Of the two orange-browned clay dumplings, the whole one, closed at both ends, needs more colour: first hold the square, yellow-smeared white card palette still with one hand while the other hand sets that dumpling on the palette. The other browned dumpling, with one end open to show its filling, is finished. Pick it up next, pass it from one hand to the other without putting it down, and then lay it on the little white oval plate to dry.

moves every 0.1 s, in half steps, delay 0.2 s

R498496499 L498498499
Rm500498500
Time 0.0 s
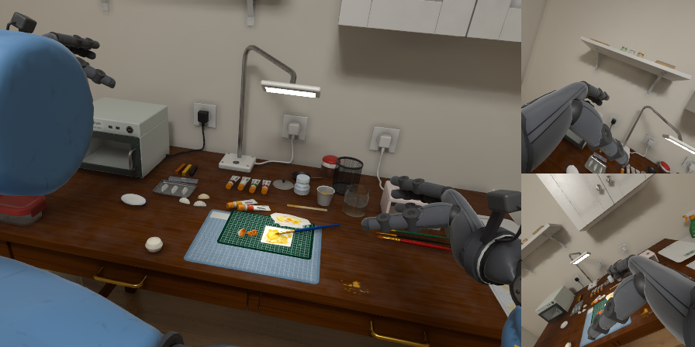C526 R553567365423529557558494581096t517487622i529606624m506607625r482607621e565626286 L431538426571535562554531421096t517513622i529394624m506393625r482393621e344568388

Rm500481499r501490501
Rm500456486r504458495
Ri500499500m500446464r505437468
Rm500460458r503450449
Rm500483470r501479455
hold
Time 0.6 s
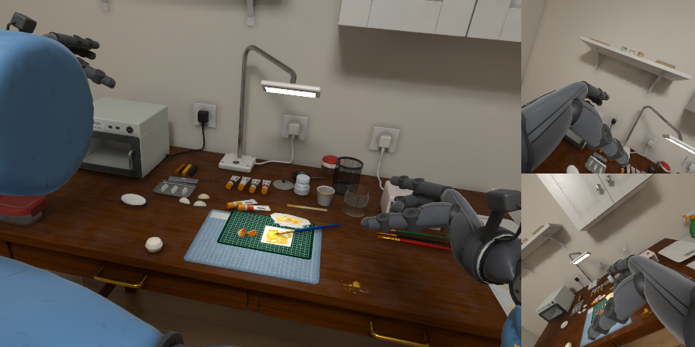C526 R553567365423529557558494581075t517487622i529605624m506553599r487549602e565626286 L431538426571535561553531421096t517513622i529394624m506393625r482393621e344568388

Rm500499494r500500493
Rm500500496
Rr500500499 Lt507496501i500497499m500499500
Lt537474501i501488494m500491498r500496499
Lt558444488i503473483m500475493r499487495
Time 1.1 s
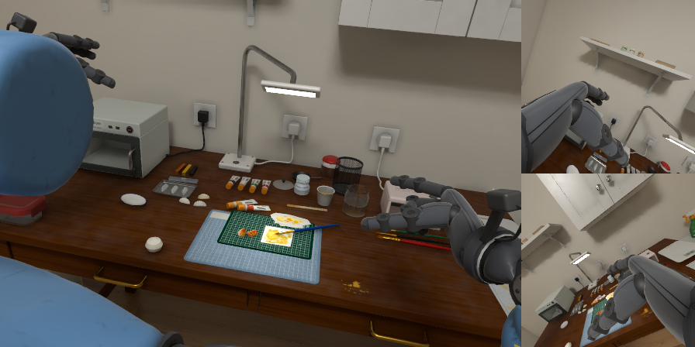C526 R553567365423529557558494581071t517487622i529605624m506544576r487540567e565626286 L431538426571535561553531421096t517512622i529394623m506393625r482393621e344568388

Lt549420467i504469477m500467487r497473485
Lt510414454i503477481m500471484r497471480
Lt482438464m500483488
Lt482472484m500491491r499491492
Lm500498498
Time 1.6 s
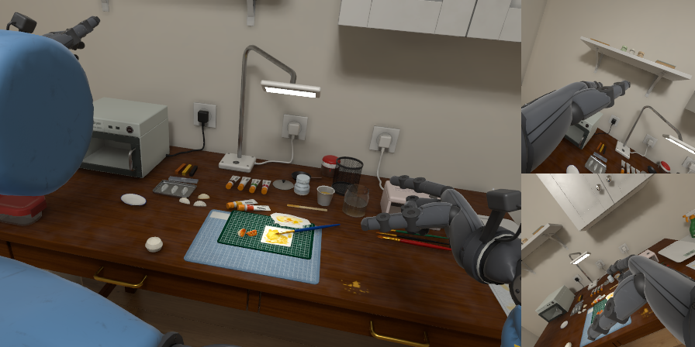C526 R553567365423529557558494581071t517487622i529605624m506544575r487540567e565626286 L431538426571535561553530421041t579417584i533364604m506355610r479363604e344568388

Lt495504507i500504503m500528517r501511509
Lt490511514i499512510m500583513r506560521
Lt481516516i498521514m500603471r509597492
Lt476516511i498516510m500572444r507584450
Lt484512507i499509504m500525454r502540442
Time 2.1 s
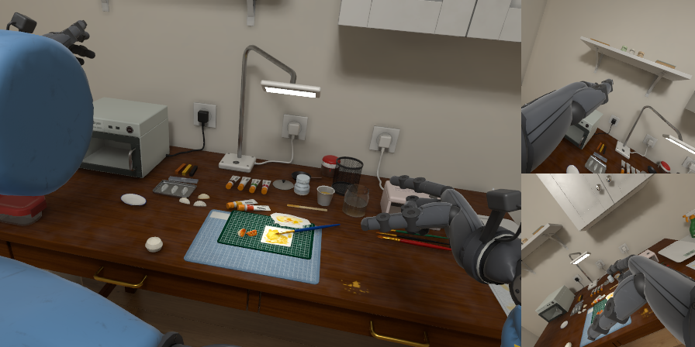C526 R553567365423529557558494581071t517487622i529605624m506544575r487540567e565626286 L431538426571535561553531421000t557408586i531374612m506413624r483399620e344568388

Lt492505501i500502500r500506466
Lt497503501i500501500m500500493
Ri500499501 Lt498501501i500499499m500499495
R490506509501500494500t500506502i499489502 L501506496501504504500t498501500
R475518526499502486500t500511502i498484500 L502522491502510510500
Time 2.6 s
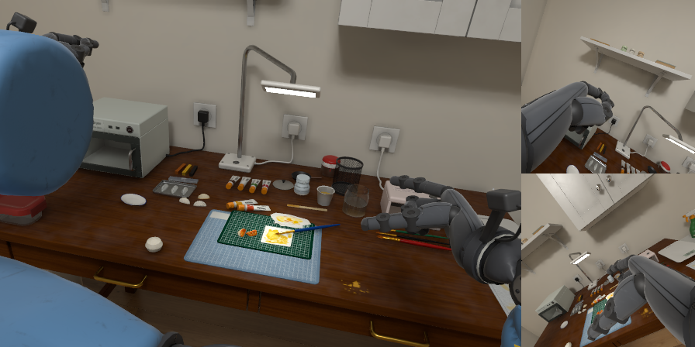C526 R553567365423529557558494581071t517487622i529605624m506544575r487540567e565626286 L431538426571535561553531421000t537422595i529393623m506461567r487462560e344568388

R459530546497502480500t500512501i499487498 L504538489501514514500
R447538562498502472500t500511499i499490492 L506550488503520520500
R442544569499504467500t500510494i499489486 L509556486503524522500
R440544569499504467500t500512486i499489487 L509558486503524522500e464520479
R440544567497504468500t500511485i500497493 L509558486503522524500e469518481
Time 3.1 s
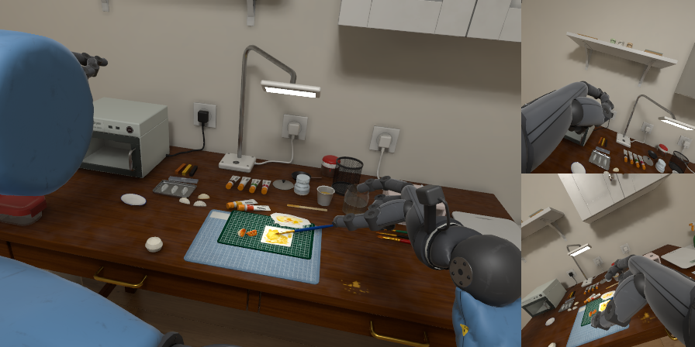C526 R544575377431543558557485580045t517502623i527584619m506544575r487540567e565625286 L433548424573543553538538416000t535423595i529394623m506460565r487462559e340573386

R440546569497504468500t500508490i500498498e520470541 L509556486503522524500e474522484
R440546569499504467500t500504500i499494498m500500499r500500499e512480559 L509556486503524522500e476520485
R441546571499504467500t500501499i500499499e499492576 L511558485503524522500
R441546571499506467500t500501499i500501500e482506590 L510558483503524524500
R440546569499506467500i500502501e465520596 L510556483503522524500
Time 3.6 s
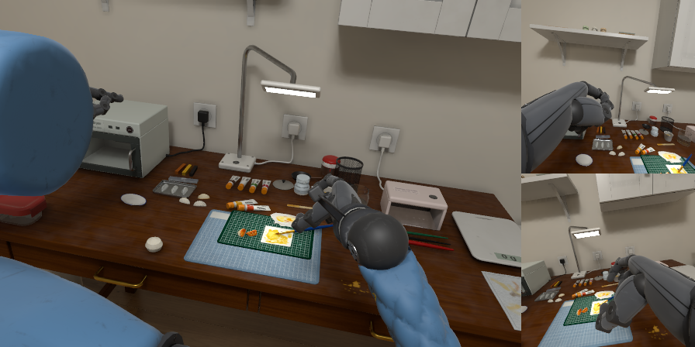C526 R528590397449564558553470580026t517517610i526573608m506544575r487540566e570618295 L436565420572558539510546412000t535423595i529394623m506460565r487462559e331578381

R440546569497504468500m500500501r500500501e453526597 L511556485501522522500
R441548571497504468500 L511558487501524522500
R446548568495504470500 L511556487503524524500
R455548564490502476500e460498569 L512556483503522524500
R471544554480502486500e478478563 L512556483503522524500
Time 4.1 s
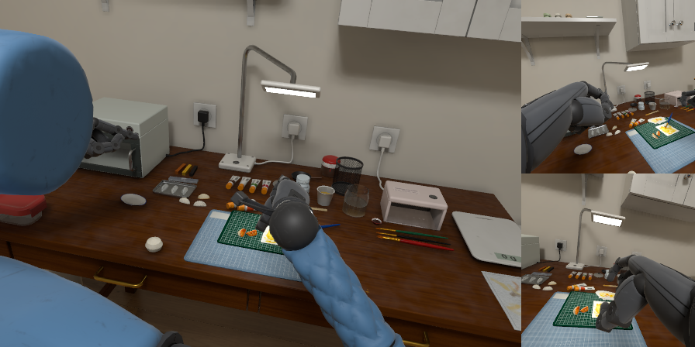C526 R513604417473577557545458579026t517517608i527575609m506544575r487540567e561622320 L439582416564572525480547414000t535423595i529394623m506460565r487462559e328581378

R486538544472502494500e477474559 L513558485503524522500
R493534539467504499500 L513558485503524522500
R494534536466504502500 L513556485503522524500
R496536536464502502500 L515558484503522524500
R498538537463502500500 L515558484503522522500
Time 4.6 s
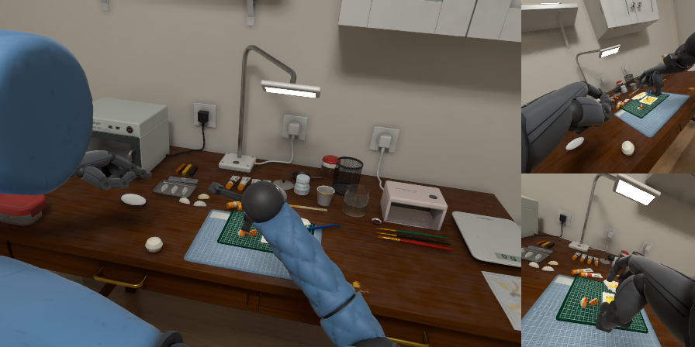C526 R508618431481592534544476587026t517517608i527575609m506544575r487540567e551617339 L442601411549586514450542424000t535423595i529394623m506460565r487462559e329584379

R499532533469502501500 L511552485503520520500
R498526525476502502500 L509540488502518518500e515494511
R499514515484502500500 L506522490501512512500
R499504504 L503506495
L501500498
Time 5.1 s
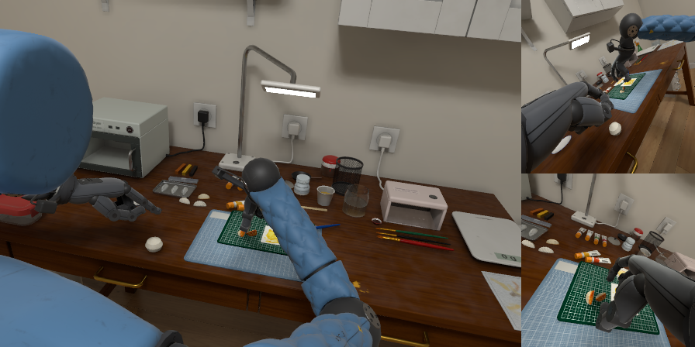C526 R507626438480598510545500589026t517517608i527575609m506544575r487540567e544612349 L445614408536593509431533435000t535423595i529394623m506460565r487462559e332584381

hold
hold
hold
R501496498 L500496498
R501494498 L499494496
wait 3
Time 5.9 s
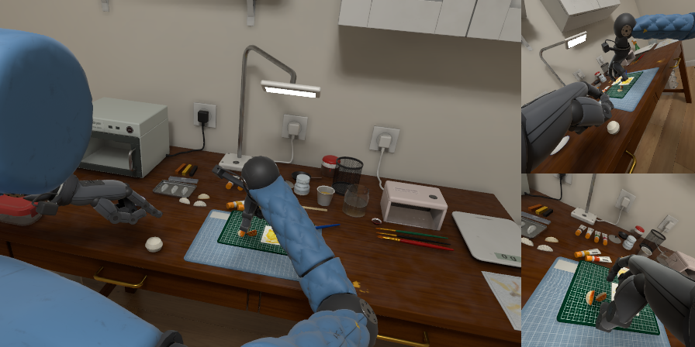C526 R507627438481598508545501589026t517517608i527575609m506544575r487540567e543611350 L445614408536593509431532436000t535423595i529394623m506460565r487462559e332584381

hold
R498498499
R496502499500500498500
R496504499499500496500
R496504499499500496500
R494506499499500496500e502490508
R494506499499500494500e504486507
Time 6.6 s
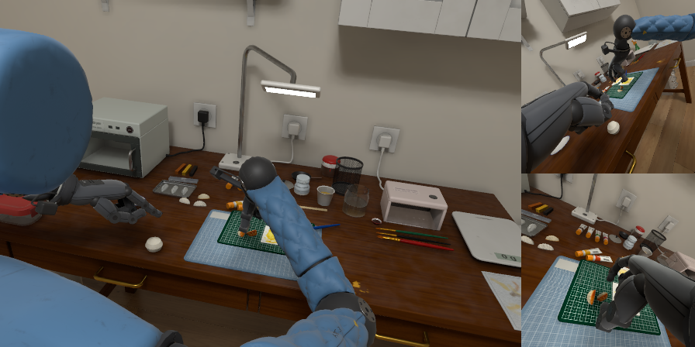C526 R507627438483598508545501589026t517517608i527575609m506544575r487540567e542611350 L445614408536593509431532436000t535423595i529394623m506460565r487462559e332583381

R496506501
R494504499499500496500
R494506499499500496500
R494506501499500496500
R494506499499500496500
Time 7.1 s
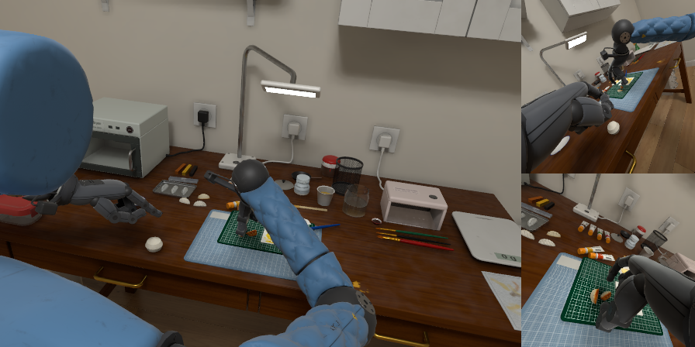C526 R505630439487599507545500589026t517517608i527575609m506544575r487540567e542610351 L445614408536593509431533436000t535423595i529394623m506460565r487462559e332584381

R494506499499500494500e497490507
R496506499e500484508
R498506500499500496500e499488506
R496506499
R496508499
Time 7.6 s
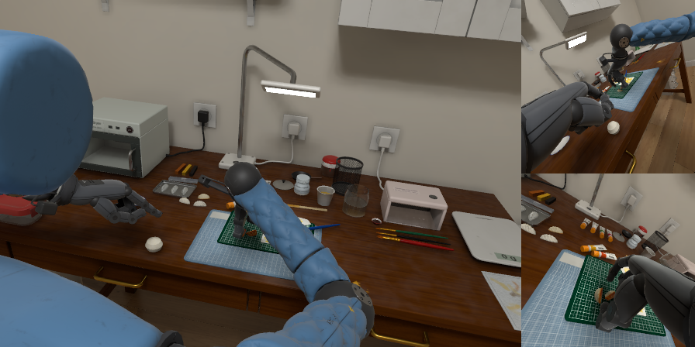C526 R504632439491599506545499589026t517517608i527575609m506544575r487540567e542608353 L445614408536593509431533436000t535423595i529394623m506460565r487462559e332584381

R500508498
R500508498
R500508498
R500508498
R501506498
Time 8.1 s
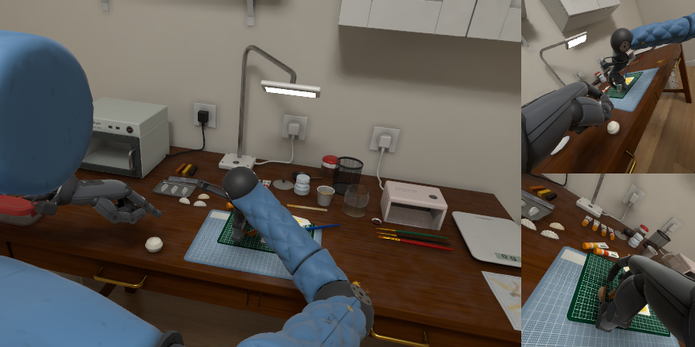C526 R503635439492600505545499589026t517517608i527575609m506544575r487540567e542608353 L445614408536593509431532436000t535423595i529394623m506460565r487462559e332584381

R501506498
R500506498
R500504498
R500498498
hold
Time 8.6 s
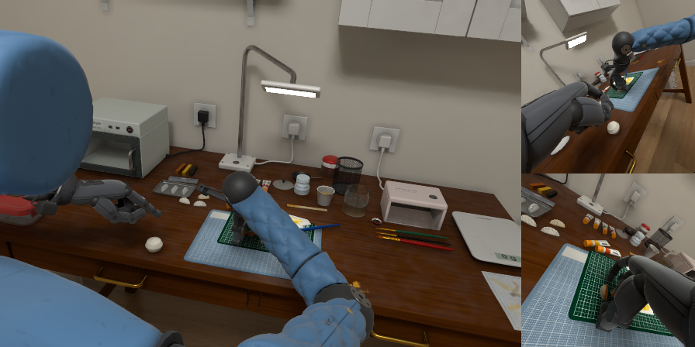C526 R503637439492599506545499589026t517518607i527575609m506544575r487540567e542609352 L445614408536593509431533436000t535423595i529394623m506460565r487462559e332584381

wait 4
Rt500501500i500499500
Rt500505500i499495500
R501498498500500498500
Ri499495500
R500496498500500500500i500495500
Rt500502500i500495500
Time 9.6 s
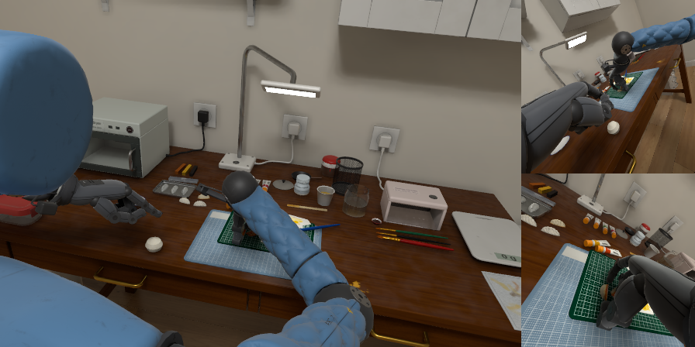C526 R503637439492600505545499589021t517520607i526571609m506544575r487540567e541609352 L445614408536593509431533436000t535423595i529394623m506460565r487462559e332584381

Rt500502500i500495500
Rt500503500i500495500
R500498498t500500499i500499499m500500499r500500499
Rm500500498r500500498
R501502498m500500497
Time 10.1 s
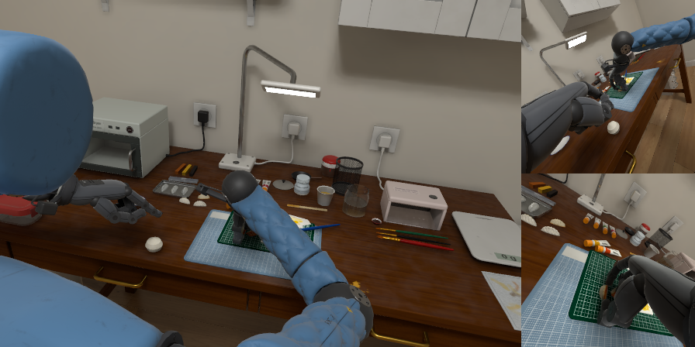C526 R503637439492600505545499589015t517523608i526565610m506544575r487540567e541609352 L445614408536593509431533436000t535423595i529394623m506460565r487462559e332584381

Rt500501501i500499500r500500498
hold
hold
hold
Ri500498499
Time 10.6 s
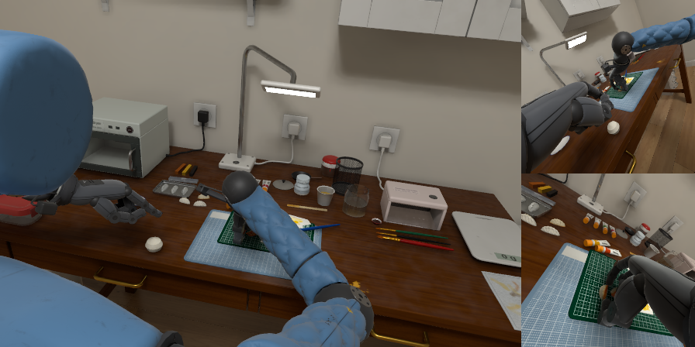C526 R503637439492600505545499589015t517523607i526566609m506544572r487540564e542609352 L445614408536593509431533436000t535423595i529394623m506460565r487462559e332584381

hold
hold
R500498498 L519504504
R500494498 L539510509
R500490498 L555516516
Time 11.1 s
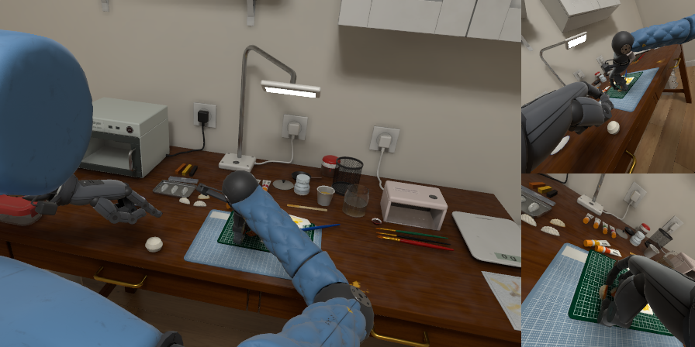C526 R503637439492600505545499589015t517524608i526566609m506544572r487540564e542609352 L445614408536593509431533436000t535423595i529394623m506460565r487462559e332584381

R500486498 L564518518
R500484498t500501499i500499500 L570520519
R503484497i500499500m500500499 L570520521e572516526
R511482495500506502500t500505500i500496501m500500503r500500503 L566520520e569512521
R511486495500508502500 L542512511
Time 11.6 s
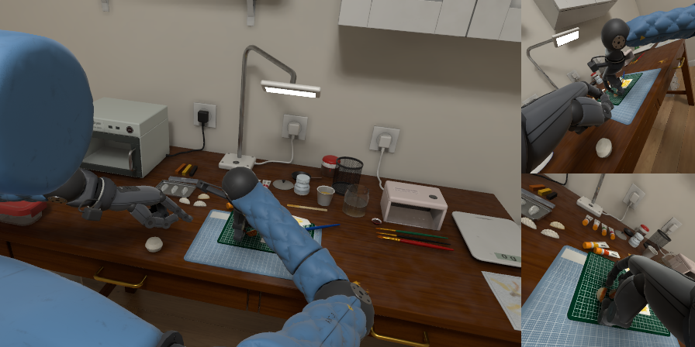C526 R503635439492600505545499589013t517524607i525564608m506544572r487540564e542608353 L462620413535593508431532436000t535423595i529394623m506460565r487462559e347588389

Rt500504500i499495500r500500502
Rt500503500i499495500
Rt500503500i499495500 L500498498500500500500
Rt500503500i499495500
Rt500504500i499495500
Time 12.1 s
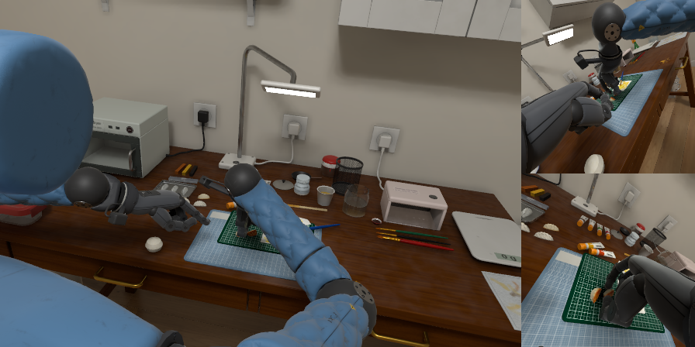C526 R505633439491599505548499588004t517530608i525557609m506544575r487540567e542607353 L469622415535593508431532436000t535423595i529394623m506460565r487462559e356590391

Rt500504500i500496500
Ri500502500
R498496499500504500500t500496500i501512500
R497494497500508500500t500489500i502517500e496490507
R495492497500512500500t500484500i502519500e494486510
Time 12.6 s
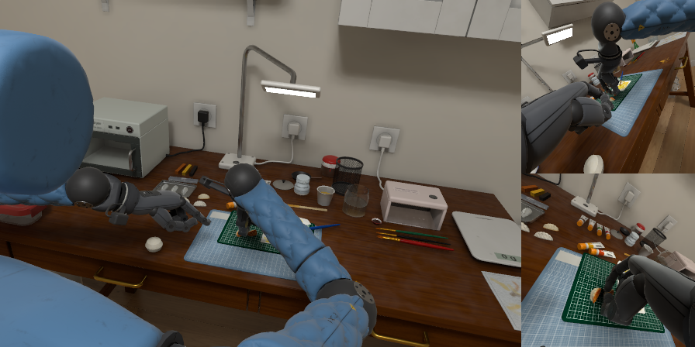C526 R505633439491599505549500587000t517534608i525556609m506544575r487540567e542607353 L469622415535593508431532436000t535423595i529394623m506460565r487462559e357590392

R495490497500514500500t500489500e491486512
R491492498500516498500t500493500e487486515
R493494497500518498500e487486515
R493496497500518500500
R493498497500518500500e484488512
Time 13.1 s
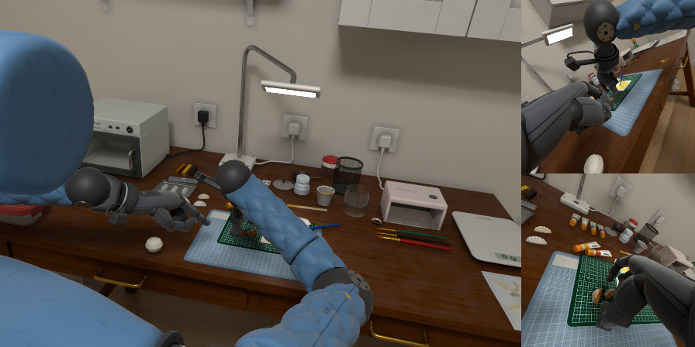C526 R504632439493600506561499579025t517518608i527575609m506544575r487540567e540603356 L469623415535593508431532436000t535423595i529394623m506460565r487462559e357590392

R491500498500514498500 L500496498
R493500497500512498500e490488510
R495500497500508500500
R500496498
hold
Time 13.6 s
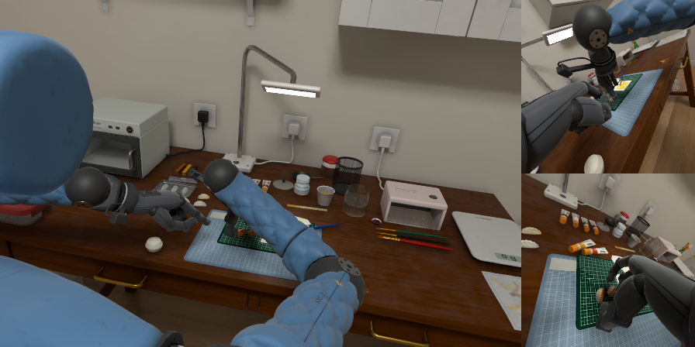C526 R502633439494600507570499571025t517518608i527575609m506544575r487540567e538601358 L469622415535593508431532436000t535423595i529394623m506460565r487462559e357590392

hold
R500498498
R500500498
R500502498e500492500
R500504498e502488501
R500506498e502492501
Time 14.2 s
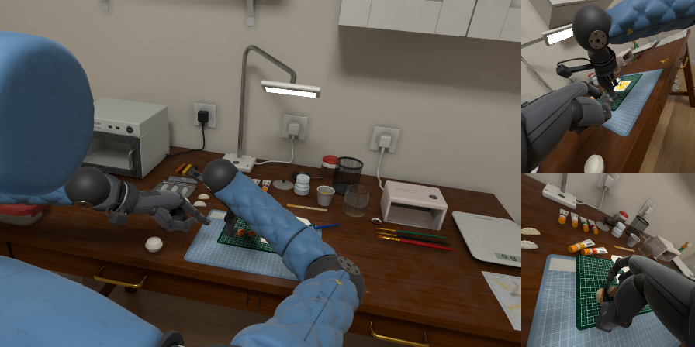C526 R502633439494600507570499571025t517518608i527575609m506544575r487540567e538600358 L469622415535593508431532436000t535423595i529394623m506460565r487462559e357590392

R500508498e500494502
R501506498e500494502
R500506498e500494502
R500508498e499494502
R500508498e499496502
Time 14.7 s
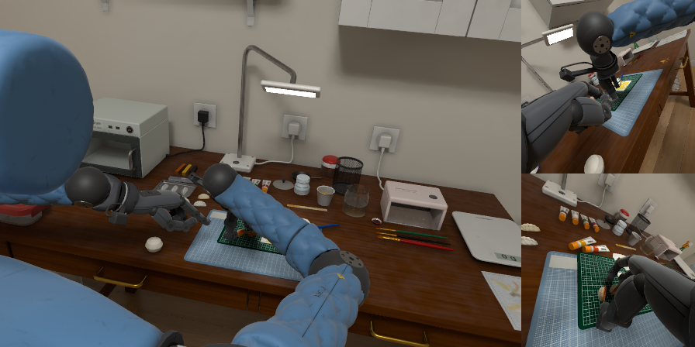C526 R502635439494600507570499571025t517518608i527575609m506544575r487540567e539598358 L469622415535593508431532436000t535423595i529394623m506460565r487462559e357590392

R500508498
R500506498
R500506498
hold
R500498498
hold
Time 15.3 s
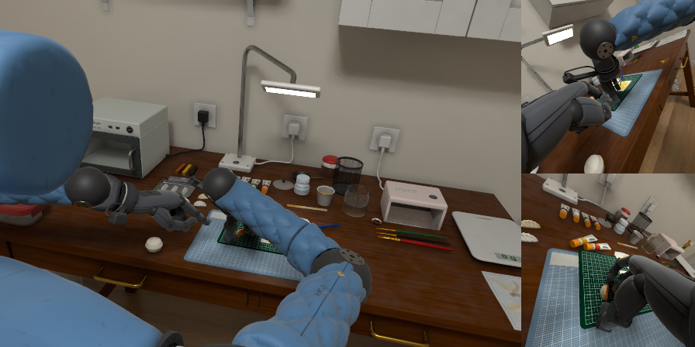C526 R502637439494600507570499571025t517518607i527575609m506544575r487540567e540597358 L469622415535593508431532436000t535423595i529394623m506460565r487462559e357590392

R500498498
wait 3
Rt501502500i500498500
Rt500505500i499495500
hold
Rt500504500i500495500
Ri499495500
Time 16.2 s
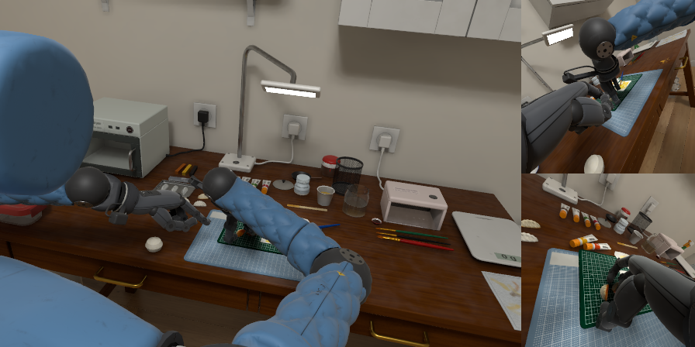C526 R502637439494600507570499571023t517519608i526573609m506544575r487540567e540597358 L469622415535593508431532436000t535423595i529394623m506460565r487462559e357590392

Rt500502500i499495500
Rt500503500i500495500
Rt500501500i500499500
Rt500500499i500499499m500500499r500500499
Rm500500498r500500498
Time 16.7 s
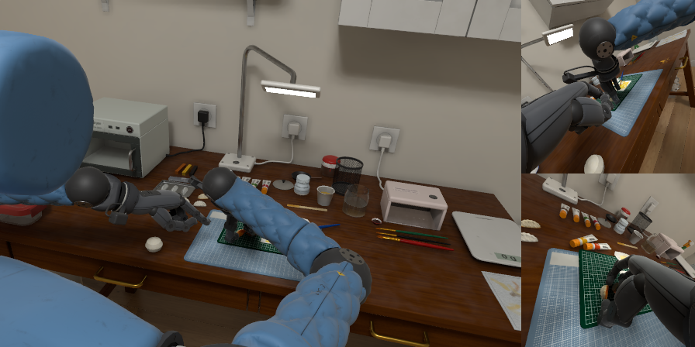C526 R502637439494600507570499571016t517523608i526566610m506544575r487540567e540597358 L469622415535593508431532436000t535423595i529394623m506460565r487462559e357590392

Rm500500497
Rr500500498
R499498496
hold
Rt500500501
L501498498
R500494498 L513502503
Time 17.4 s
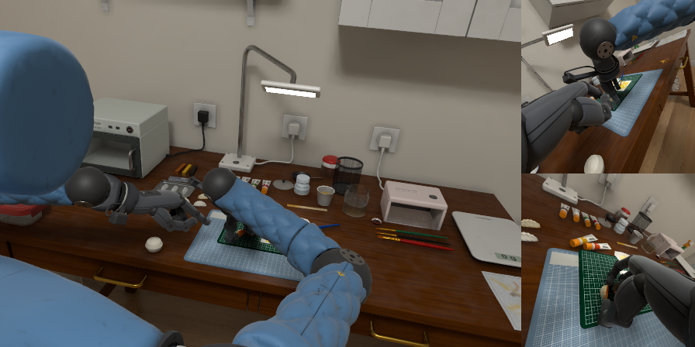C526 R502637439494600507570499571016t517522607i526566609m506544572r487540564e540597358 L469622415535593508431532436000t535423595i529394623m506460565r487462559e357590392

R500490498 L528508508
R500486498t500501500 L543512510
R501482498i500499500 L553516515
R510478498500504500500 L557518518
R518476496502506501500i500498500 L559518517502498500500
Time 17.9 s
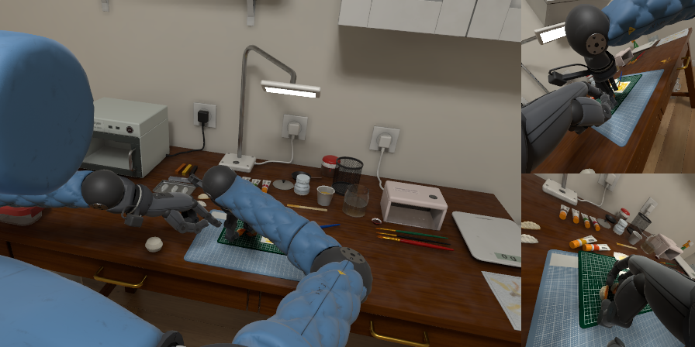C526 R502636438494600507570499571016t517523608i526565609m506544572r487540564e540596358 L476625418535593508430532436000t535423595i529394623m506460565r487462559e362591393

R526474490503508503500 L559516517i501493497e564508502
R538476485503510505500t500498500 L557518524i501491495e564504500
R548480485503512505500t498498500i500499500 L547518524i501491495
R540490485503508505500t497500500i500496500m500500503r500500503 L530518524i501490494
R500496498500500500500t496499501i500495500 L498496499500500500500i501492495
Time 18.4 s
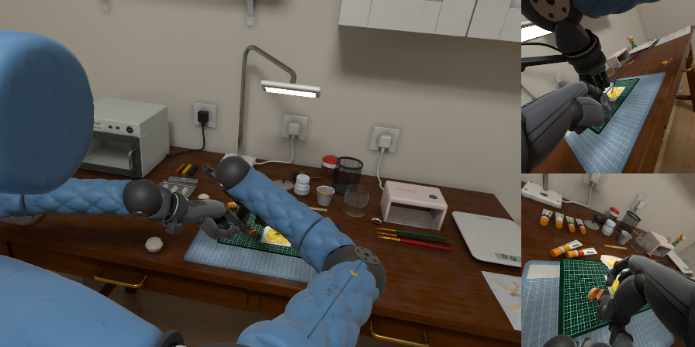C526 R510630438491599509576500565008t521529607i525563609m506544572r487540564e544594356 L493630421536593508430533437000t535423595i529399625m506460565r487462559e379594394

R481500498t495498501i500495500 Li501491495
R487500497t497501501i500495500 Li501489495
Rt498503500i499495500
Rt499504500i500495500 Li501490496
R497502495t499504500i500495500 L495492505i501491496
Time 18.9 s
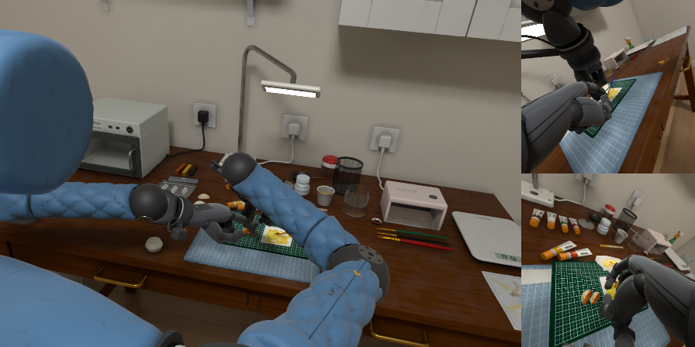C526 R512629438491599508578502563001t519533608i525556609m506544575r487540567e545593356 L495632420536593509428533439000t535423595i530390619m506460565r487462559e382595393

Rt498499500i500503500
R497502497t498491500i501512500 L493490497i501495497
Rt498483501i502517500 L491488488i500498499
R496500499t498478499i502518500 L487486478
R495498503t499481498 L483488469
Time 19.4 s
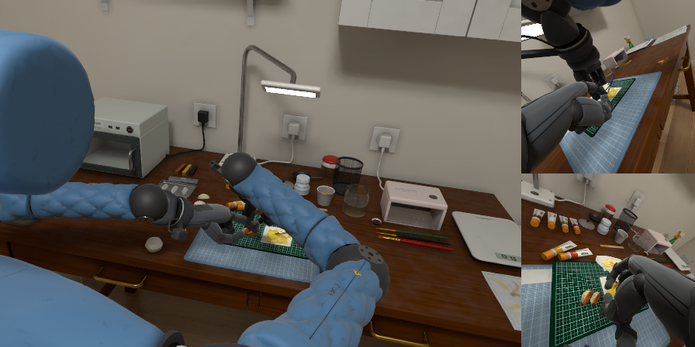C526 R511629438491599508577502563009t518528608i525563609m506544575r487540567e545593356 L494631419535593509429533438000t535423595i530383616m506460565r487462559e381595393

R495496505t500494499 L468488466i500504503
R495496505t500501500 L451484472500498500500i499505503e455494500
R491496504501506498500t501504499 L436478482i499506503e440488499
R486498501501512498500e477492516 L429476488498498500500i500504502e434486497
R485502499500516498500t500501500e475484518 L424476493e431486493
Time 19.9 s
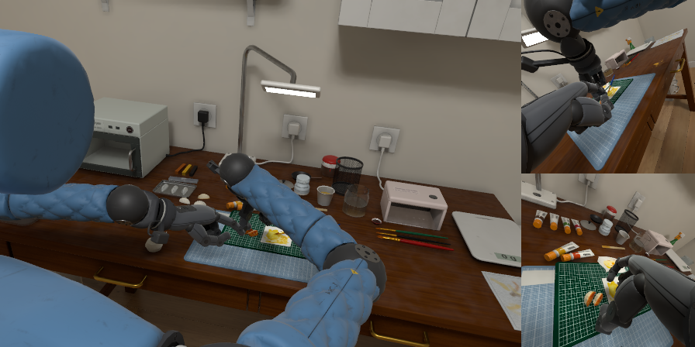C526 R510629439491599509577501563027t517516608i527575609m506544575r487540567e544593357 L486628413536593509430533437000t535423595i530387619m506460565r487462559e374595393

R485504499499518496500e472482521 L424474493498498500500i500501501e430484490
R487508499499518496500e470482519 L424474493498496500500e429482486
R487506499499518496500e472480519 L426474492e432482481
R489504498500516498500e473484517 L437478494500498500500e440484481
R489504498500512498500e476492514 L450484495
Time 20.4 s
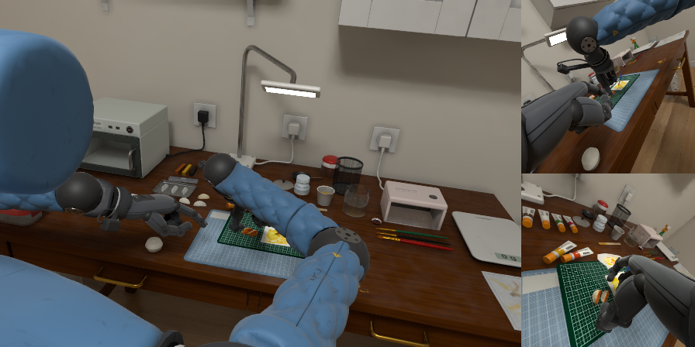C526 R507632440496599510586499550026t517517607i527575609m506544575r487540567e538589361 L465622411536593509432533435000t535423595i530389621m506460565r487462559e355591391

R495502497500508498500e483496508 L470488497
hold
L500496498
hold
hold
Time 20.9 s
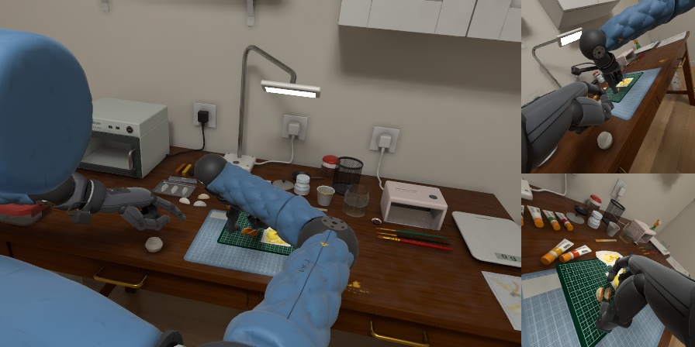C526 R505633440498600510590497543026t517517607i527575609m506544575r487540567e534586363 L456619410536593509432533434000t535423595i530390621m506460565r487462559e344588387

R500500498
R500502500
R502504500500502502500
R501506498
R501506498
R500506500500502500500
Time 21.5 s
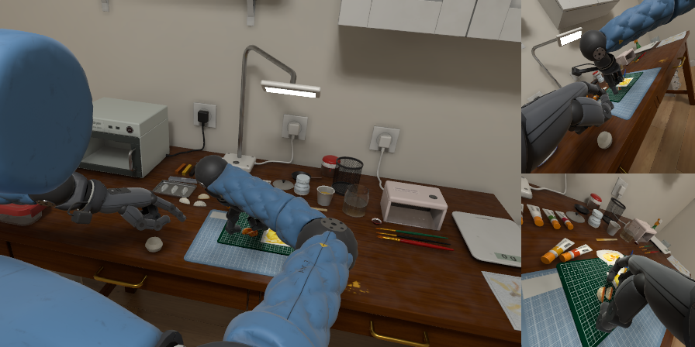C526 R505634440497599510591498542026t517517607i527575609m506544575r487540567e534587363 L456619410536593509432532434000t535423595i530390621m506460565r487462559e344588387

R500508500498502500500
R500508498
R500508498
R500506498500502502500
R500506498
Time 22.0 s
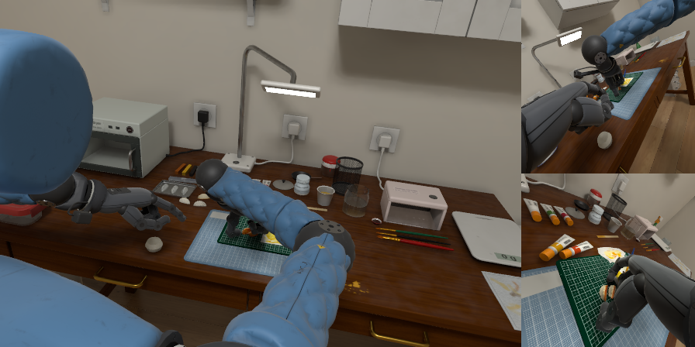C526 R506637440497600509591499541026t517517607i527575609m506544575r487540567e533588363 L456619410536593509432532434000t535423595i530390621m506460565r487462559e344588387

R502506500
R500498498
Rt501500501
hold
hold
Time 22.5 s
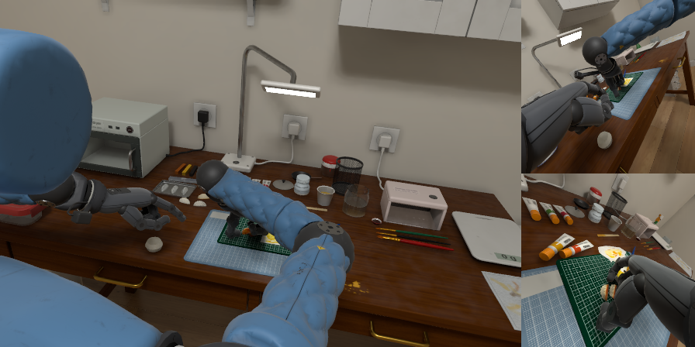C526 R505637441496600509591500541026t517517607i527575609m506544575r487540567e533588363 L456619410536593509432532434000t535423595i530390621m506460565r487462559e344588387

R501498498
hold
Rt501503500i500497500
Rt500505500i500495500
hold
Ri500495500
Rt500502500i500495500
Rt500502500i500495500
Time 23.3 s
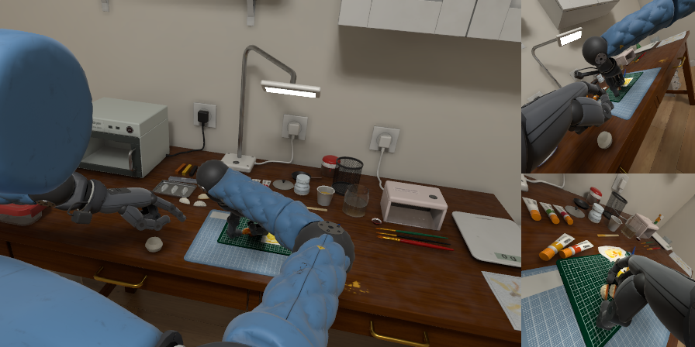C526 R505637441496600509591500541020t517521608i526571609m506544575r487540567e533588363 L456619410536593509432532434000t535423595i530390621m506460565r487462559e344588387

Rt500503500i500495500
Rt500504500i500495500
Rt500500499i500499500m500500499r500500499
Rt500500499m500500498r500500498
Ri500500499
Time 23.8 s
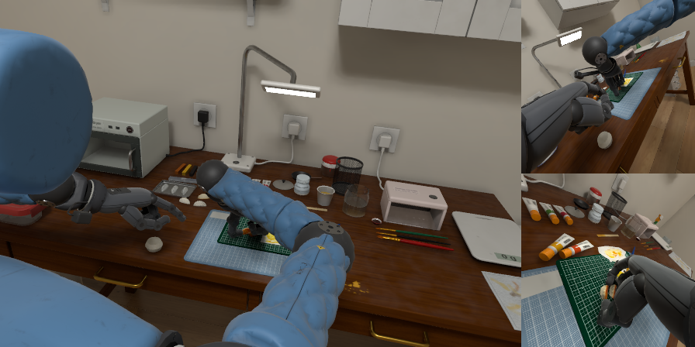C526 R506637441496600509591500541015t517523608i526565609m506544575r487540567e533588363 L456619410536593509432533434000t535423595i530390621m506460565r487462559e344588387

Rm500500498r500500498
hold
hold
R500494498
R500490498
R500484498i500499500
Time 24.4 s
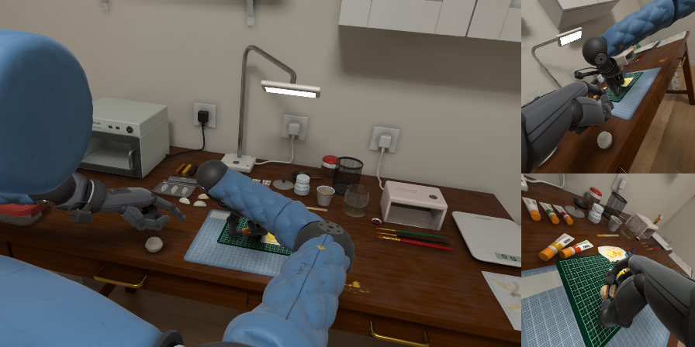C526 R506637441497600509591500541016t517522607i526566609m506544572r487540564e533588363 L456619410536593509432532434000t535423595i530390621m506460565r487462559e344588387

R500480498 L504498499
R501480498 L517502502
R505480497t500501500 L535508508
R521480491502496501500 L555514514
R536478486503494503500 L566518518
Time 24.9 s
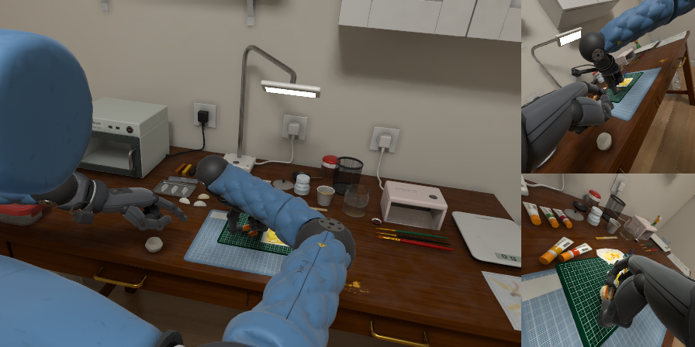C526 R506634441497600509591500541016t517522607i526565609m506544572r487540564e533587364 L458619411536593509432532434000t535423595i530390621m506460565r487462559e345588388

R545480483503492505500i500498499 L570520519
R547486483506490507500 L568520519502502500500e569510515
R547494481505492505500 L568518519
R545502483503492505500 L568516519
R543508484503492505500 L568520519
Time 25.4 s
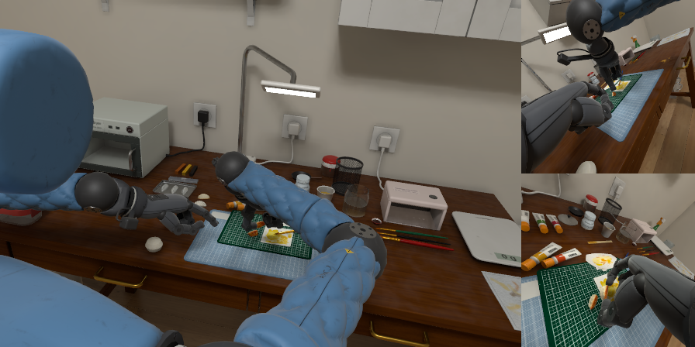C526 R516630437492599512588502547015t517523607i526565609m506544572r487540564e548585356 L477626417535593509431532435000t535423595i530390621m506460565r487462559e366592393

R542512484505492505500 L566520520
R534510486505494503500 L555518518
R526508490503496503500 L542518515
R515502494 L530518514
R503498497500498500500 L523518511e530502497
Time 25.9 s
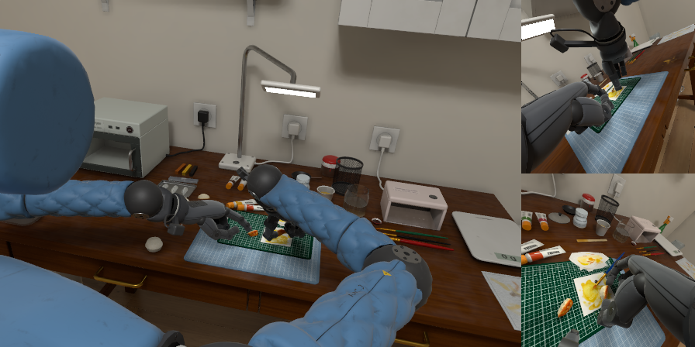C526 R527633434487598515585503553015t517523607i526565609m506544572r487540564e557587347 L494631422535593509431532435000t535423595i530390621m506460565r487462559e383596393

L519516510e526502496
L517514510
L514514507
L512510506
L507504503
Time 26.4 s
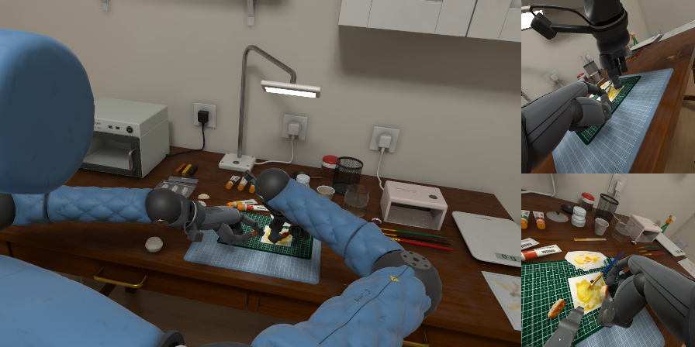C526 R528633433486598515584504554015t517523607i526565609m506544572r487540564e558587346 L500636425536593509431533435000t535423595i530390621m506460565r487462559e389597392

hold
hold
hold
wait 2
L495496497
hold
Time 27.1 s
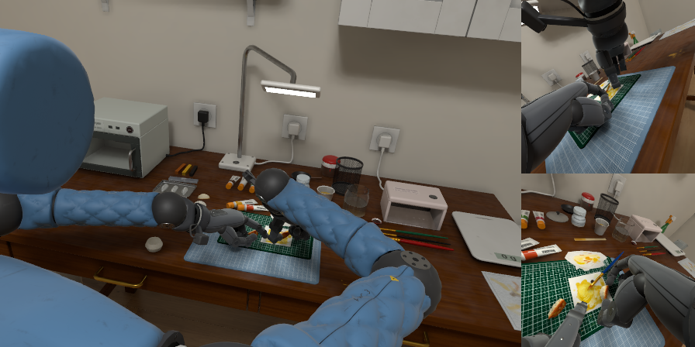C526 R528633433486598515584504554015t517523607i526565609m506544572r487540564e558587346 L502638426536593509431533435000t535423595i530390621m506460565r487462559e391598391

hold
R498496499 L498498499
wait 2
L498502499
L498508499500500502500
L500510498
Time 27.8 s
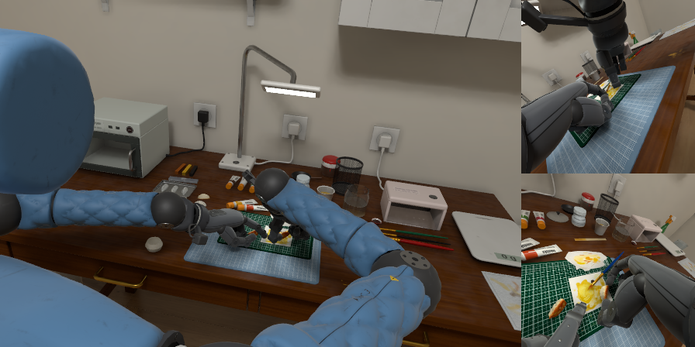C526 R528633433486598515584504554015t517523607i526565609m506544572r487540564e558587346 L502638427536593509431533435000t535423595i530390621m506460565r487462559e390598392

L499508496
L497506497
L498506499i500500499
Li500501500
Li500503501
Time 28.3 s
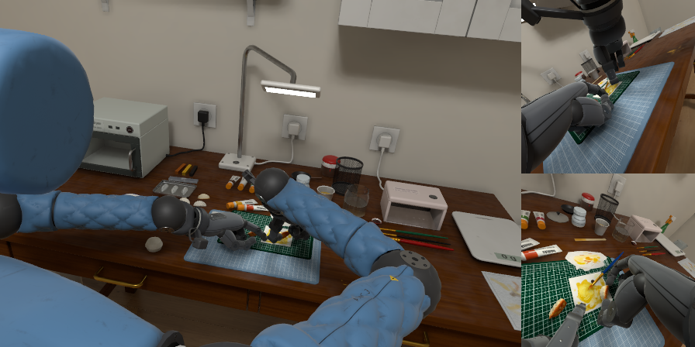C526 R528633433486598515584504554015t517523607i526565609m506544572r487540564e558587346 L502641426535593510431533435000t535423595i530388620m506460565r487462559e391599391

hold
Li500504502
R498498499 Li500504502
R498502499 Li499505502
R500506498 L498504499
R500508498 Li499505502
R500508498
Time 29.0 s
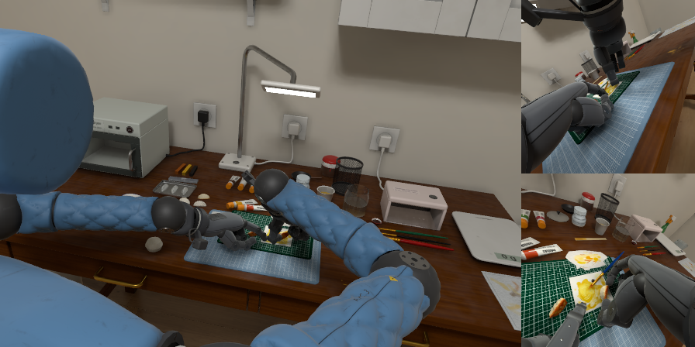C526 R528634433486598515584504554015t517523607i526565609m506544572r487540564e558587347 L502641427536593510431533435000t535423595i530388620m506460565r487462559e391599391

R498508499 Li499506502
R498506499
hold
R500498498i500499500
Li499506502
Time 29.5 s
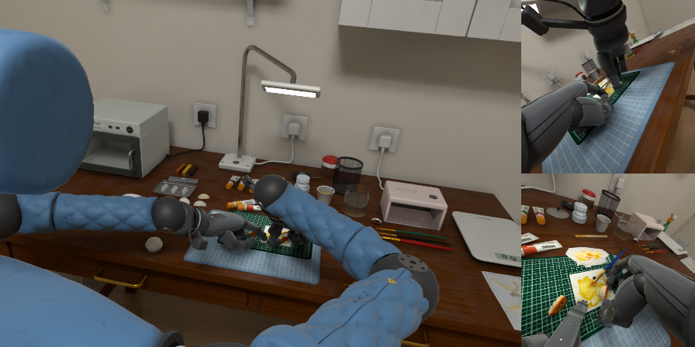C526 R528637433486598515584504554015t517523607i526565609m506544572r487540564e558589346 L502641427536593510431534435000t535423595i530389620m506460565r487462559e391600391

Rt500499500i500501500
Rt500498500i500502500
Rt500497500i500503500
Rt500494500i501508500m500500501r500500501 Li499507502
Rt500496500m500500502r500500502
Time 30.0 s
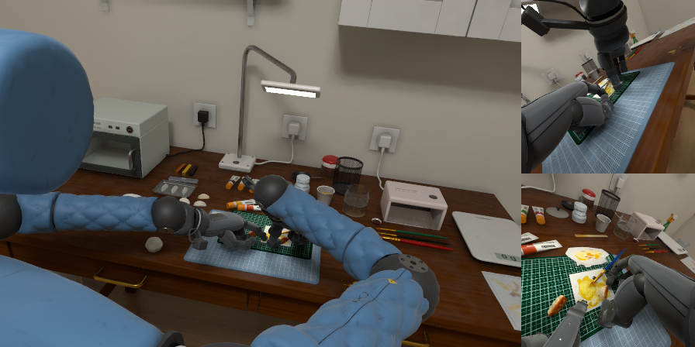C526 R528637433486598515584504554018t517521607i526567609m506544572r487540564e558589346 L502641427536593510431534435000t535423595i530389620m506460565r487462559e391600391

Rt500499500
Li499507503
Rm500500501r500500501
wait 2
R498490499
R498480499
R498472499 L498498499
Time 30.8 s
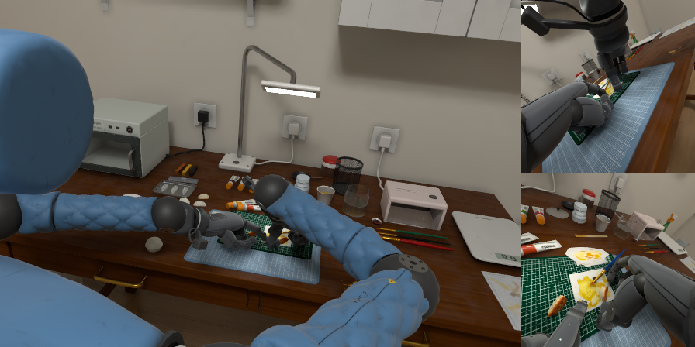C526 R528637433486598515584504554024t517518607i526574609m506544575r487540567e558589346 L502641427536593510432534435000t535423595i530390621m506460565r487462559e391599391

R498470499t500503500i500497500 L500488498
R496470501500494500500t500505500i500495500 L497470497
R493472504500486500500i500495500 L486454493500502500500
R489476505500476500500i500496500 L454448486507504494500i500497499
R485482506501468498500t500502500i500497500 L423448477516508490500i501495498
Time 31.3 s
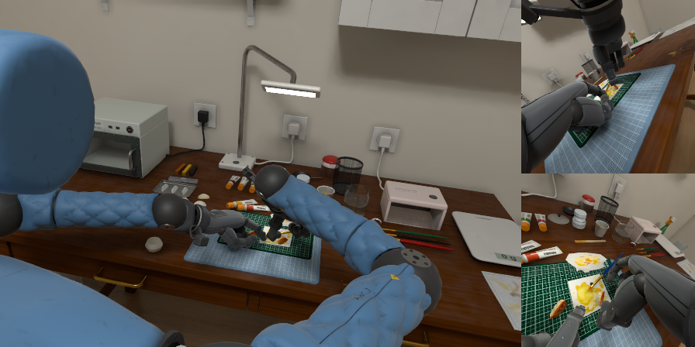C526 R528631434486598515583504555021t517521607i526572609m506544575r487540567e558586347 L502638427535593509431533435000t535423595i529395623m506460565r487462559e391598391

R483484508501466498500t500502500 L405452471520510489500i501495498e387500501
R485486508500464498500t500498500 L403454469520512487500e385498492
R486486509500464498500t500499500i500499500m500500499r500500499 L401454472520512487500e385498481
R483488508501466498500m500499500r500501500 L401454472520512487500i500499500
R483492508501466498500t500501500m500500499r500500499 L402454477520512489500
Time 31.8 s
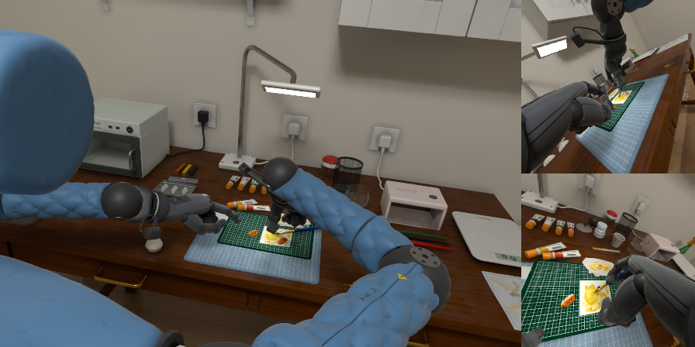C526 R524626436484598510564503577015t517524607i526567609m506544575r487540567e560584345 L483625421544588519430547446000t535423595i529391621m506460565r487462559e366597392

R483494508501464498500t500501500m500500499r500500499 L404448485520512489500
R484494510500464498500t500502500i500501500m500500501r500500501 L406444495520512487500
R485498508500464498500r500500501 L409440505520510487500
R483500508502464500500 L411438512520510487500
R483504508502466500500 L411436516520512487500
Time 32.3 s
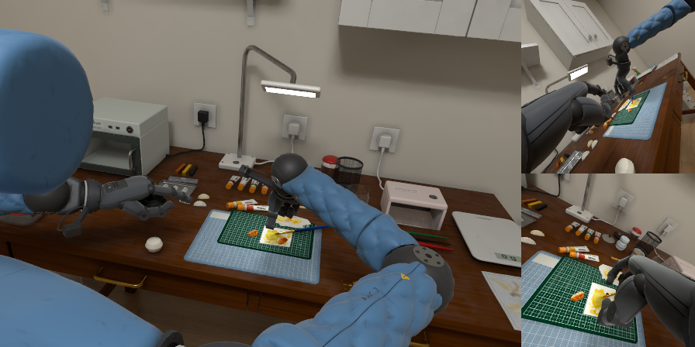C526 R520625438483598505535501594014t517524607i526566609m506544574r487540566e560583345 L457611417556577530432564464000t535423595i530390621m506460565r487462559e336594382

R484504510500466498500 L412438520520512487500
R483506508500464498500 L416438519518510488500
R483506508501464498500 L430446516516508490500
R485506508501466498500 L445458513513506493500
R487506507500470498500 L470478505505504497500
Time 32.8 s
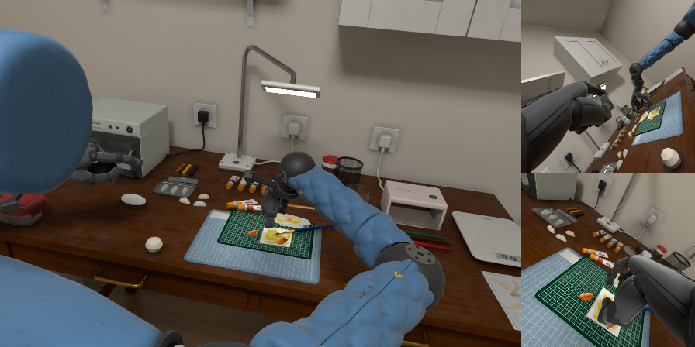C526 R515627441484599499498501600013t517525607i526567609m506544575r487540567e557585347 L431592423569562538438577485000t535423595i530390621m506460565r487462559e315577365

R491506504500478500500
R494502501502488500500
hold
R500496498500500500500
hold
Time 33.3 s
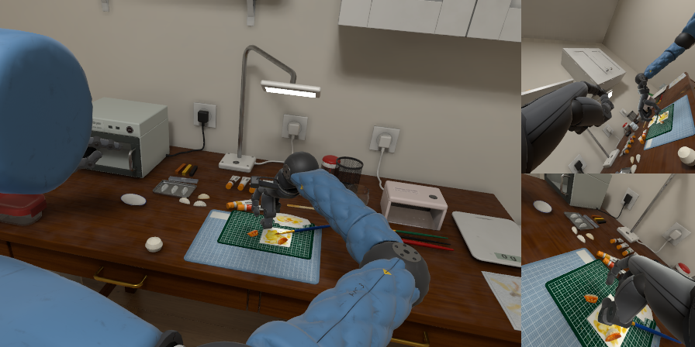C526 R513629443486599496478501598013t517525607i526567609m506544575r487540567e555586349 L426589425571559538440579489000t535423595i530390621m506460565r487462559e313573363

hold
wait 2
R501496496 L501498498
R503496495 L503498497
hold
hold
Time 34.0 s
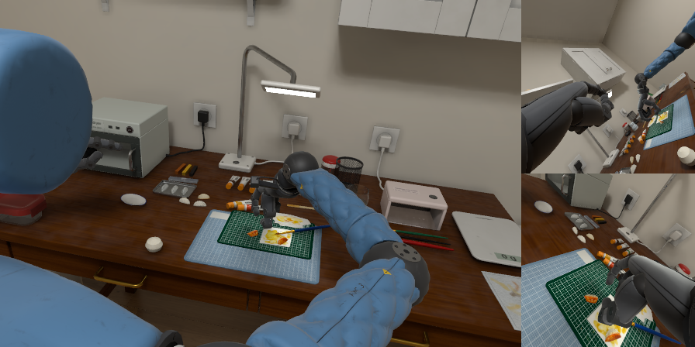C526 R513628443486599496478501598013t517525607i526567609m506544575r487540567e555586349 L426589424571559538440579489000t535423595i530390621m506460565r487462559e313573363

hold
Lt500501502
Lt499515515i500501501m500499501
Lt493547530i500503502m500499505r500499502
Lt488571526i499504502m500498507r500499504
Lt486565512i500504502m500499506r500499505
Lt488545499m500498505r500499505
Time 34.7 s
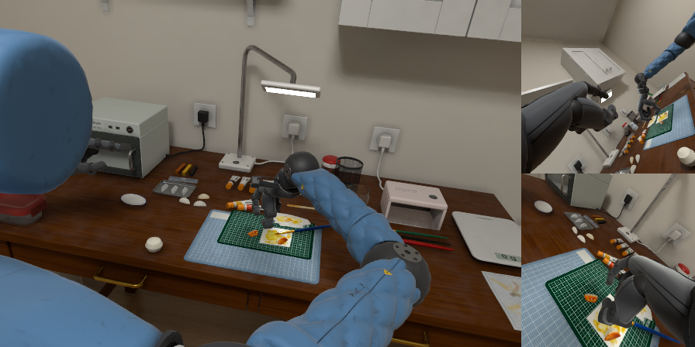C526 R513628443486599496478501598013t517525607i526567609m506544575r487540567e555586349 L426589424571559538440579489010t532452619i529391622m506459568r487462561e313574363

Lt493523496r500498504
Lt496512497m500498502
Lm500499501
hold
R499500496
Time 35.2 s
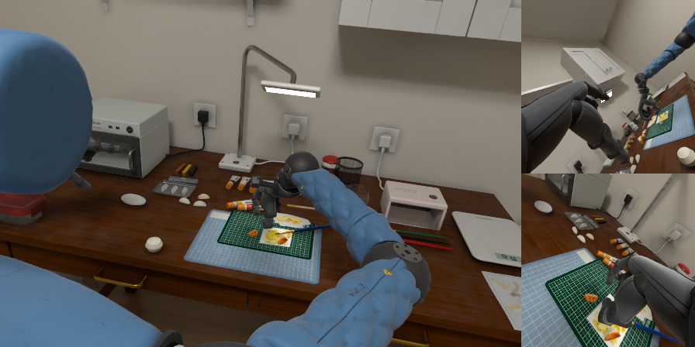C526 R513628443486599496478501598013t517525607i526567609m506544575r487540567e555586349 L426589424571559538440579489071t517512622i529394624m506456575r487460567e313574363

R497502497501500498500
R495504495503500495500
R495504495503500493500
R494506493503500493500
R494506493504500493500
R495506495504500493500
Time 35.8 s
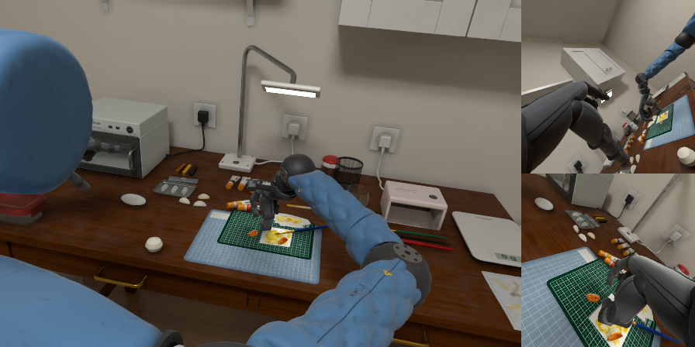C526 R512630443489599497478500598013t517525607i526567609m506544575r487540567e555586349 L426589424571559538440579489071t517513622i529394624m506456575r487460567e313574363

R495506495503500493500
R493506496503500493500
R495506495504500493500
R495508495503500495500
R497508495501500498500
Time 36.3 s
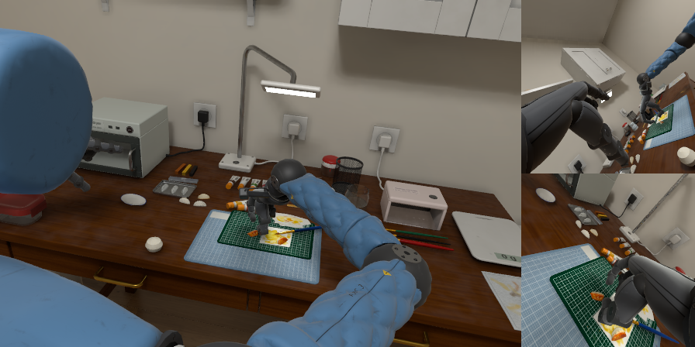C526 R511632442496600500478499598013t517525607i526567609m506544575r487540567e556586349 L426589424571559538440579489071t517513622i529394624m506456575r487460567e313574363

R497508497
R500506498
R500506498
R501508498
R501508498
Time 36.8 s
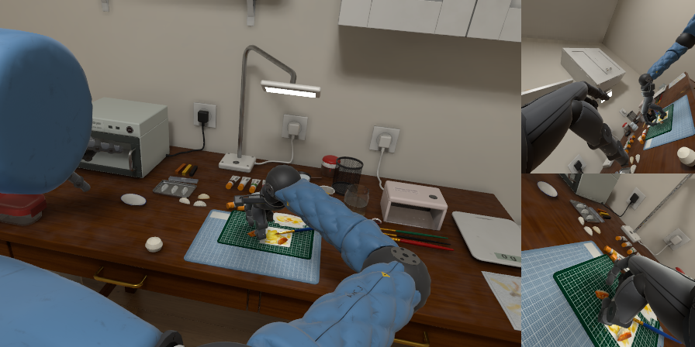C526 R510635441498600502478498598013t517525607i526567609m506544575r487540567e556588349 L426589424571559538440579489071t517513622i529394624m506456575r487460567e313574363

R501508498
R500508498
R500506498
hold
R500498498t500500501
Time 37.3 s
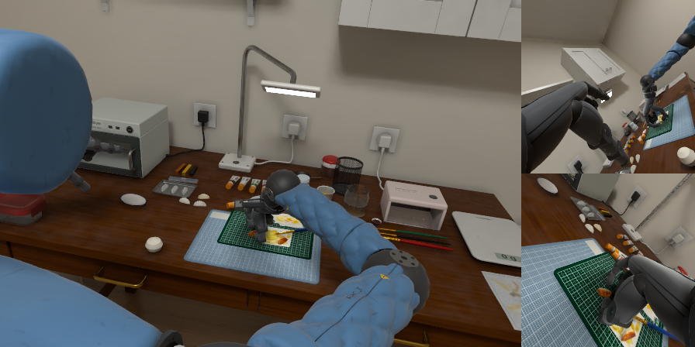C526 R510637441498600502478498598013t517525607i526567609m506544575r487540567e555589349 L426589424571559538440579489071t517513622i529394624m506456575r487460567e313574363

hold
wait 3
Rt500500501
Rt500505500i500495500
hold
Ri499495500
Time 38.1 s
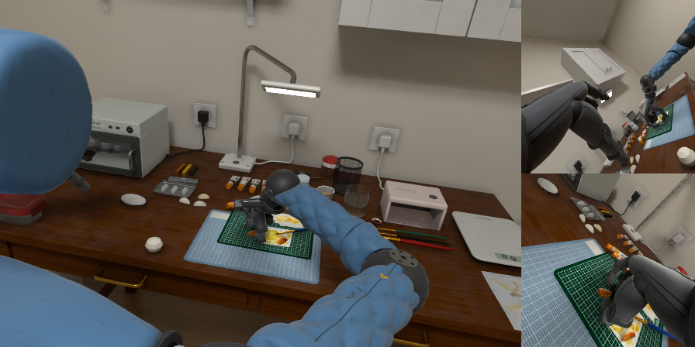C526 R510637441498600502478498598013t517526608i526567609m506544575r487540567e555589349 L426589424571559538440579489071t517513622i529394624m506456575r487460567e313574363

Ri499495500
Ri499495500
Rt500502500i499495500
Rt500503500i499495500
Rt500503500i500495500
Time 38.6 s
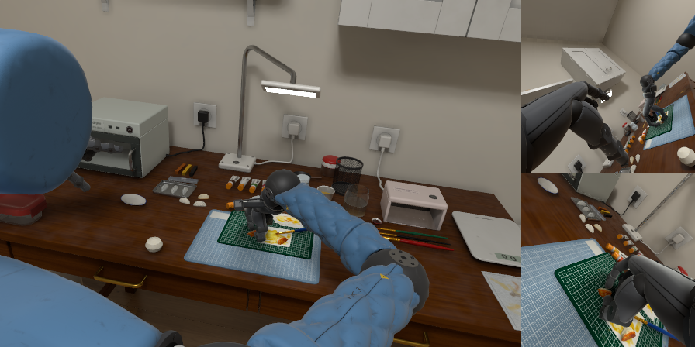C526 R510637441498600502478498598004t517530607i525558609m506544575r487540567e555589349 L426589424571559538440579489071t517513622i529394624m506456575r487460567e313574363

Rt500500499i500499499m500500499
R501502498t500500499m500500498r500500499
Rm500500497r500500498
hold
R500502498r500500498
hold
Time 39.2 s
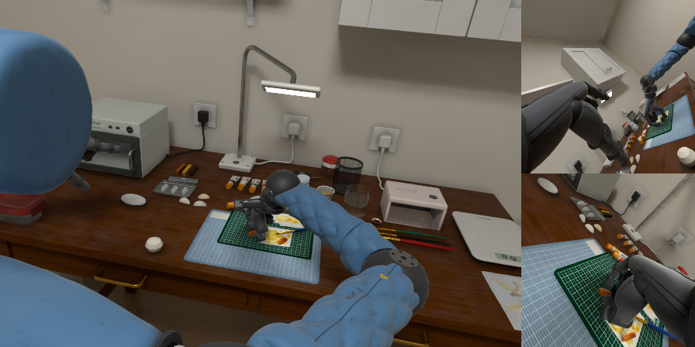C526 R510637441498600502478498598003t517530607i525557609m506544572r487540565e555589349 L426589424571559538440579489071t517513622i529394624m506456575r487460567e313574363

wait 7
R501500498
hold
R501496498
R500492498
R500486498
R499482496t500501500i500498500m500500499
R501480496
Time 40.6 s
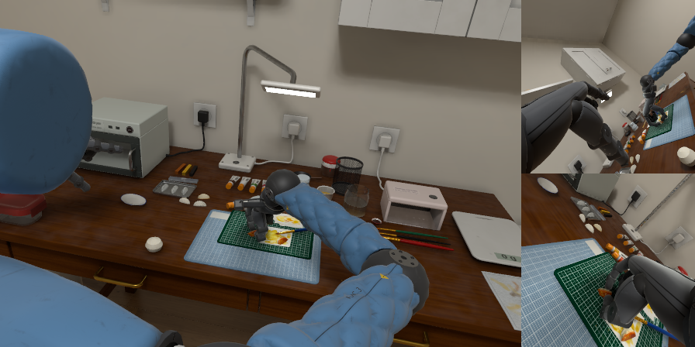C526 R510637441498600502478498598003t517530607i525556609m506544572r487540564e555589349 L426589424571559538440579489071t517513622i529394624m506456575r487460567e313574363

R500484498t500501500
R500488498t500505501i500496501m500500504r500500503
Rt500506500i500496500
Rt500505500
Rt500502500i500503500
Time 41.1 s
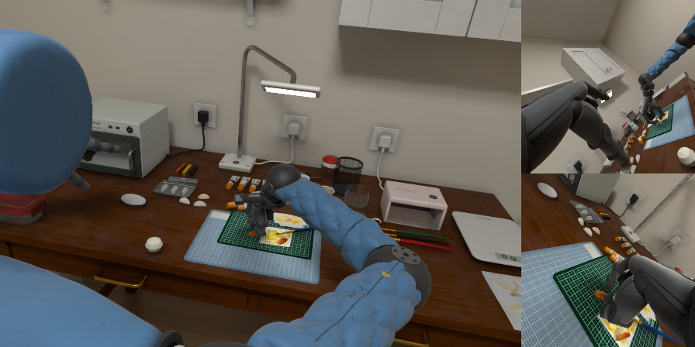C526 R510634441499600502478498598000t517532607i525554609m506544572r487540564e556587349 L426589424571559538440579489071t517513622i529394624m506456575r487460567e313574363

Rt500495500i501511500
Rt500489500i501515500
hold
hold
Ri500502500
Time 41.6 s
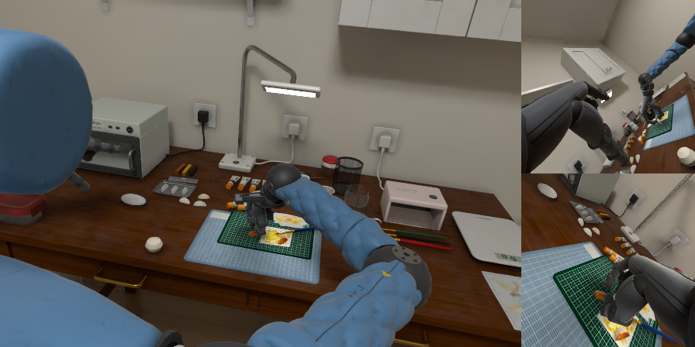C526 R510634441498600502478498598004t517532607i525561609m506544575r487540567e556587349 L426589424571559538440579489071t517513622i529394624m506456575r487460567e313574363

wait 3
R500500498
R500504498
R501506498
R501506498500502500500
R501508498
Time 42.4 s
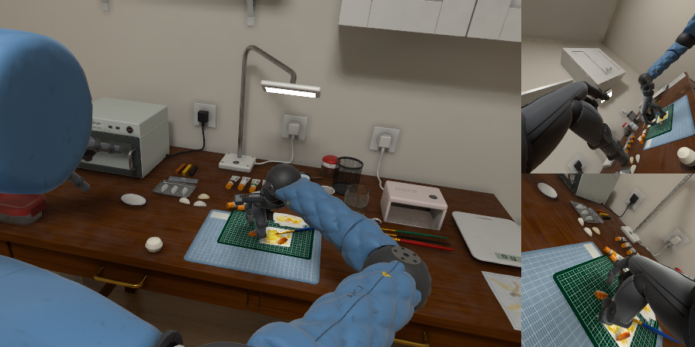C526 R510634441498600502478498598013t517526607i526567609m506544575r487540567e556587349 L426589424571559538440579489071t517513622i529394624m506456575r487460567e313574363

R500508498
R500508498
R501508498
R501506498
R500496498
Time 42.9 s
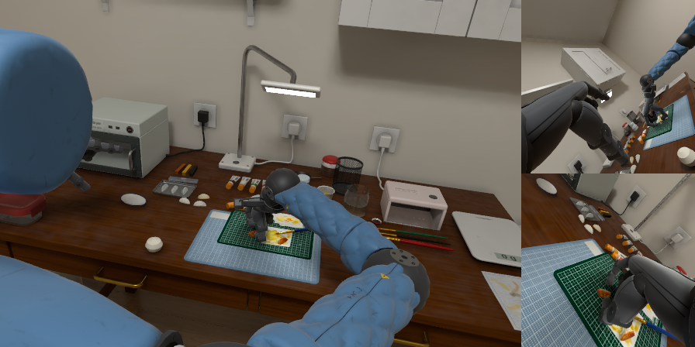C526 R510637441498600502479498598013t517526607i526567609m506544575r487540567e555588349 L426589424571559538440579489071t517513622i529394624m506456575r487460567e313574363

R500496498
hold
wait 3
Rt500502500i500498500
Rt500505500i500495500
hold
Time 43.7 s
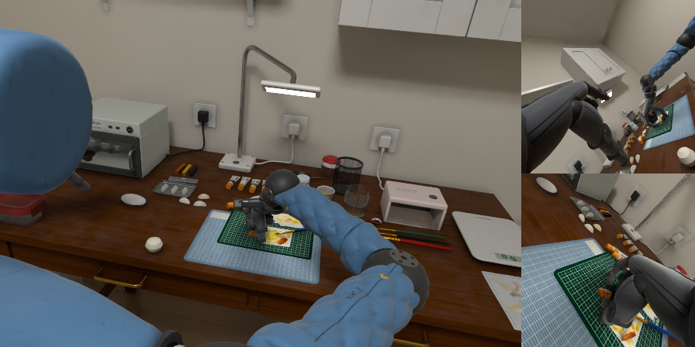C526 R510637441498600502479498598013t517526607i526567609m506544575r487540567e555589349 L426589424571559538440579489071t517513622i529394624m506456575r487460567e313574363

Ri500495500
Ri500495500
Rt500501500i500495500
Rt500502500i500495500
Rt500503500i500495500
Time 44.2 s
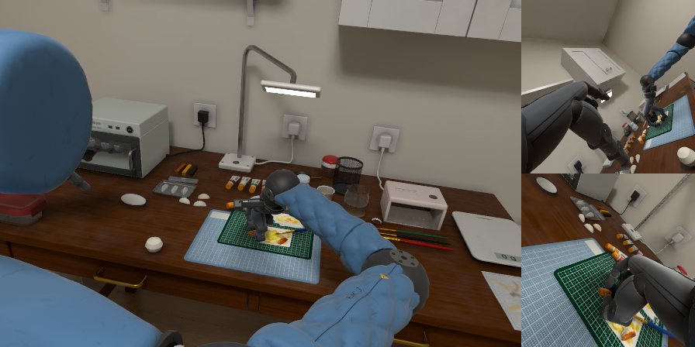C526 R510637441498600502479498598004t517531607i525559609m506544575r487540567e555589349 L426589424571559538440579489071t517513622i529394624m506456575r487460567e313574363

R501498498t500499500i500499500
R501500498t500501499i500498498m500500498r500500498
Rm500500497r500500497
R501502496t500504499i500497498m500500497r500500497
Ri500497499m500500497r500500497
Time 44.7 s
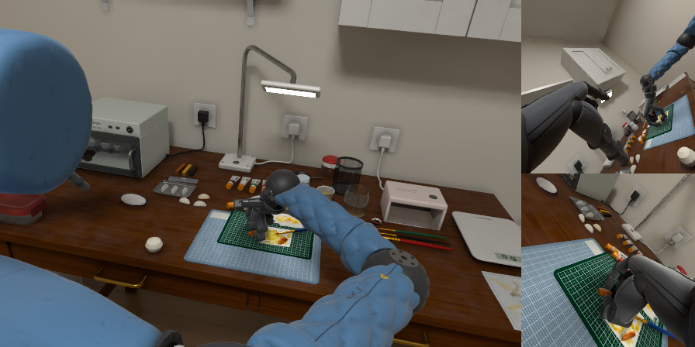C526 R510637441498600502479498598003t517531607i525557609m506544573r487540565e555589349 L426589424571559538440579489071t517513622i529394624m506456575r487460567e313574363

hold
Rm500500497r500501498
R500502498
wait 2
R500498498
R500496498
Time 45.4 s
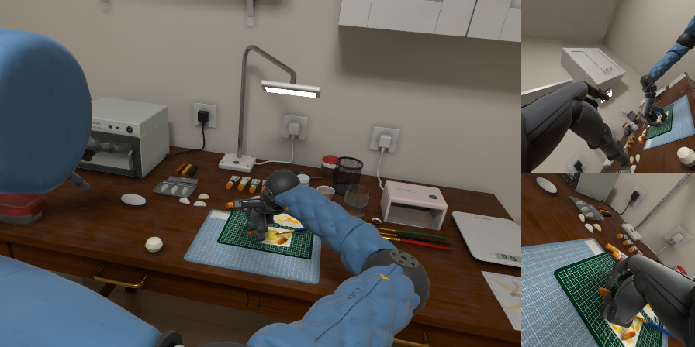C526 R510637441498600502479498598002t517531607i525557609m506544569r487541561e555589348 L426589424571559538440579489071t517513622i529394624m506456575r487460567e313574363

R500490498
R501482498
R501478498
R500480498
hold
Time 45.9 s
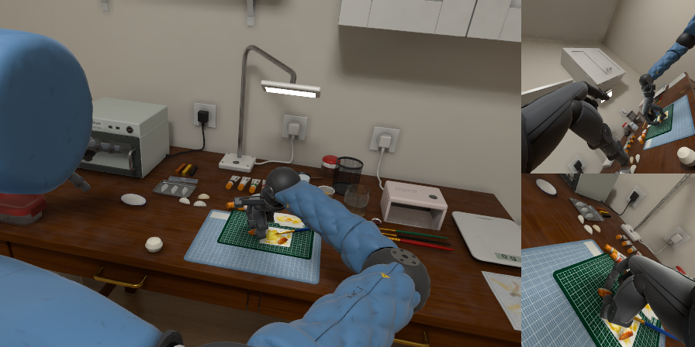C526 R510635441499600502479498598002t517531608i525557609m506544569r487541561e556588349 L426589424571559538440579489071t517513622i529394624m506456575r487460567e313574363

hold
hold
R491490496501504504500 L504502501t500495502i500503501
R483484496500506508500 L511508504t500490502i499508502
R477478497498508511500 L516514507t500487501i499511501
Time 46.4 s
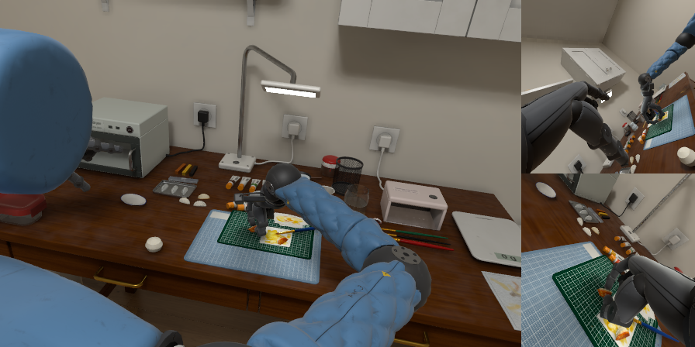C526 R510634441498600502479498598002t517531608i525557609m506544569r487541561e556587349 L426589424571559538440579489071t517513622i529395624m506456575r487460567e313574363

R470476497497510513500i500499500m500500501r500500501 L516518509t500488500i499513500
R468476495495510515500t500504501i500496501m500500506r500499506 L516518509t500489500i499510500
R479486497498506511500 L513510503t500488500i499511500
Rt500504501 L504502499t500486500i499511500
Rt500504500r500500501 Lt500488500i499510500
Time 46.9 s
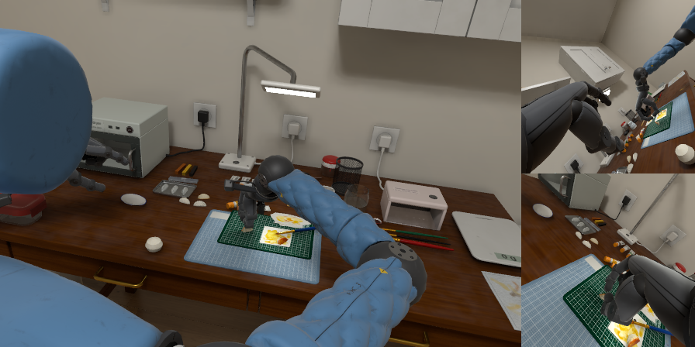C526 R502628441487599500488498599000t517536607i524552609m506543573r487541565e554586350 L431594427571559538440579489044t517494624i527412625m506456575r487460567e316578367

Rt500505500 Lt500491500i499511500
Rt500502499i500498499m500500499r500500499 L501498498t500493500i499512500
Rm500500498r500500497 Lt500493500i500506500
Ri500497498m500500497 Lt500496500i500506500
Rm500500497r500500497 Lt500499499i500505499m500500499r500500499
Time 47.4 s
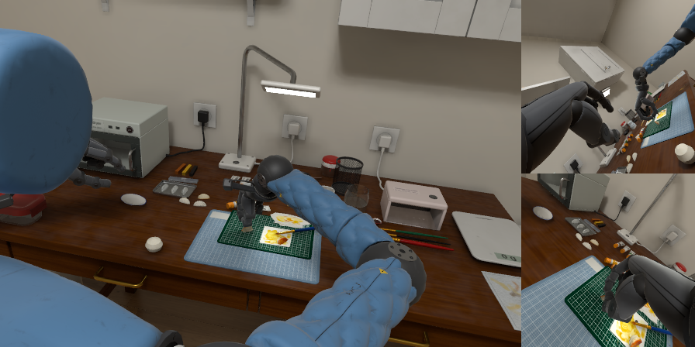C526 R502628441486599501488498599000t517539608i524551609m506544574r487540566e554586350 L431594427571559538440579489017t517477624i526431625m506456575r487460567e317578368

Lt500501500i500502500m500500501
R504496499t500500499i500500499 Lt499500500i500502500m500500501
R509496502t501494500i501508500m500500502r500500502 Lt500497500i500503500m500500499r500500499
R514496507498498500500t500489501i501515501m500500504r500500503 Lt500497500i500501500m500500499r500500501
R519498510t500488502i501515501r500500503 Li500502499r500500501
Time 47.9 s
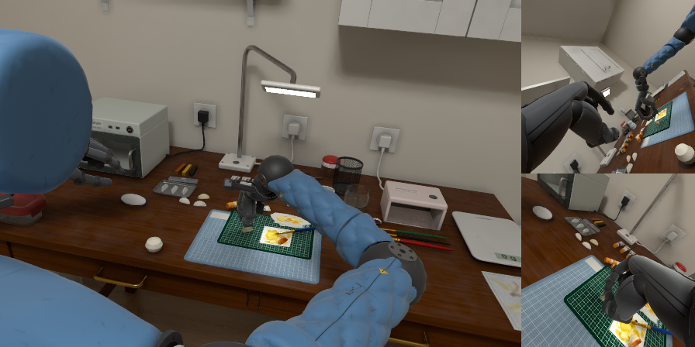C526 R503628441486599500488498599000t517538607i524552608m506544571r487540563e554586350 L431594427571559538440579489013t517476624i525436625m506456575r487460566e317578368

R521498510498496500500i501509500r500500502 Lt500498500i500498500m500500501
R523498509498496500500t500496499 Lt500499500
R520498508498498500500
R516498507498498500500
R511498504
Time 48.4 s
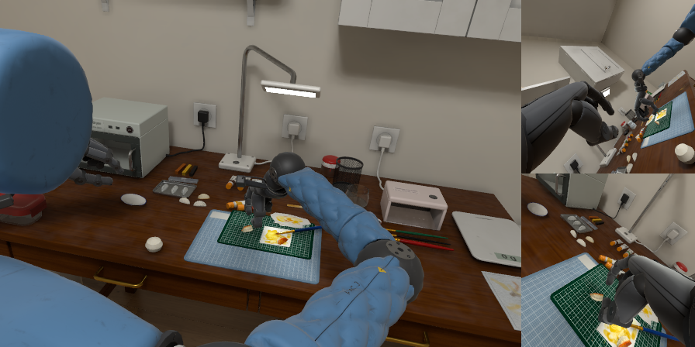C526 R508629444486599498485500599013t517526608i526567609m506544575r487540567e554586351 L431594427571559538440579489011t517473624i525435625m506456575r487460567e317578368

hold
hold
hold
R500498498501500498500
R497500497501498496500
R495504497503496495500
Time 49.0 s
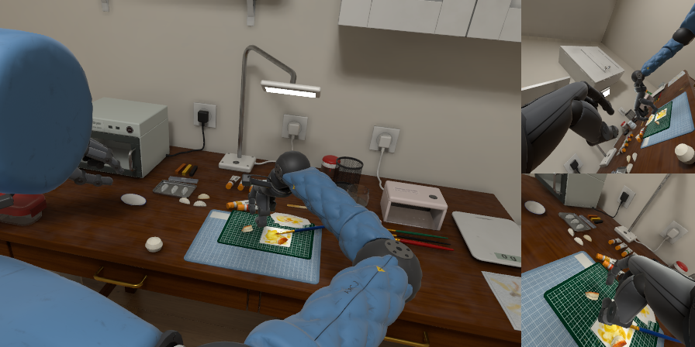C526 R510629445486599497484501599013t517526607i526567609m506544575r487540567e553586351 L431594427571559538440579489011t517473624i525435625m506456575r487460567e317578368

R493506497504496493500
R493508497504496491500
R493506496504496491500
R495506495504496493500
R495508497504496493500
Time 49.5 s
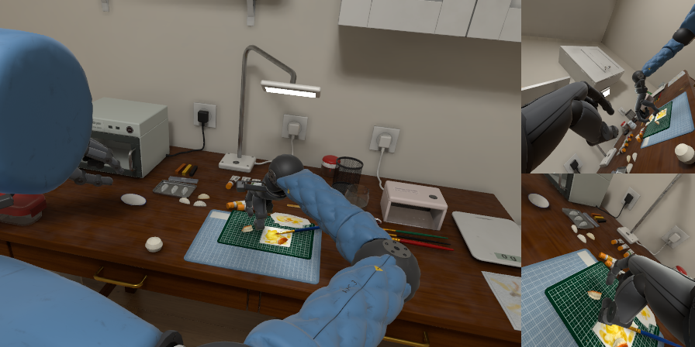C526 R509631445493600500481499598013t517526607i526567609m506544575r487540567e553586351 L431594427571559538440579489011t517473624i525435625m506456575r487460567e317578368

R495508497503496493500
R495508497503496495500
R497508497
R499508496501500498500
R500508498
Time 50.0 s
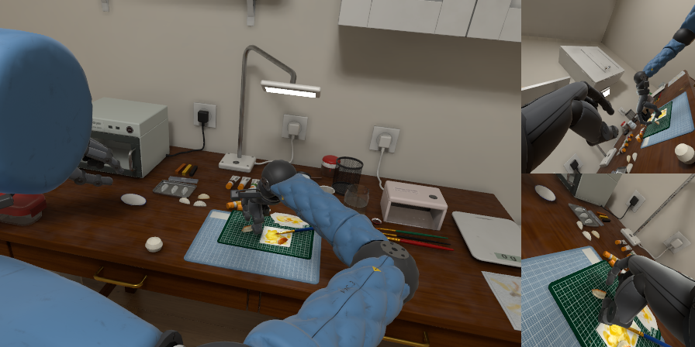C526 R508634445498600503477497597013t517526607i526567609m506544575r487540567e553588351 L431594427571559538440579489011t517473624i525435625m506456575r487460567e317578368

R500508498500500500500
R500508498
R500508498
R500508498
R501506498
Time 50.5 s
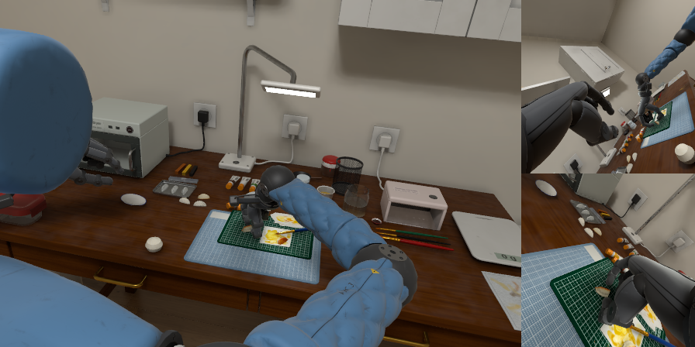C526 R507637445499600503477497597013t517526607i526567609m506544575r487540567e552589351 L431594427571559538440579489011t517473624i525435625m506456575r487460567e317578368

hold
R500498498
hold
hold
Rt500500501
hold
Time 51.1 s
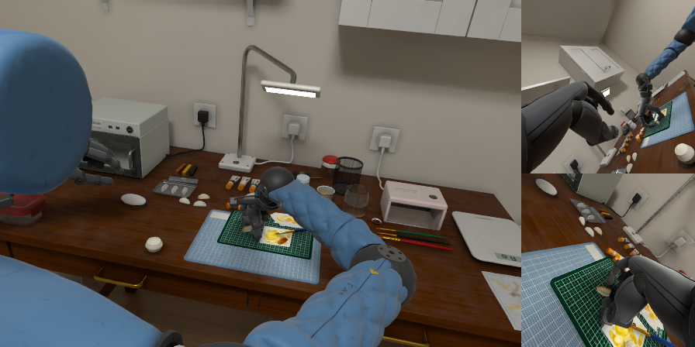C526 R507637445499600503477497597013t517526607i526567609m506544575r487540567e552589351 L431594427571559538440579489011t517473624i525435625m506456575r487460567e317579368

hold
R501498498t500504500i499496500
Rt500505500i499495500
Ri499495500
Ri499495500
Ri499495500
Rt500502500i499495500
Rt500502500i499495500
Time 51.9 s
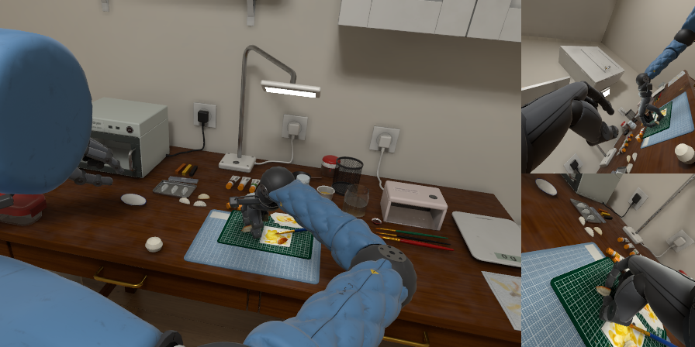C526 R508637445499600503477497597006t517530607i525561609m506544575r487540567e552589351 L431594427571559538440579489011t517473624i525435625m506456575r487460567e317578368

Rt500503500i499495500
Rt500504500i499495500
Rt500501500i500499499
R500500498t501501499i500499498m500500497r500500498
Rt501503499i500497498r500500497
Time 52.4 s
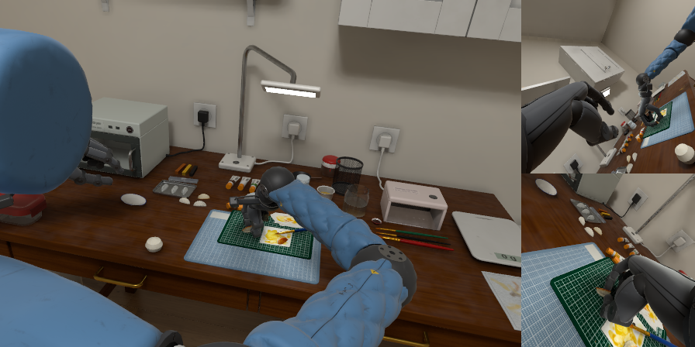C526 R508637445499600503478497597000t517532608i524554610m506544575r487540567e552589351 L431594427571559538440579489011t517473624i525435625m506456575r487460567e317578368

Rm500500497r500500497
Rm500500497r500500497
R500500498
Rr500501498
Rm500500499
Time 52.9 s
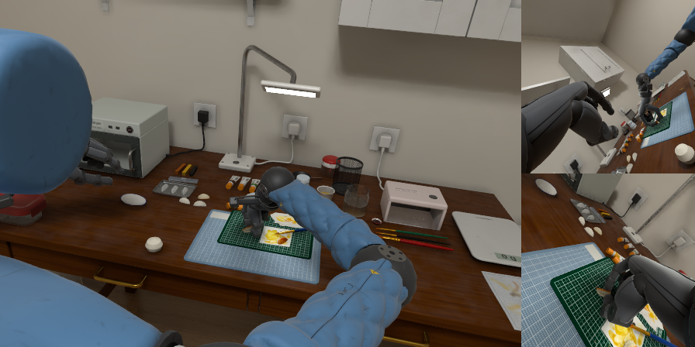C526 R508637445499600503478497597000t517532607i524553609m506544571r487540563e552589351 L431594427571559538440579489011t517473624i525435625m506456575r487460567e317578368

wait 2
R500498498
R500494498
R500488498
R499482496
R501480496
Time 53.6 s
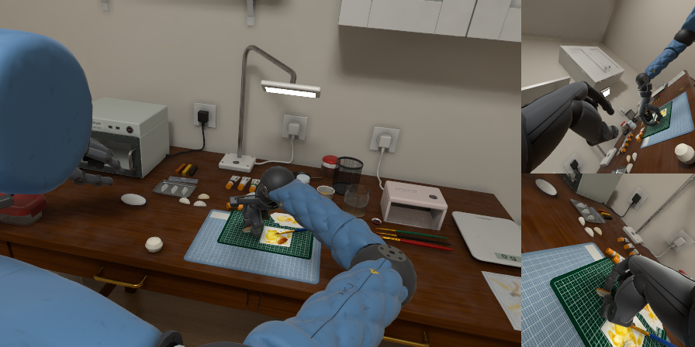C526 R507637445499600503477497597000t517532608i524553609m506544569r487541561e552589351 L431594427571559538440579489011t517473624i525435625m506456575r487460567e317579368

R501482498
R500486498
hold
hold
hold
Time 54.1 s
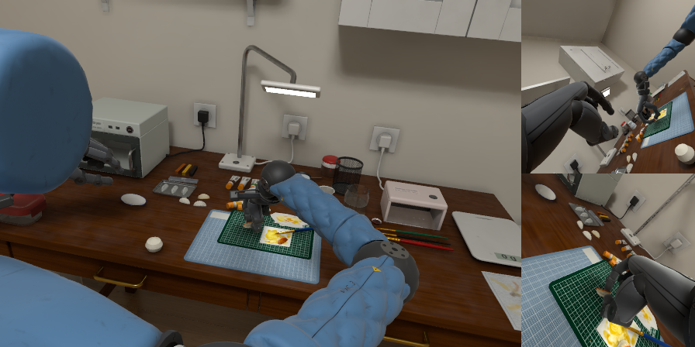C526 R508633445499600503478497597000t517532608i524553609m506544569r487541561e553587351 L431594427571559538440579489011t517473624i525435625m506456575r487460567e317578368

R489492498497504507500 L511504502t500502500i500498500
R477486497497510515500t500504498i500499500 L520512506500498500500
R468480495497516521500 L528518508498496500500
R461478493494518526500 L535522508498496500500
R455482494492520528500 L539524509498496500500
R454488494492520528500 L538524512498496500500
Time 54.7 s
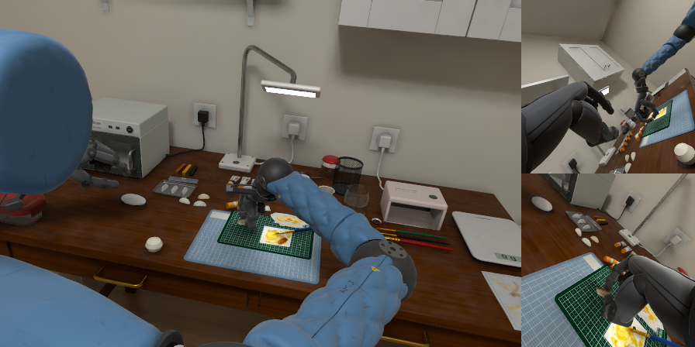C526 R503631444489599501485497599000t517533608i524553609m506544569r487541561e552587352 L434597428570559539440579488014t517475624i525433625m506456575r487460567e319583370

R451490493494520528500 L538522512498496500500
R451490491494520528500 L537522510499494502500
R451492491494520528500 L537524510
R451492493495520530500 L538524512500496500500
R451492493495520530500 L536524512500496500500
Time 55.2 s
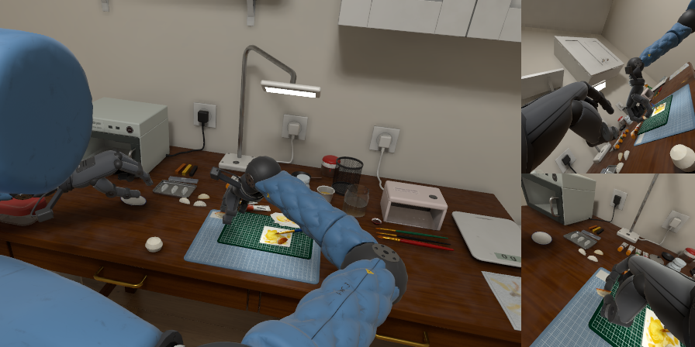C526 R489628443463593499504502600000t516533608i525554609m506544569r487541561e550590353 L445604432568561540440578484014t517475624i525433625m506456575r487460567e328594376

R449492493494520528500 L537524510498496500500
R449492491492520528500 L537522510498496500500
R453492490494518528500 L535522510498496500500
R459494491495516524500 L531520509500496500500
R468494495496514517500 L524514507500496500500
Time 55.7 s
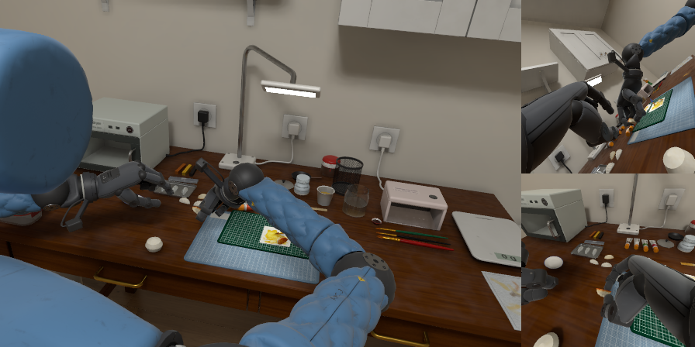C526 R474626442440580504521512597000t516533608i525554609m506544569r487541561e547595354 L455611436566562542440577480014t517475624i525433625m506456575r487460567e338604380

R481496496498508511500 L513506501
hold
hold
L500498498
hold
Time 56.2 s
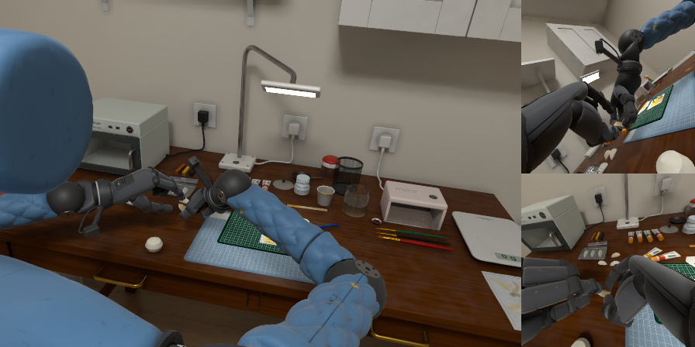C526 R467625441429570508529518594000t516533608i525554609m506544569r487541561e545599354 L460615438565563543440577479014t517475624i525433625m506456575r487460567e344609381

L506502501
L512508506500500502500
L514510507
L512508506
L512508506
L512510506
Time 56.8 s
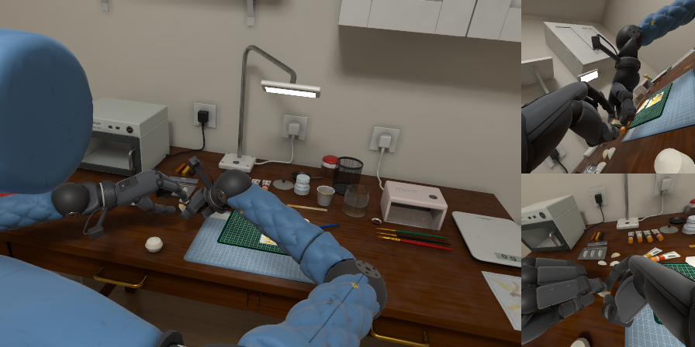C526 R467625441430571508529518594000t516533608i525554609m506544569r487541561e545599354 L462617439565563543439577479014t517475624i525433625m506456575r487460567e346610381

L509504502
hold
hold
hold
hold
hold
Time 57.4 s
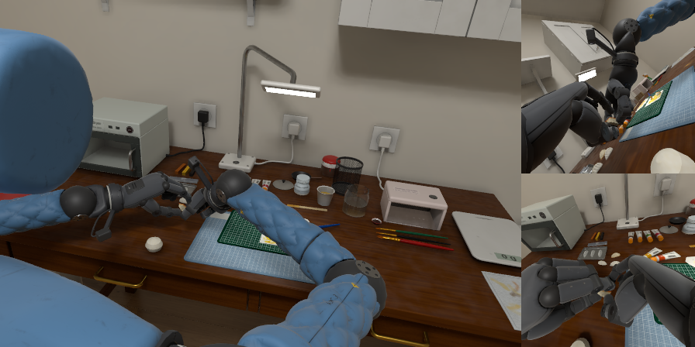C526 R467625441430571508529518594000t516533608i525554609m506544569r487541561e545599354 L464619441565563543439577479014t517475624i525433625m506456575r487460567e349611382

L498498499
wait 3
Lt500494500i500505500
L501496498
Lt500495500i500505500
Lt500496500i500506500
Lt500496500i500505500
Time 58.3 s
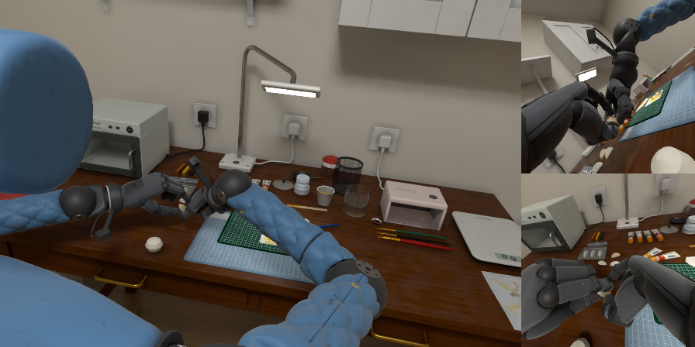C526 R467625441430571508529518594000t516533608i525554609m506544569r487541561e545599354 L464619441565563543439577479008t517471624i525436625m506456575r487460567e349611382

Lt500496500i500506500
Lt500499499i500503499
Lt501496499i500505498m500500498r500500498
Lm500500497r500500497
Lt501494499i500505499m500500497r500500497
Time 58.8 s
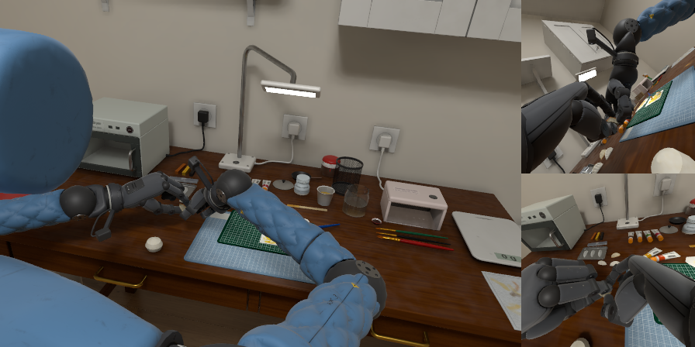C526 R467625441430571508529518594000t516533608i525554609m506544569r487541561e545599354 L464619441565563543439577479003t517468624i525441626m506456575r487460567e349610382

L499496496m500500497r500500497
hold
hold
Lm500500498r500499499
hold
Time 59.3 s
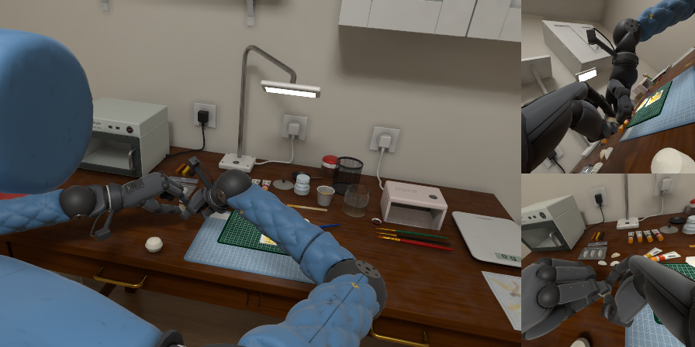C526 R467625441430571508529518594000t516533608i525554609m506544569r487541561e545599354 L464619441565563543439577479002t517467624i524442626m506456569r487459562e349610382

Rt501502499
Rt500501500i500499500
Rt500499500i500501500
Rt500498500i500502500
Rt500497500i500503500
Rt500497500i500503500
Rt500494500i501509500m500500502r500499502
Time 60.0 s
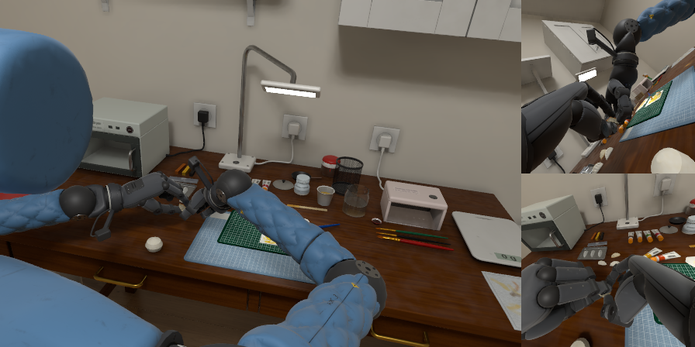C526 R467625441430571508529518594001t516532608i525555609m506544569r487541561e545599354 L464619440565563543439577479002t517467624i524442626m506456569r487459562e349611382

Rt501497500m500500504r500499504
Rt501500500m500500504r500499504
Rm500500503r500500503
Rm500500502
Rr500500501
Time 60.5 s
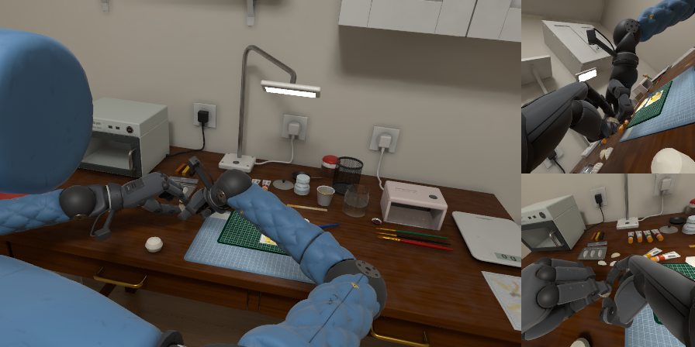C526 R467625441430571508529518594010t517528608i526564609m506544573r487540565e545599354 L464619440565563543439577479002t517467624i524442626m506456569r487459562e349610382

Rm500500501
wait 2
R505496497 L497492495495494497500
R513494495 L491486490488488494500
R519492494 L485484487483482490500
R522490491 L480482492481476488500
R526486488 L476490502478474487500
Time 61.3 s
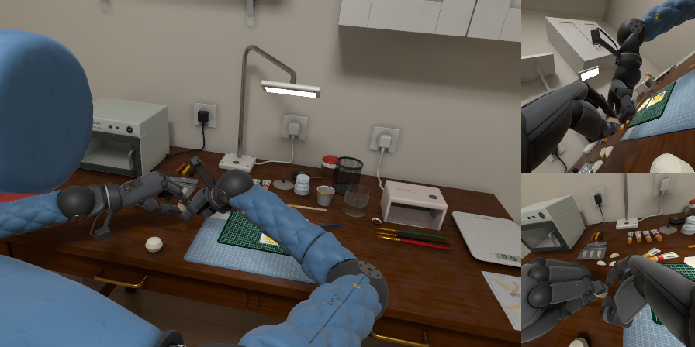C526 R468625441430571508529518594009t517528608i526564609m506544575r487540566e546599354 L463618440564564543442577473002t517467624i524442626m506456569r487459562e349614380

R533482482500504500500 L476494512478474487500
R537478473500508500500 L477498518481474488500
R539474466500510500500 L475500518481472488500
R540472462500510500500 L476502520478472487500
R540470462498510500500 L476500520478474487500
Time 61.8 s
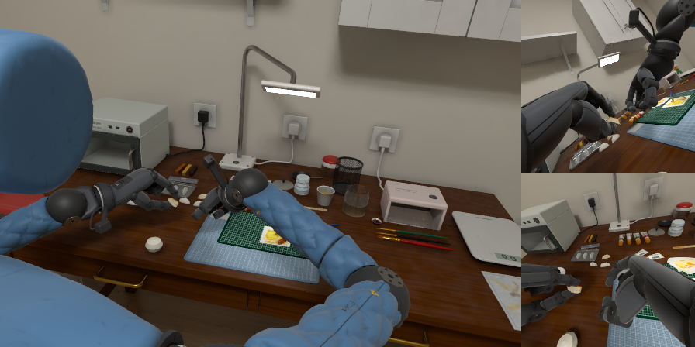C526 R476621437430570510532518593009t517528608i526564609m506544575r487540566e552597349 L457616442562565545461575446002t517467624i524442626m506456569r487459562e353628372

R540472462498512499500 L476500520478474487500
R539470462500512498500 L475500518480474486500
R540470462500510500500 L475500518481474488500
R541470464500510500500 L474500520479474488500
R540472462500510500500 L476500520479474488500
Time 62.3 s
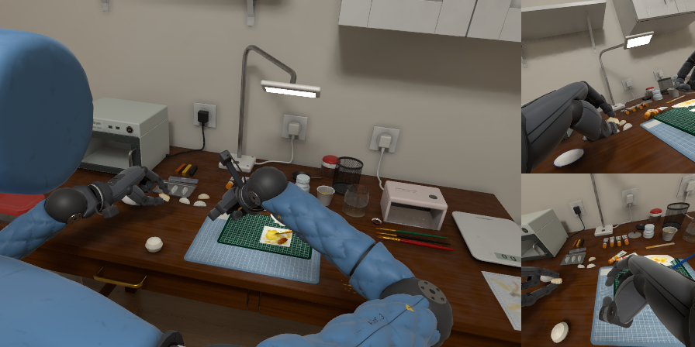C526 R488614427432571518542518589009t517528608i526564609m506544575r487540566e562594340 L450617447559566546486565425002t517467624i524442626m506456569r487459562e361636367

R539472462500510500500 L476500520478474487500e531504503
R532476468498508500500 L476500520478474487500
R523482476498506500500 L474498520481474488500
R513488487500504500500 L476500520479474488500
L476502520479474488500e522488515
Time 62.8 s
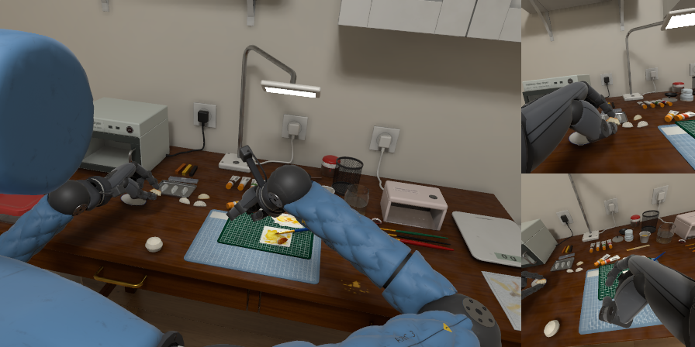C526 R499607418434571524550518584009t517528608i526564609m506544575r487540566e570590330 L443618453556569546513547413002t517467624i524442626m506456569r487459562e369638366

L475504518479474488500e507480521
L473504518478474487500e502478524
L475504518478474487500e503478524
L475506518479474488500e511480522
L475506518479474488500e511480520
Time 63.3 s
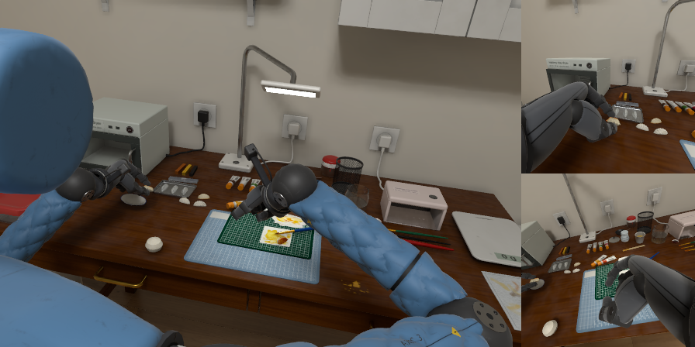C526 R501606417434571525552519584009t517528608i526564609m506544575r487540566e571589328 L437619459553572545540526412002t517467624i524442626m506456569r487459562e374635370

L475508518478474487500e507476521
L475510516478474487500e509478521
L475512516479474488500e509478521
L475512518479474488500e505474523
L475510518481476488500t501496499i499506498e500470525
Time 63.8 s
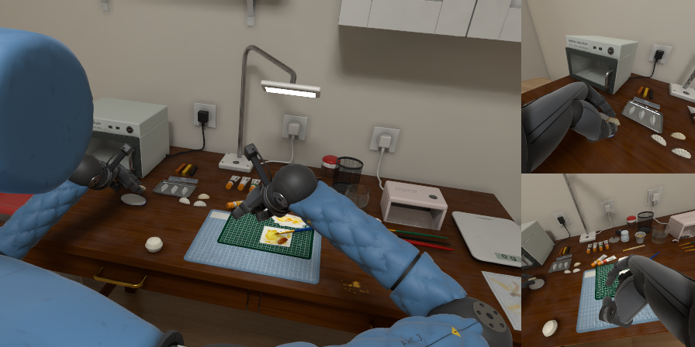C526 R501606417434571525552519584009t517528608i526564609m506544575r487540566e571589328 L429623465551575542564500423002t517467624i524442626m506456569r487459562e376629376

L478508513483480490500e497472521
L483504508486484491500e504478516
L491500504493490496500e506488509
hold
L500498498
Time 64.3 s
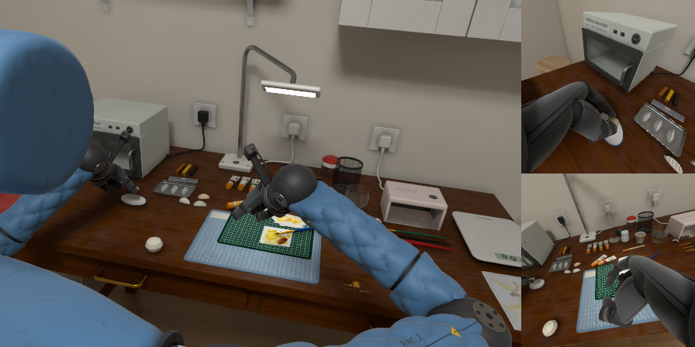C526 R500606417434571525552519584009t517528608i526564609m506544575r487540566e571589328 L424626469550577540576483438002t516467624i524442625m506456569r487459562e376623380

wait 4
R498496499
hold
hold
R498498499
hold
L498504499
L498516500
L498524500
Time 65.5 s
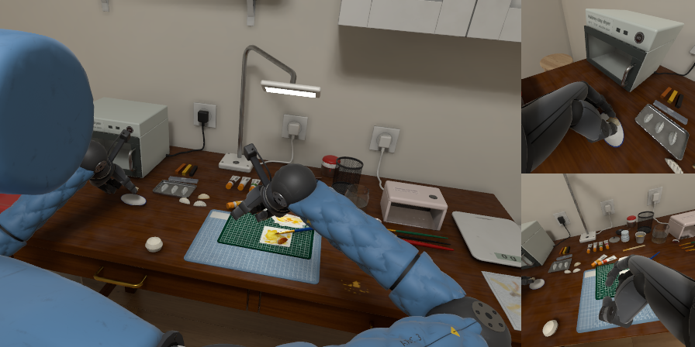C526 R500606417434571525552519584009t517528608i526564609m506544575r487540566e571589328 L424626469550577540577482439002t516467624i524442625m506456569r487459562e376623381

L498522499
L500516498
L500512498
L500508498
L498502499
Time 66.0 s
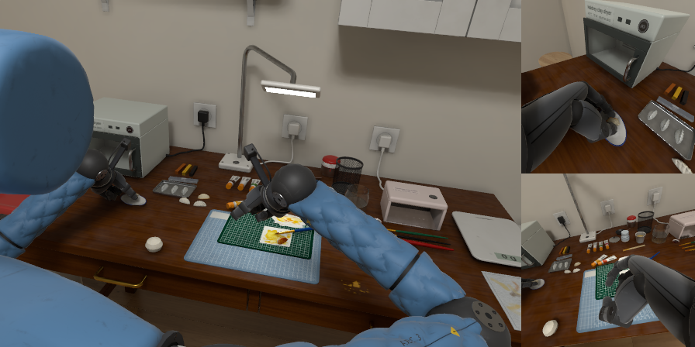C526 R500606417434571525552519584009t517528608i526564609m506544575r487540566e571589328 L424632469550577540577482439002t516467624i524442625m506456569r487459562e375626379

Lt501498499i500503499
Lt500499500i500501500
Lt500501500i500499500
Lt500501500i500498500
Lt500502500i500497500
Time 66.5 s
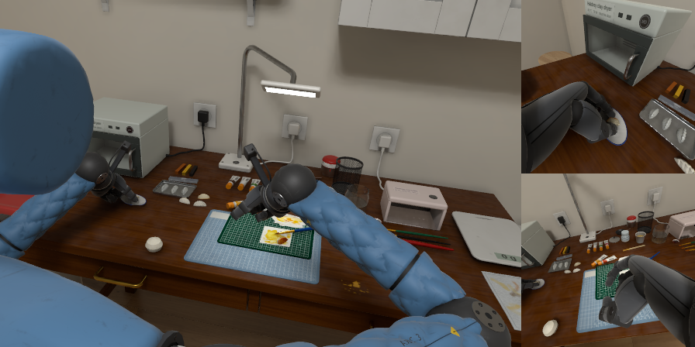C526 R500606417434571525552519584009t517528608i526564609m506544575r487540566e571589328 L424633469550577540577482439003t516468624i524442626m506456569r487459562e375626378

Lt500503500i500497500
Lt500504500i500495500m500500502r500501502
Lt500501500m500500504r500501503
Lm500500505r500501504
Lt501499500
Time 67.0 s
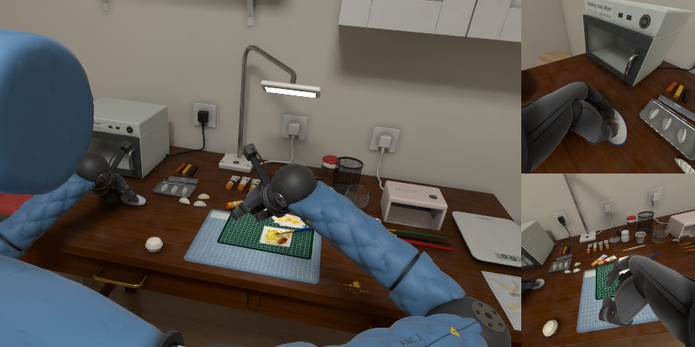C526 R500606417434571525552519584009t517528608i526564609m506544575r487540566e571589328 L424633469550577540577482439009t516472624i525437625m506456570r487459563e375626378

Lm500500502r500500502
Li500501500
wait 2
L500490498
L500480498
L499470496500500498500
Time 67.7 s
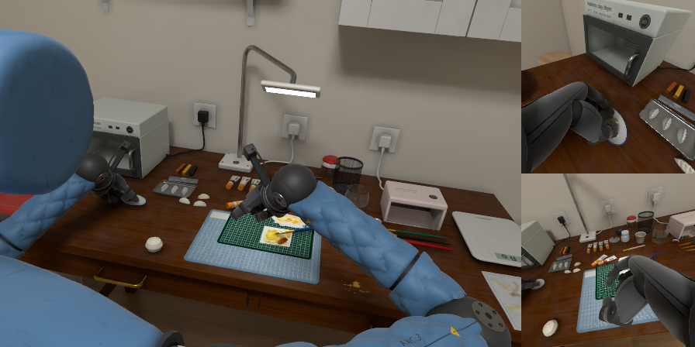C526 R500606417434571525552519584009t517528608i526564609m506544575r487540566e571589328 L424633469550577540577482439009t517471624i525436626m506456575r487460567e375626378

L499464496
L498456490
L495450481
L492442465
L489432453e492484510
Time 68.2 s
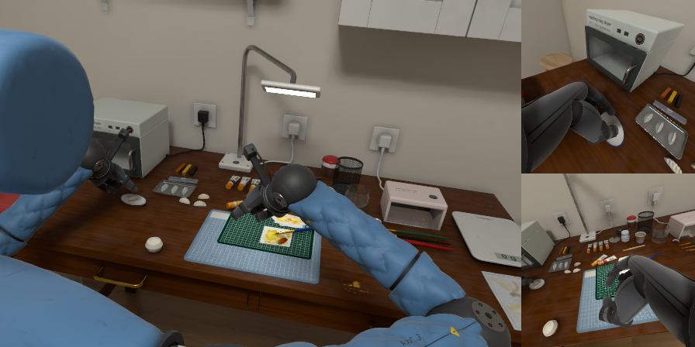C526 R500606417434571525552519584009t517528608i526564609m506544575r487540566e571589328 L424624468551576540577481439009t517471624i525436626m506456575r487460567e376624380

L488426447e493480512
L488428447e497480513
L492440455498500500500e501482512
L492454465
L495472479
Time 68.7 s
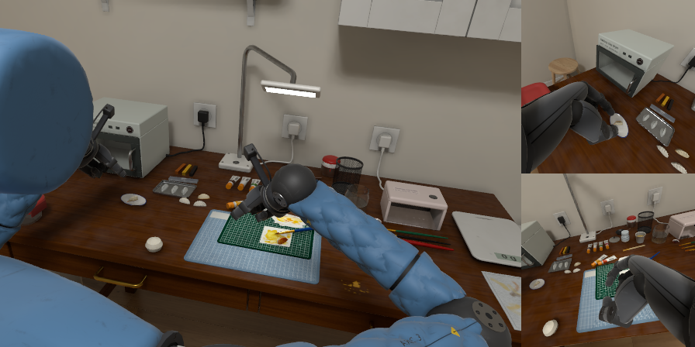C526 R500606417434571525552519584009t517528608i526564609m506544575r487540566e571589328 L421607455551576541577481439009t517471624i525436626m506456575r487460567e374620383

hold
hold
hold
hold
hold
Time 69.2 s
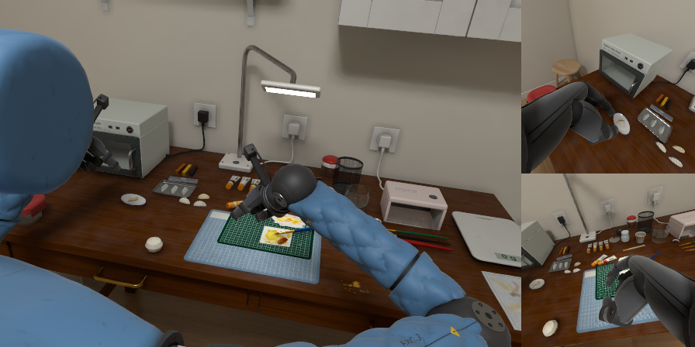C526 R500606417434571525552519584009t517528608i526564609m506544575r487540566e571589328 L421602452550577540577481439009t517471624i525436626m506456575r487460567e375618384

hold
hold
hold
hold
hold
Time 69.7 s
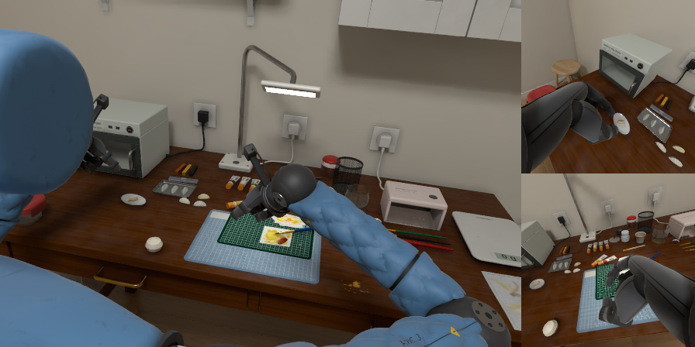C526 R500606417434571525552519584009t517528608i526564609m506544575r487540566e571589328 L421602452550577540577481439009t517471624i525436626m506456575r487460567e375618384

hold
hold
hold
hold
hold
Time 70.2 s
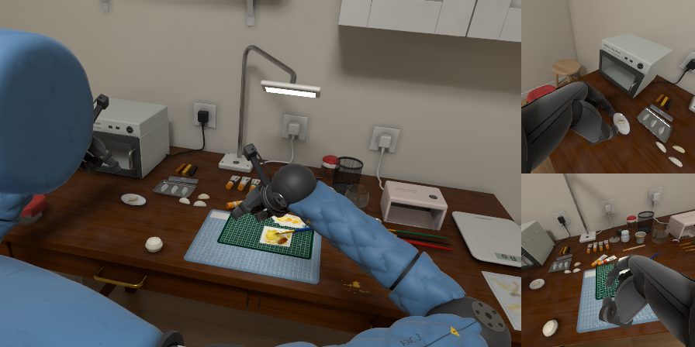C526 R500606417434571525552519584009t517528608i526564609m506544575r487540566e571589328 L421602452550577540577481439009t517471624i525436626m506456575r487460567e375618384

done
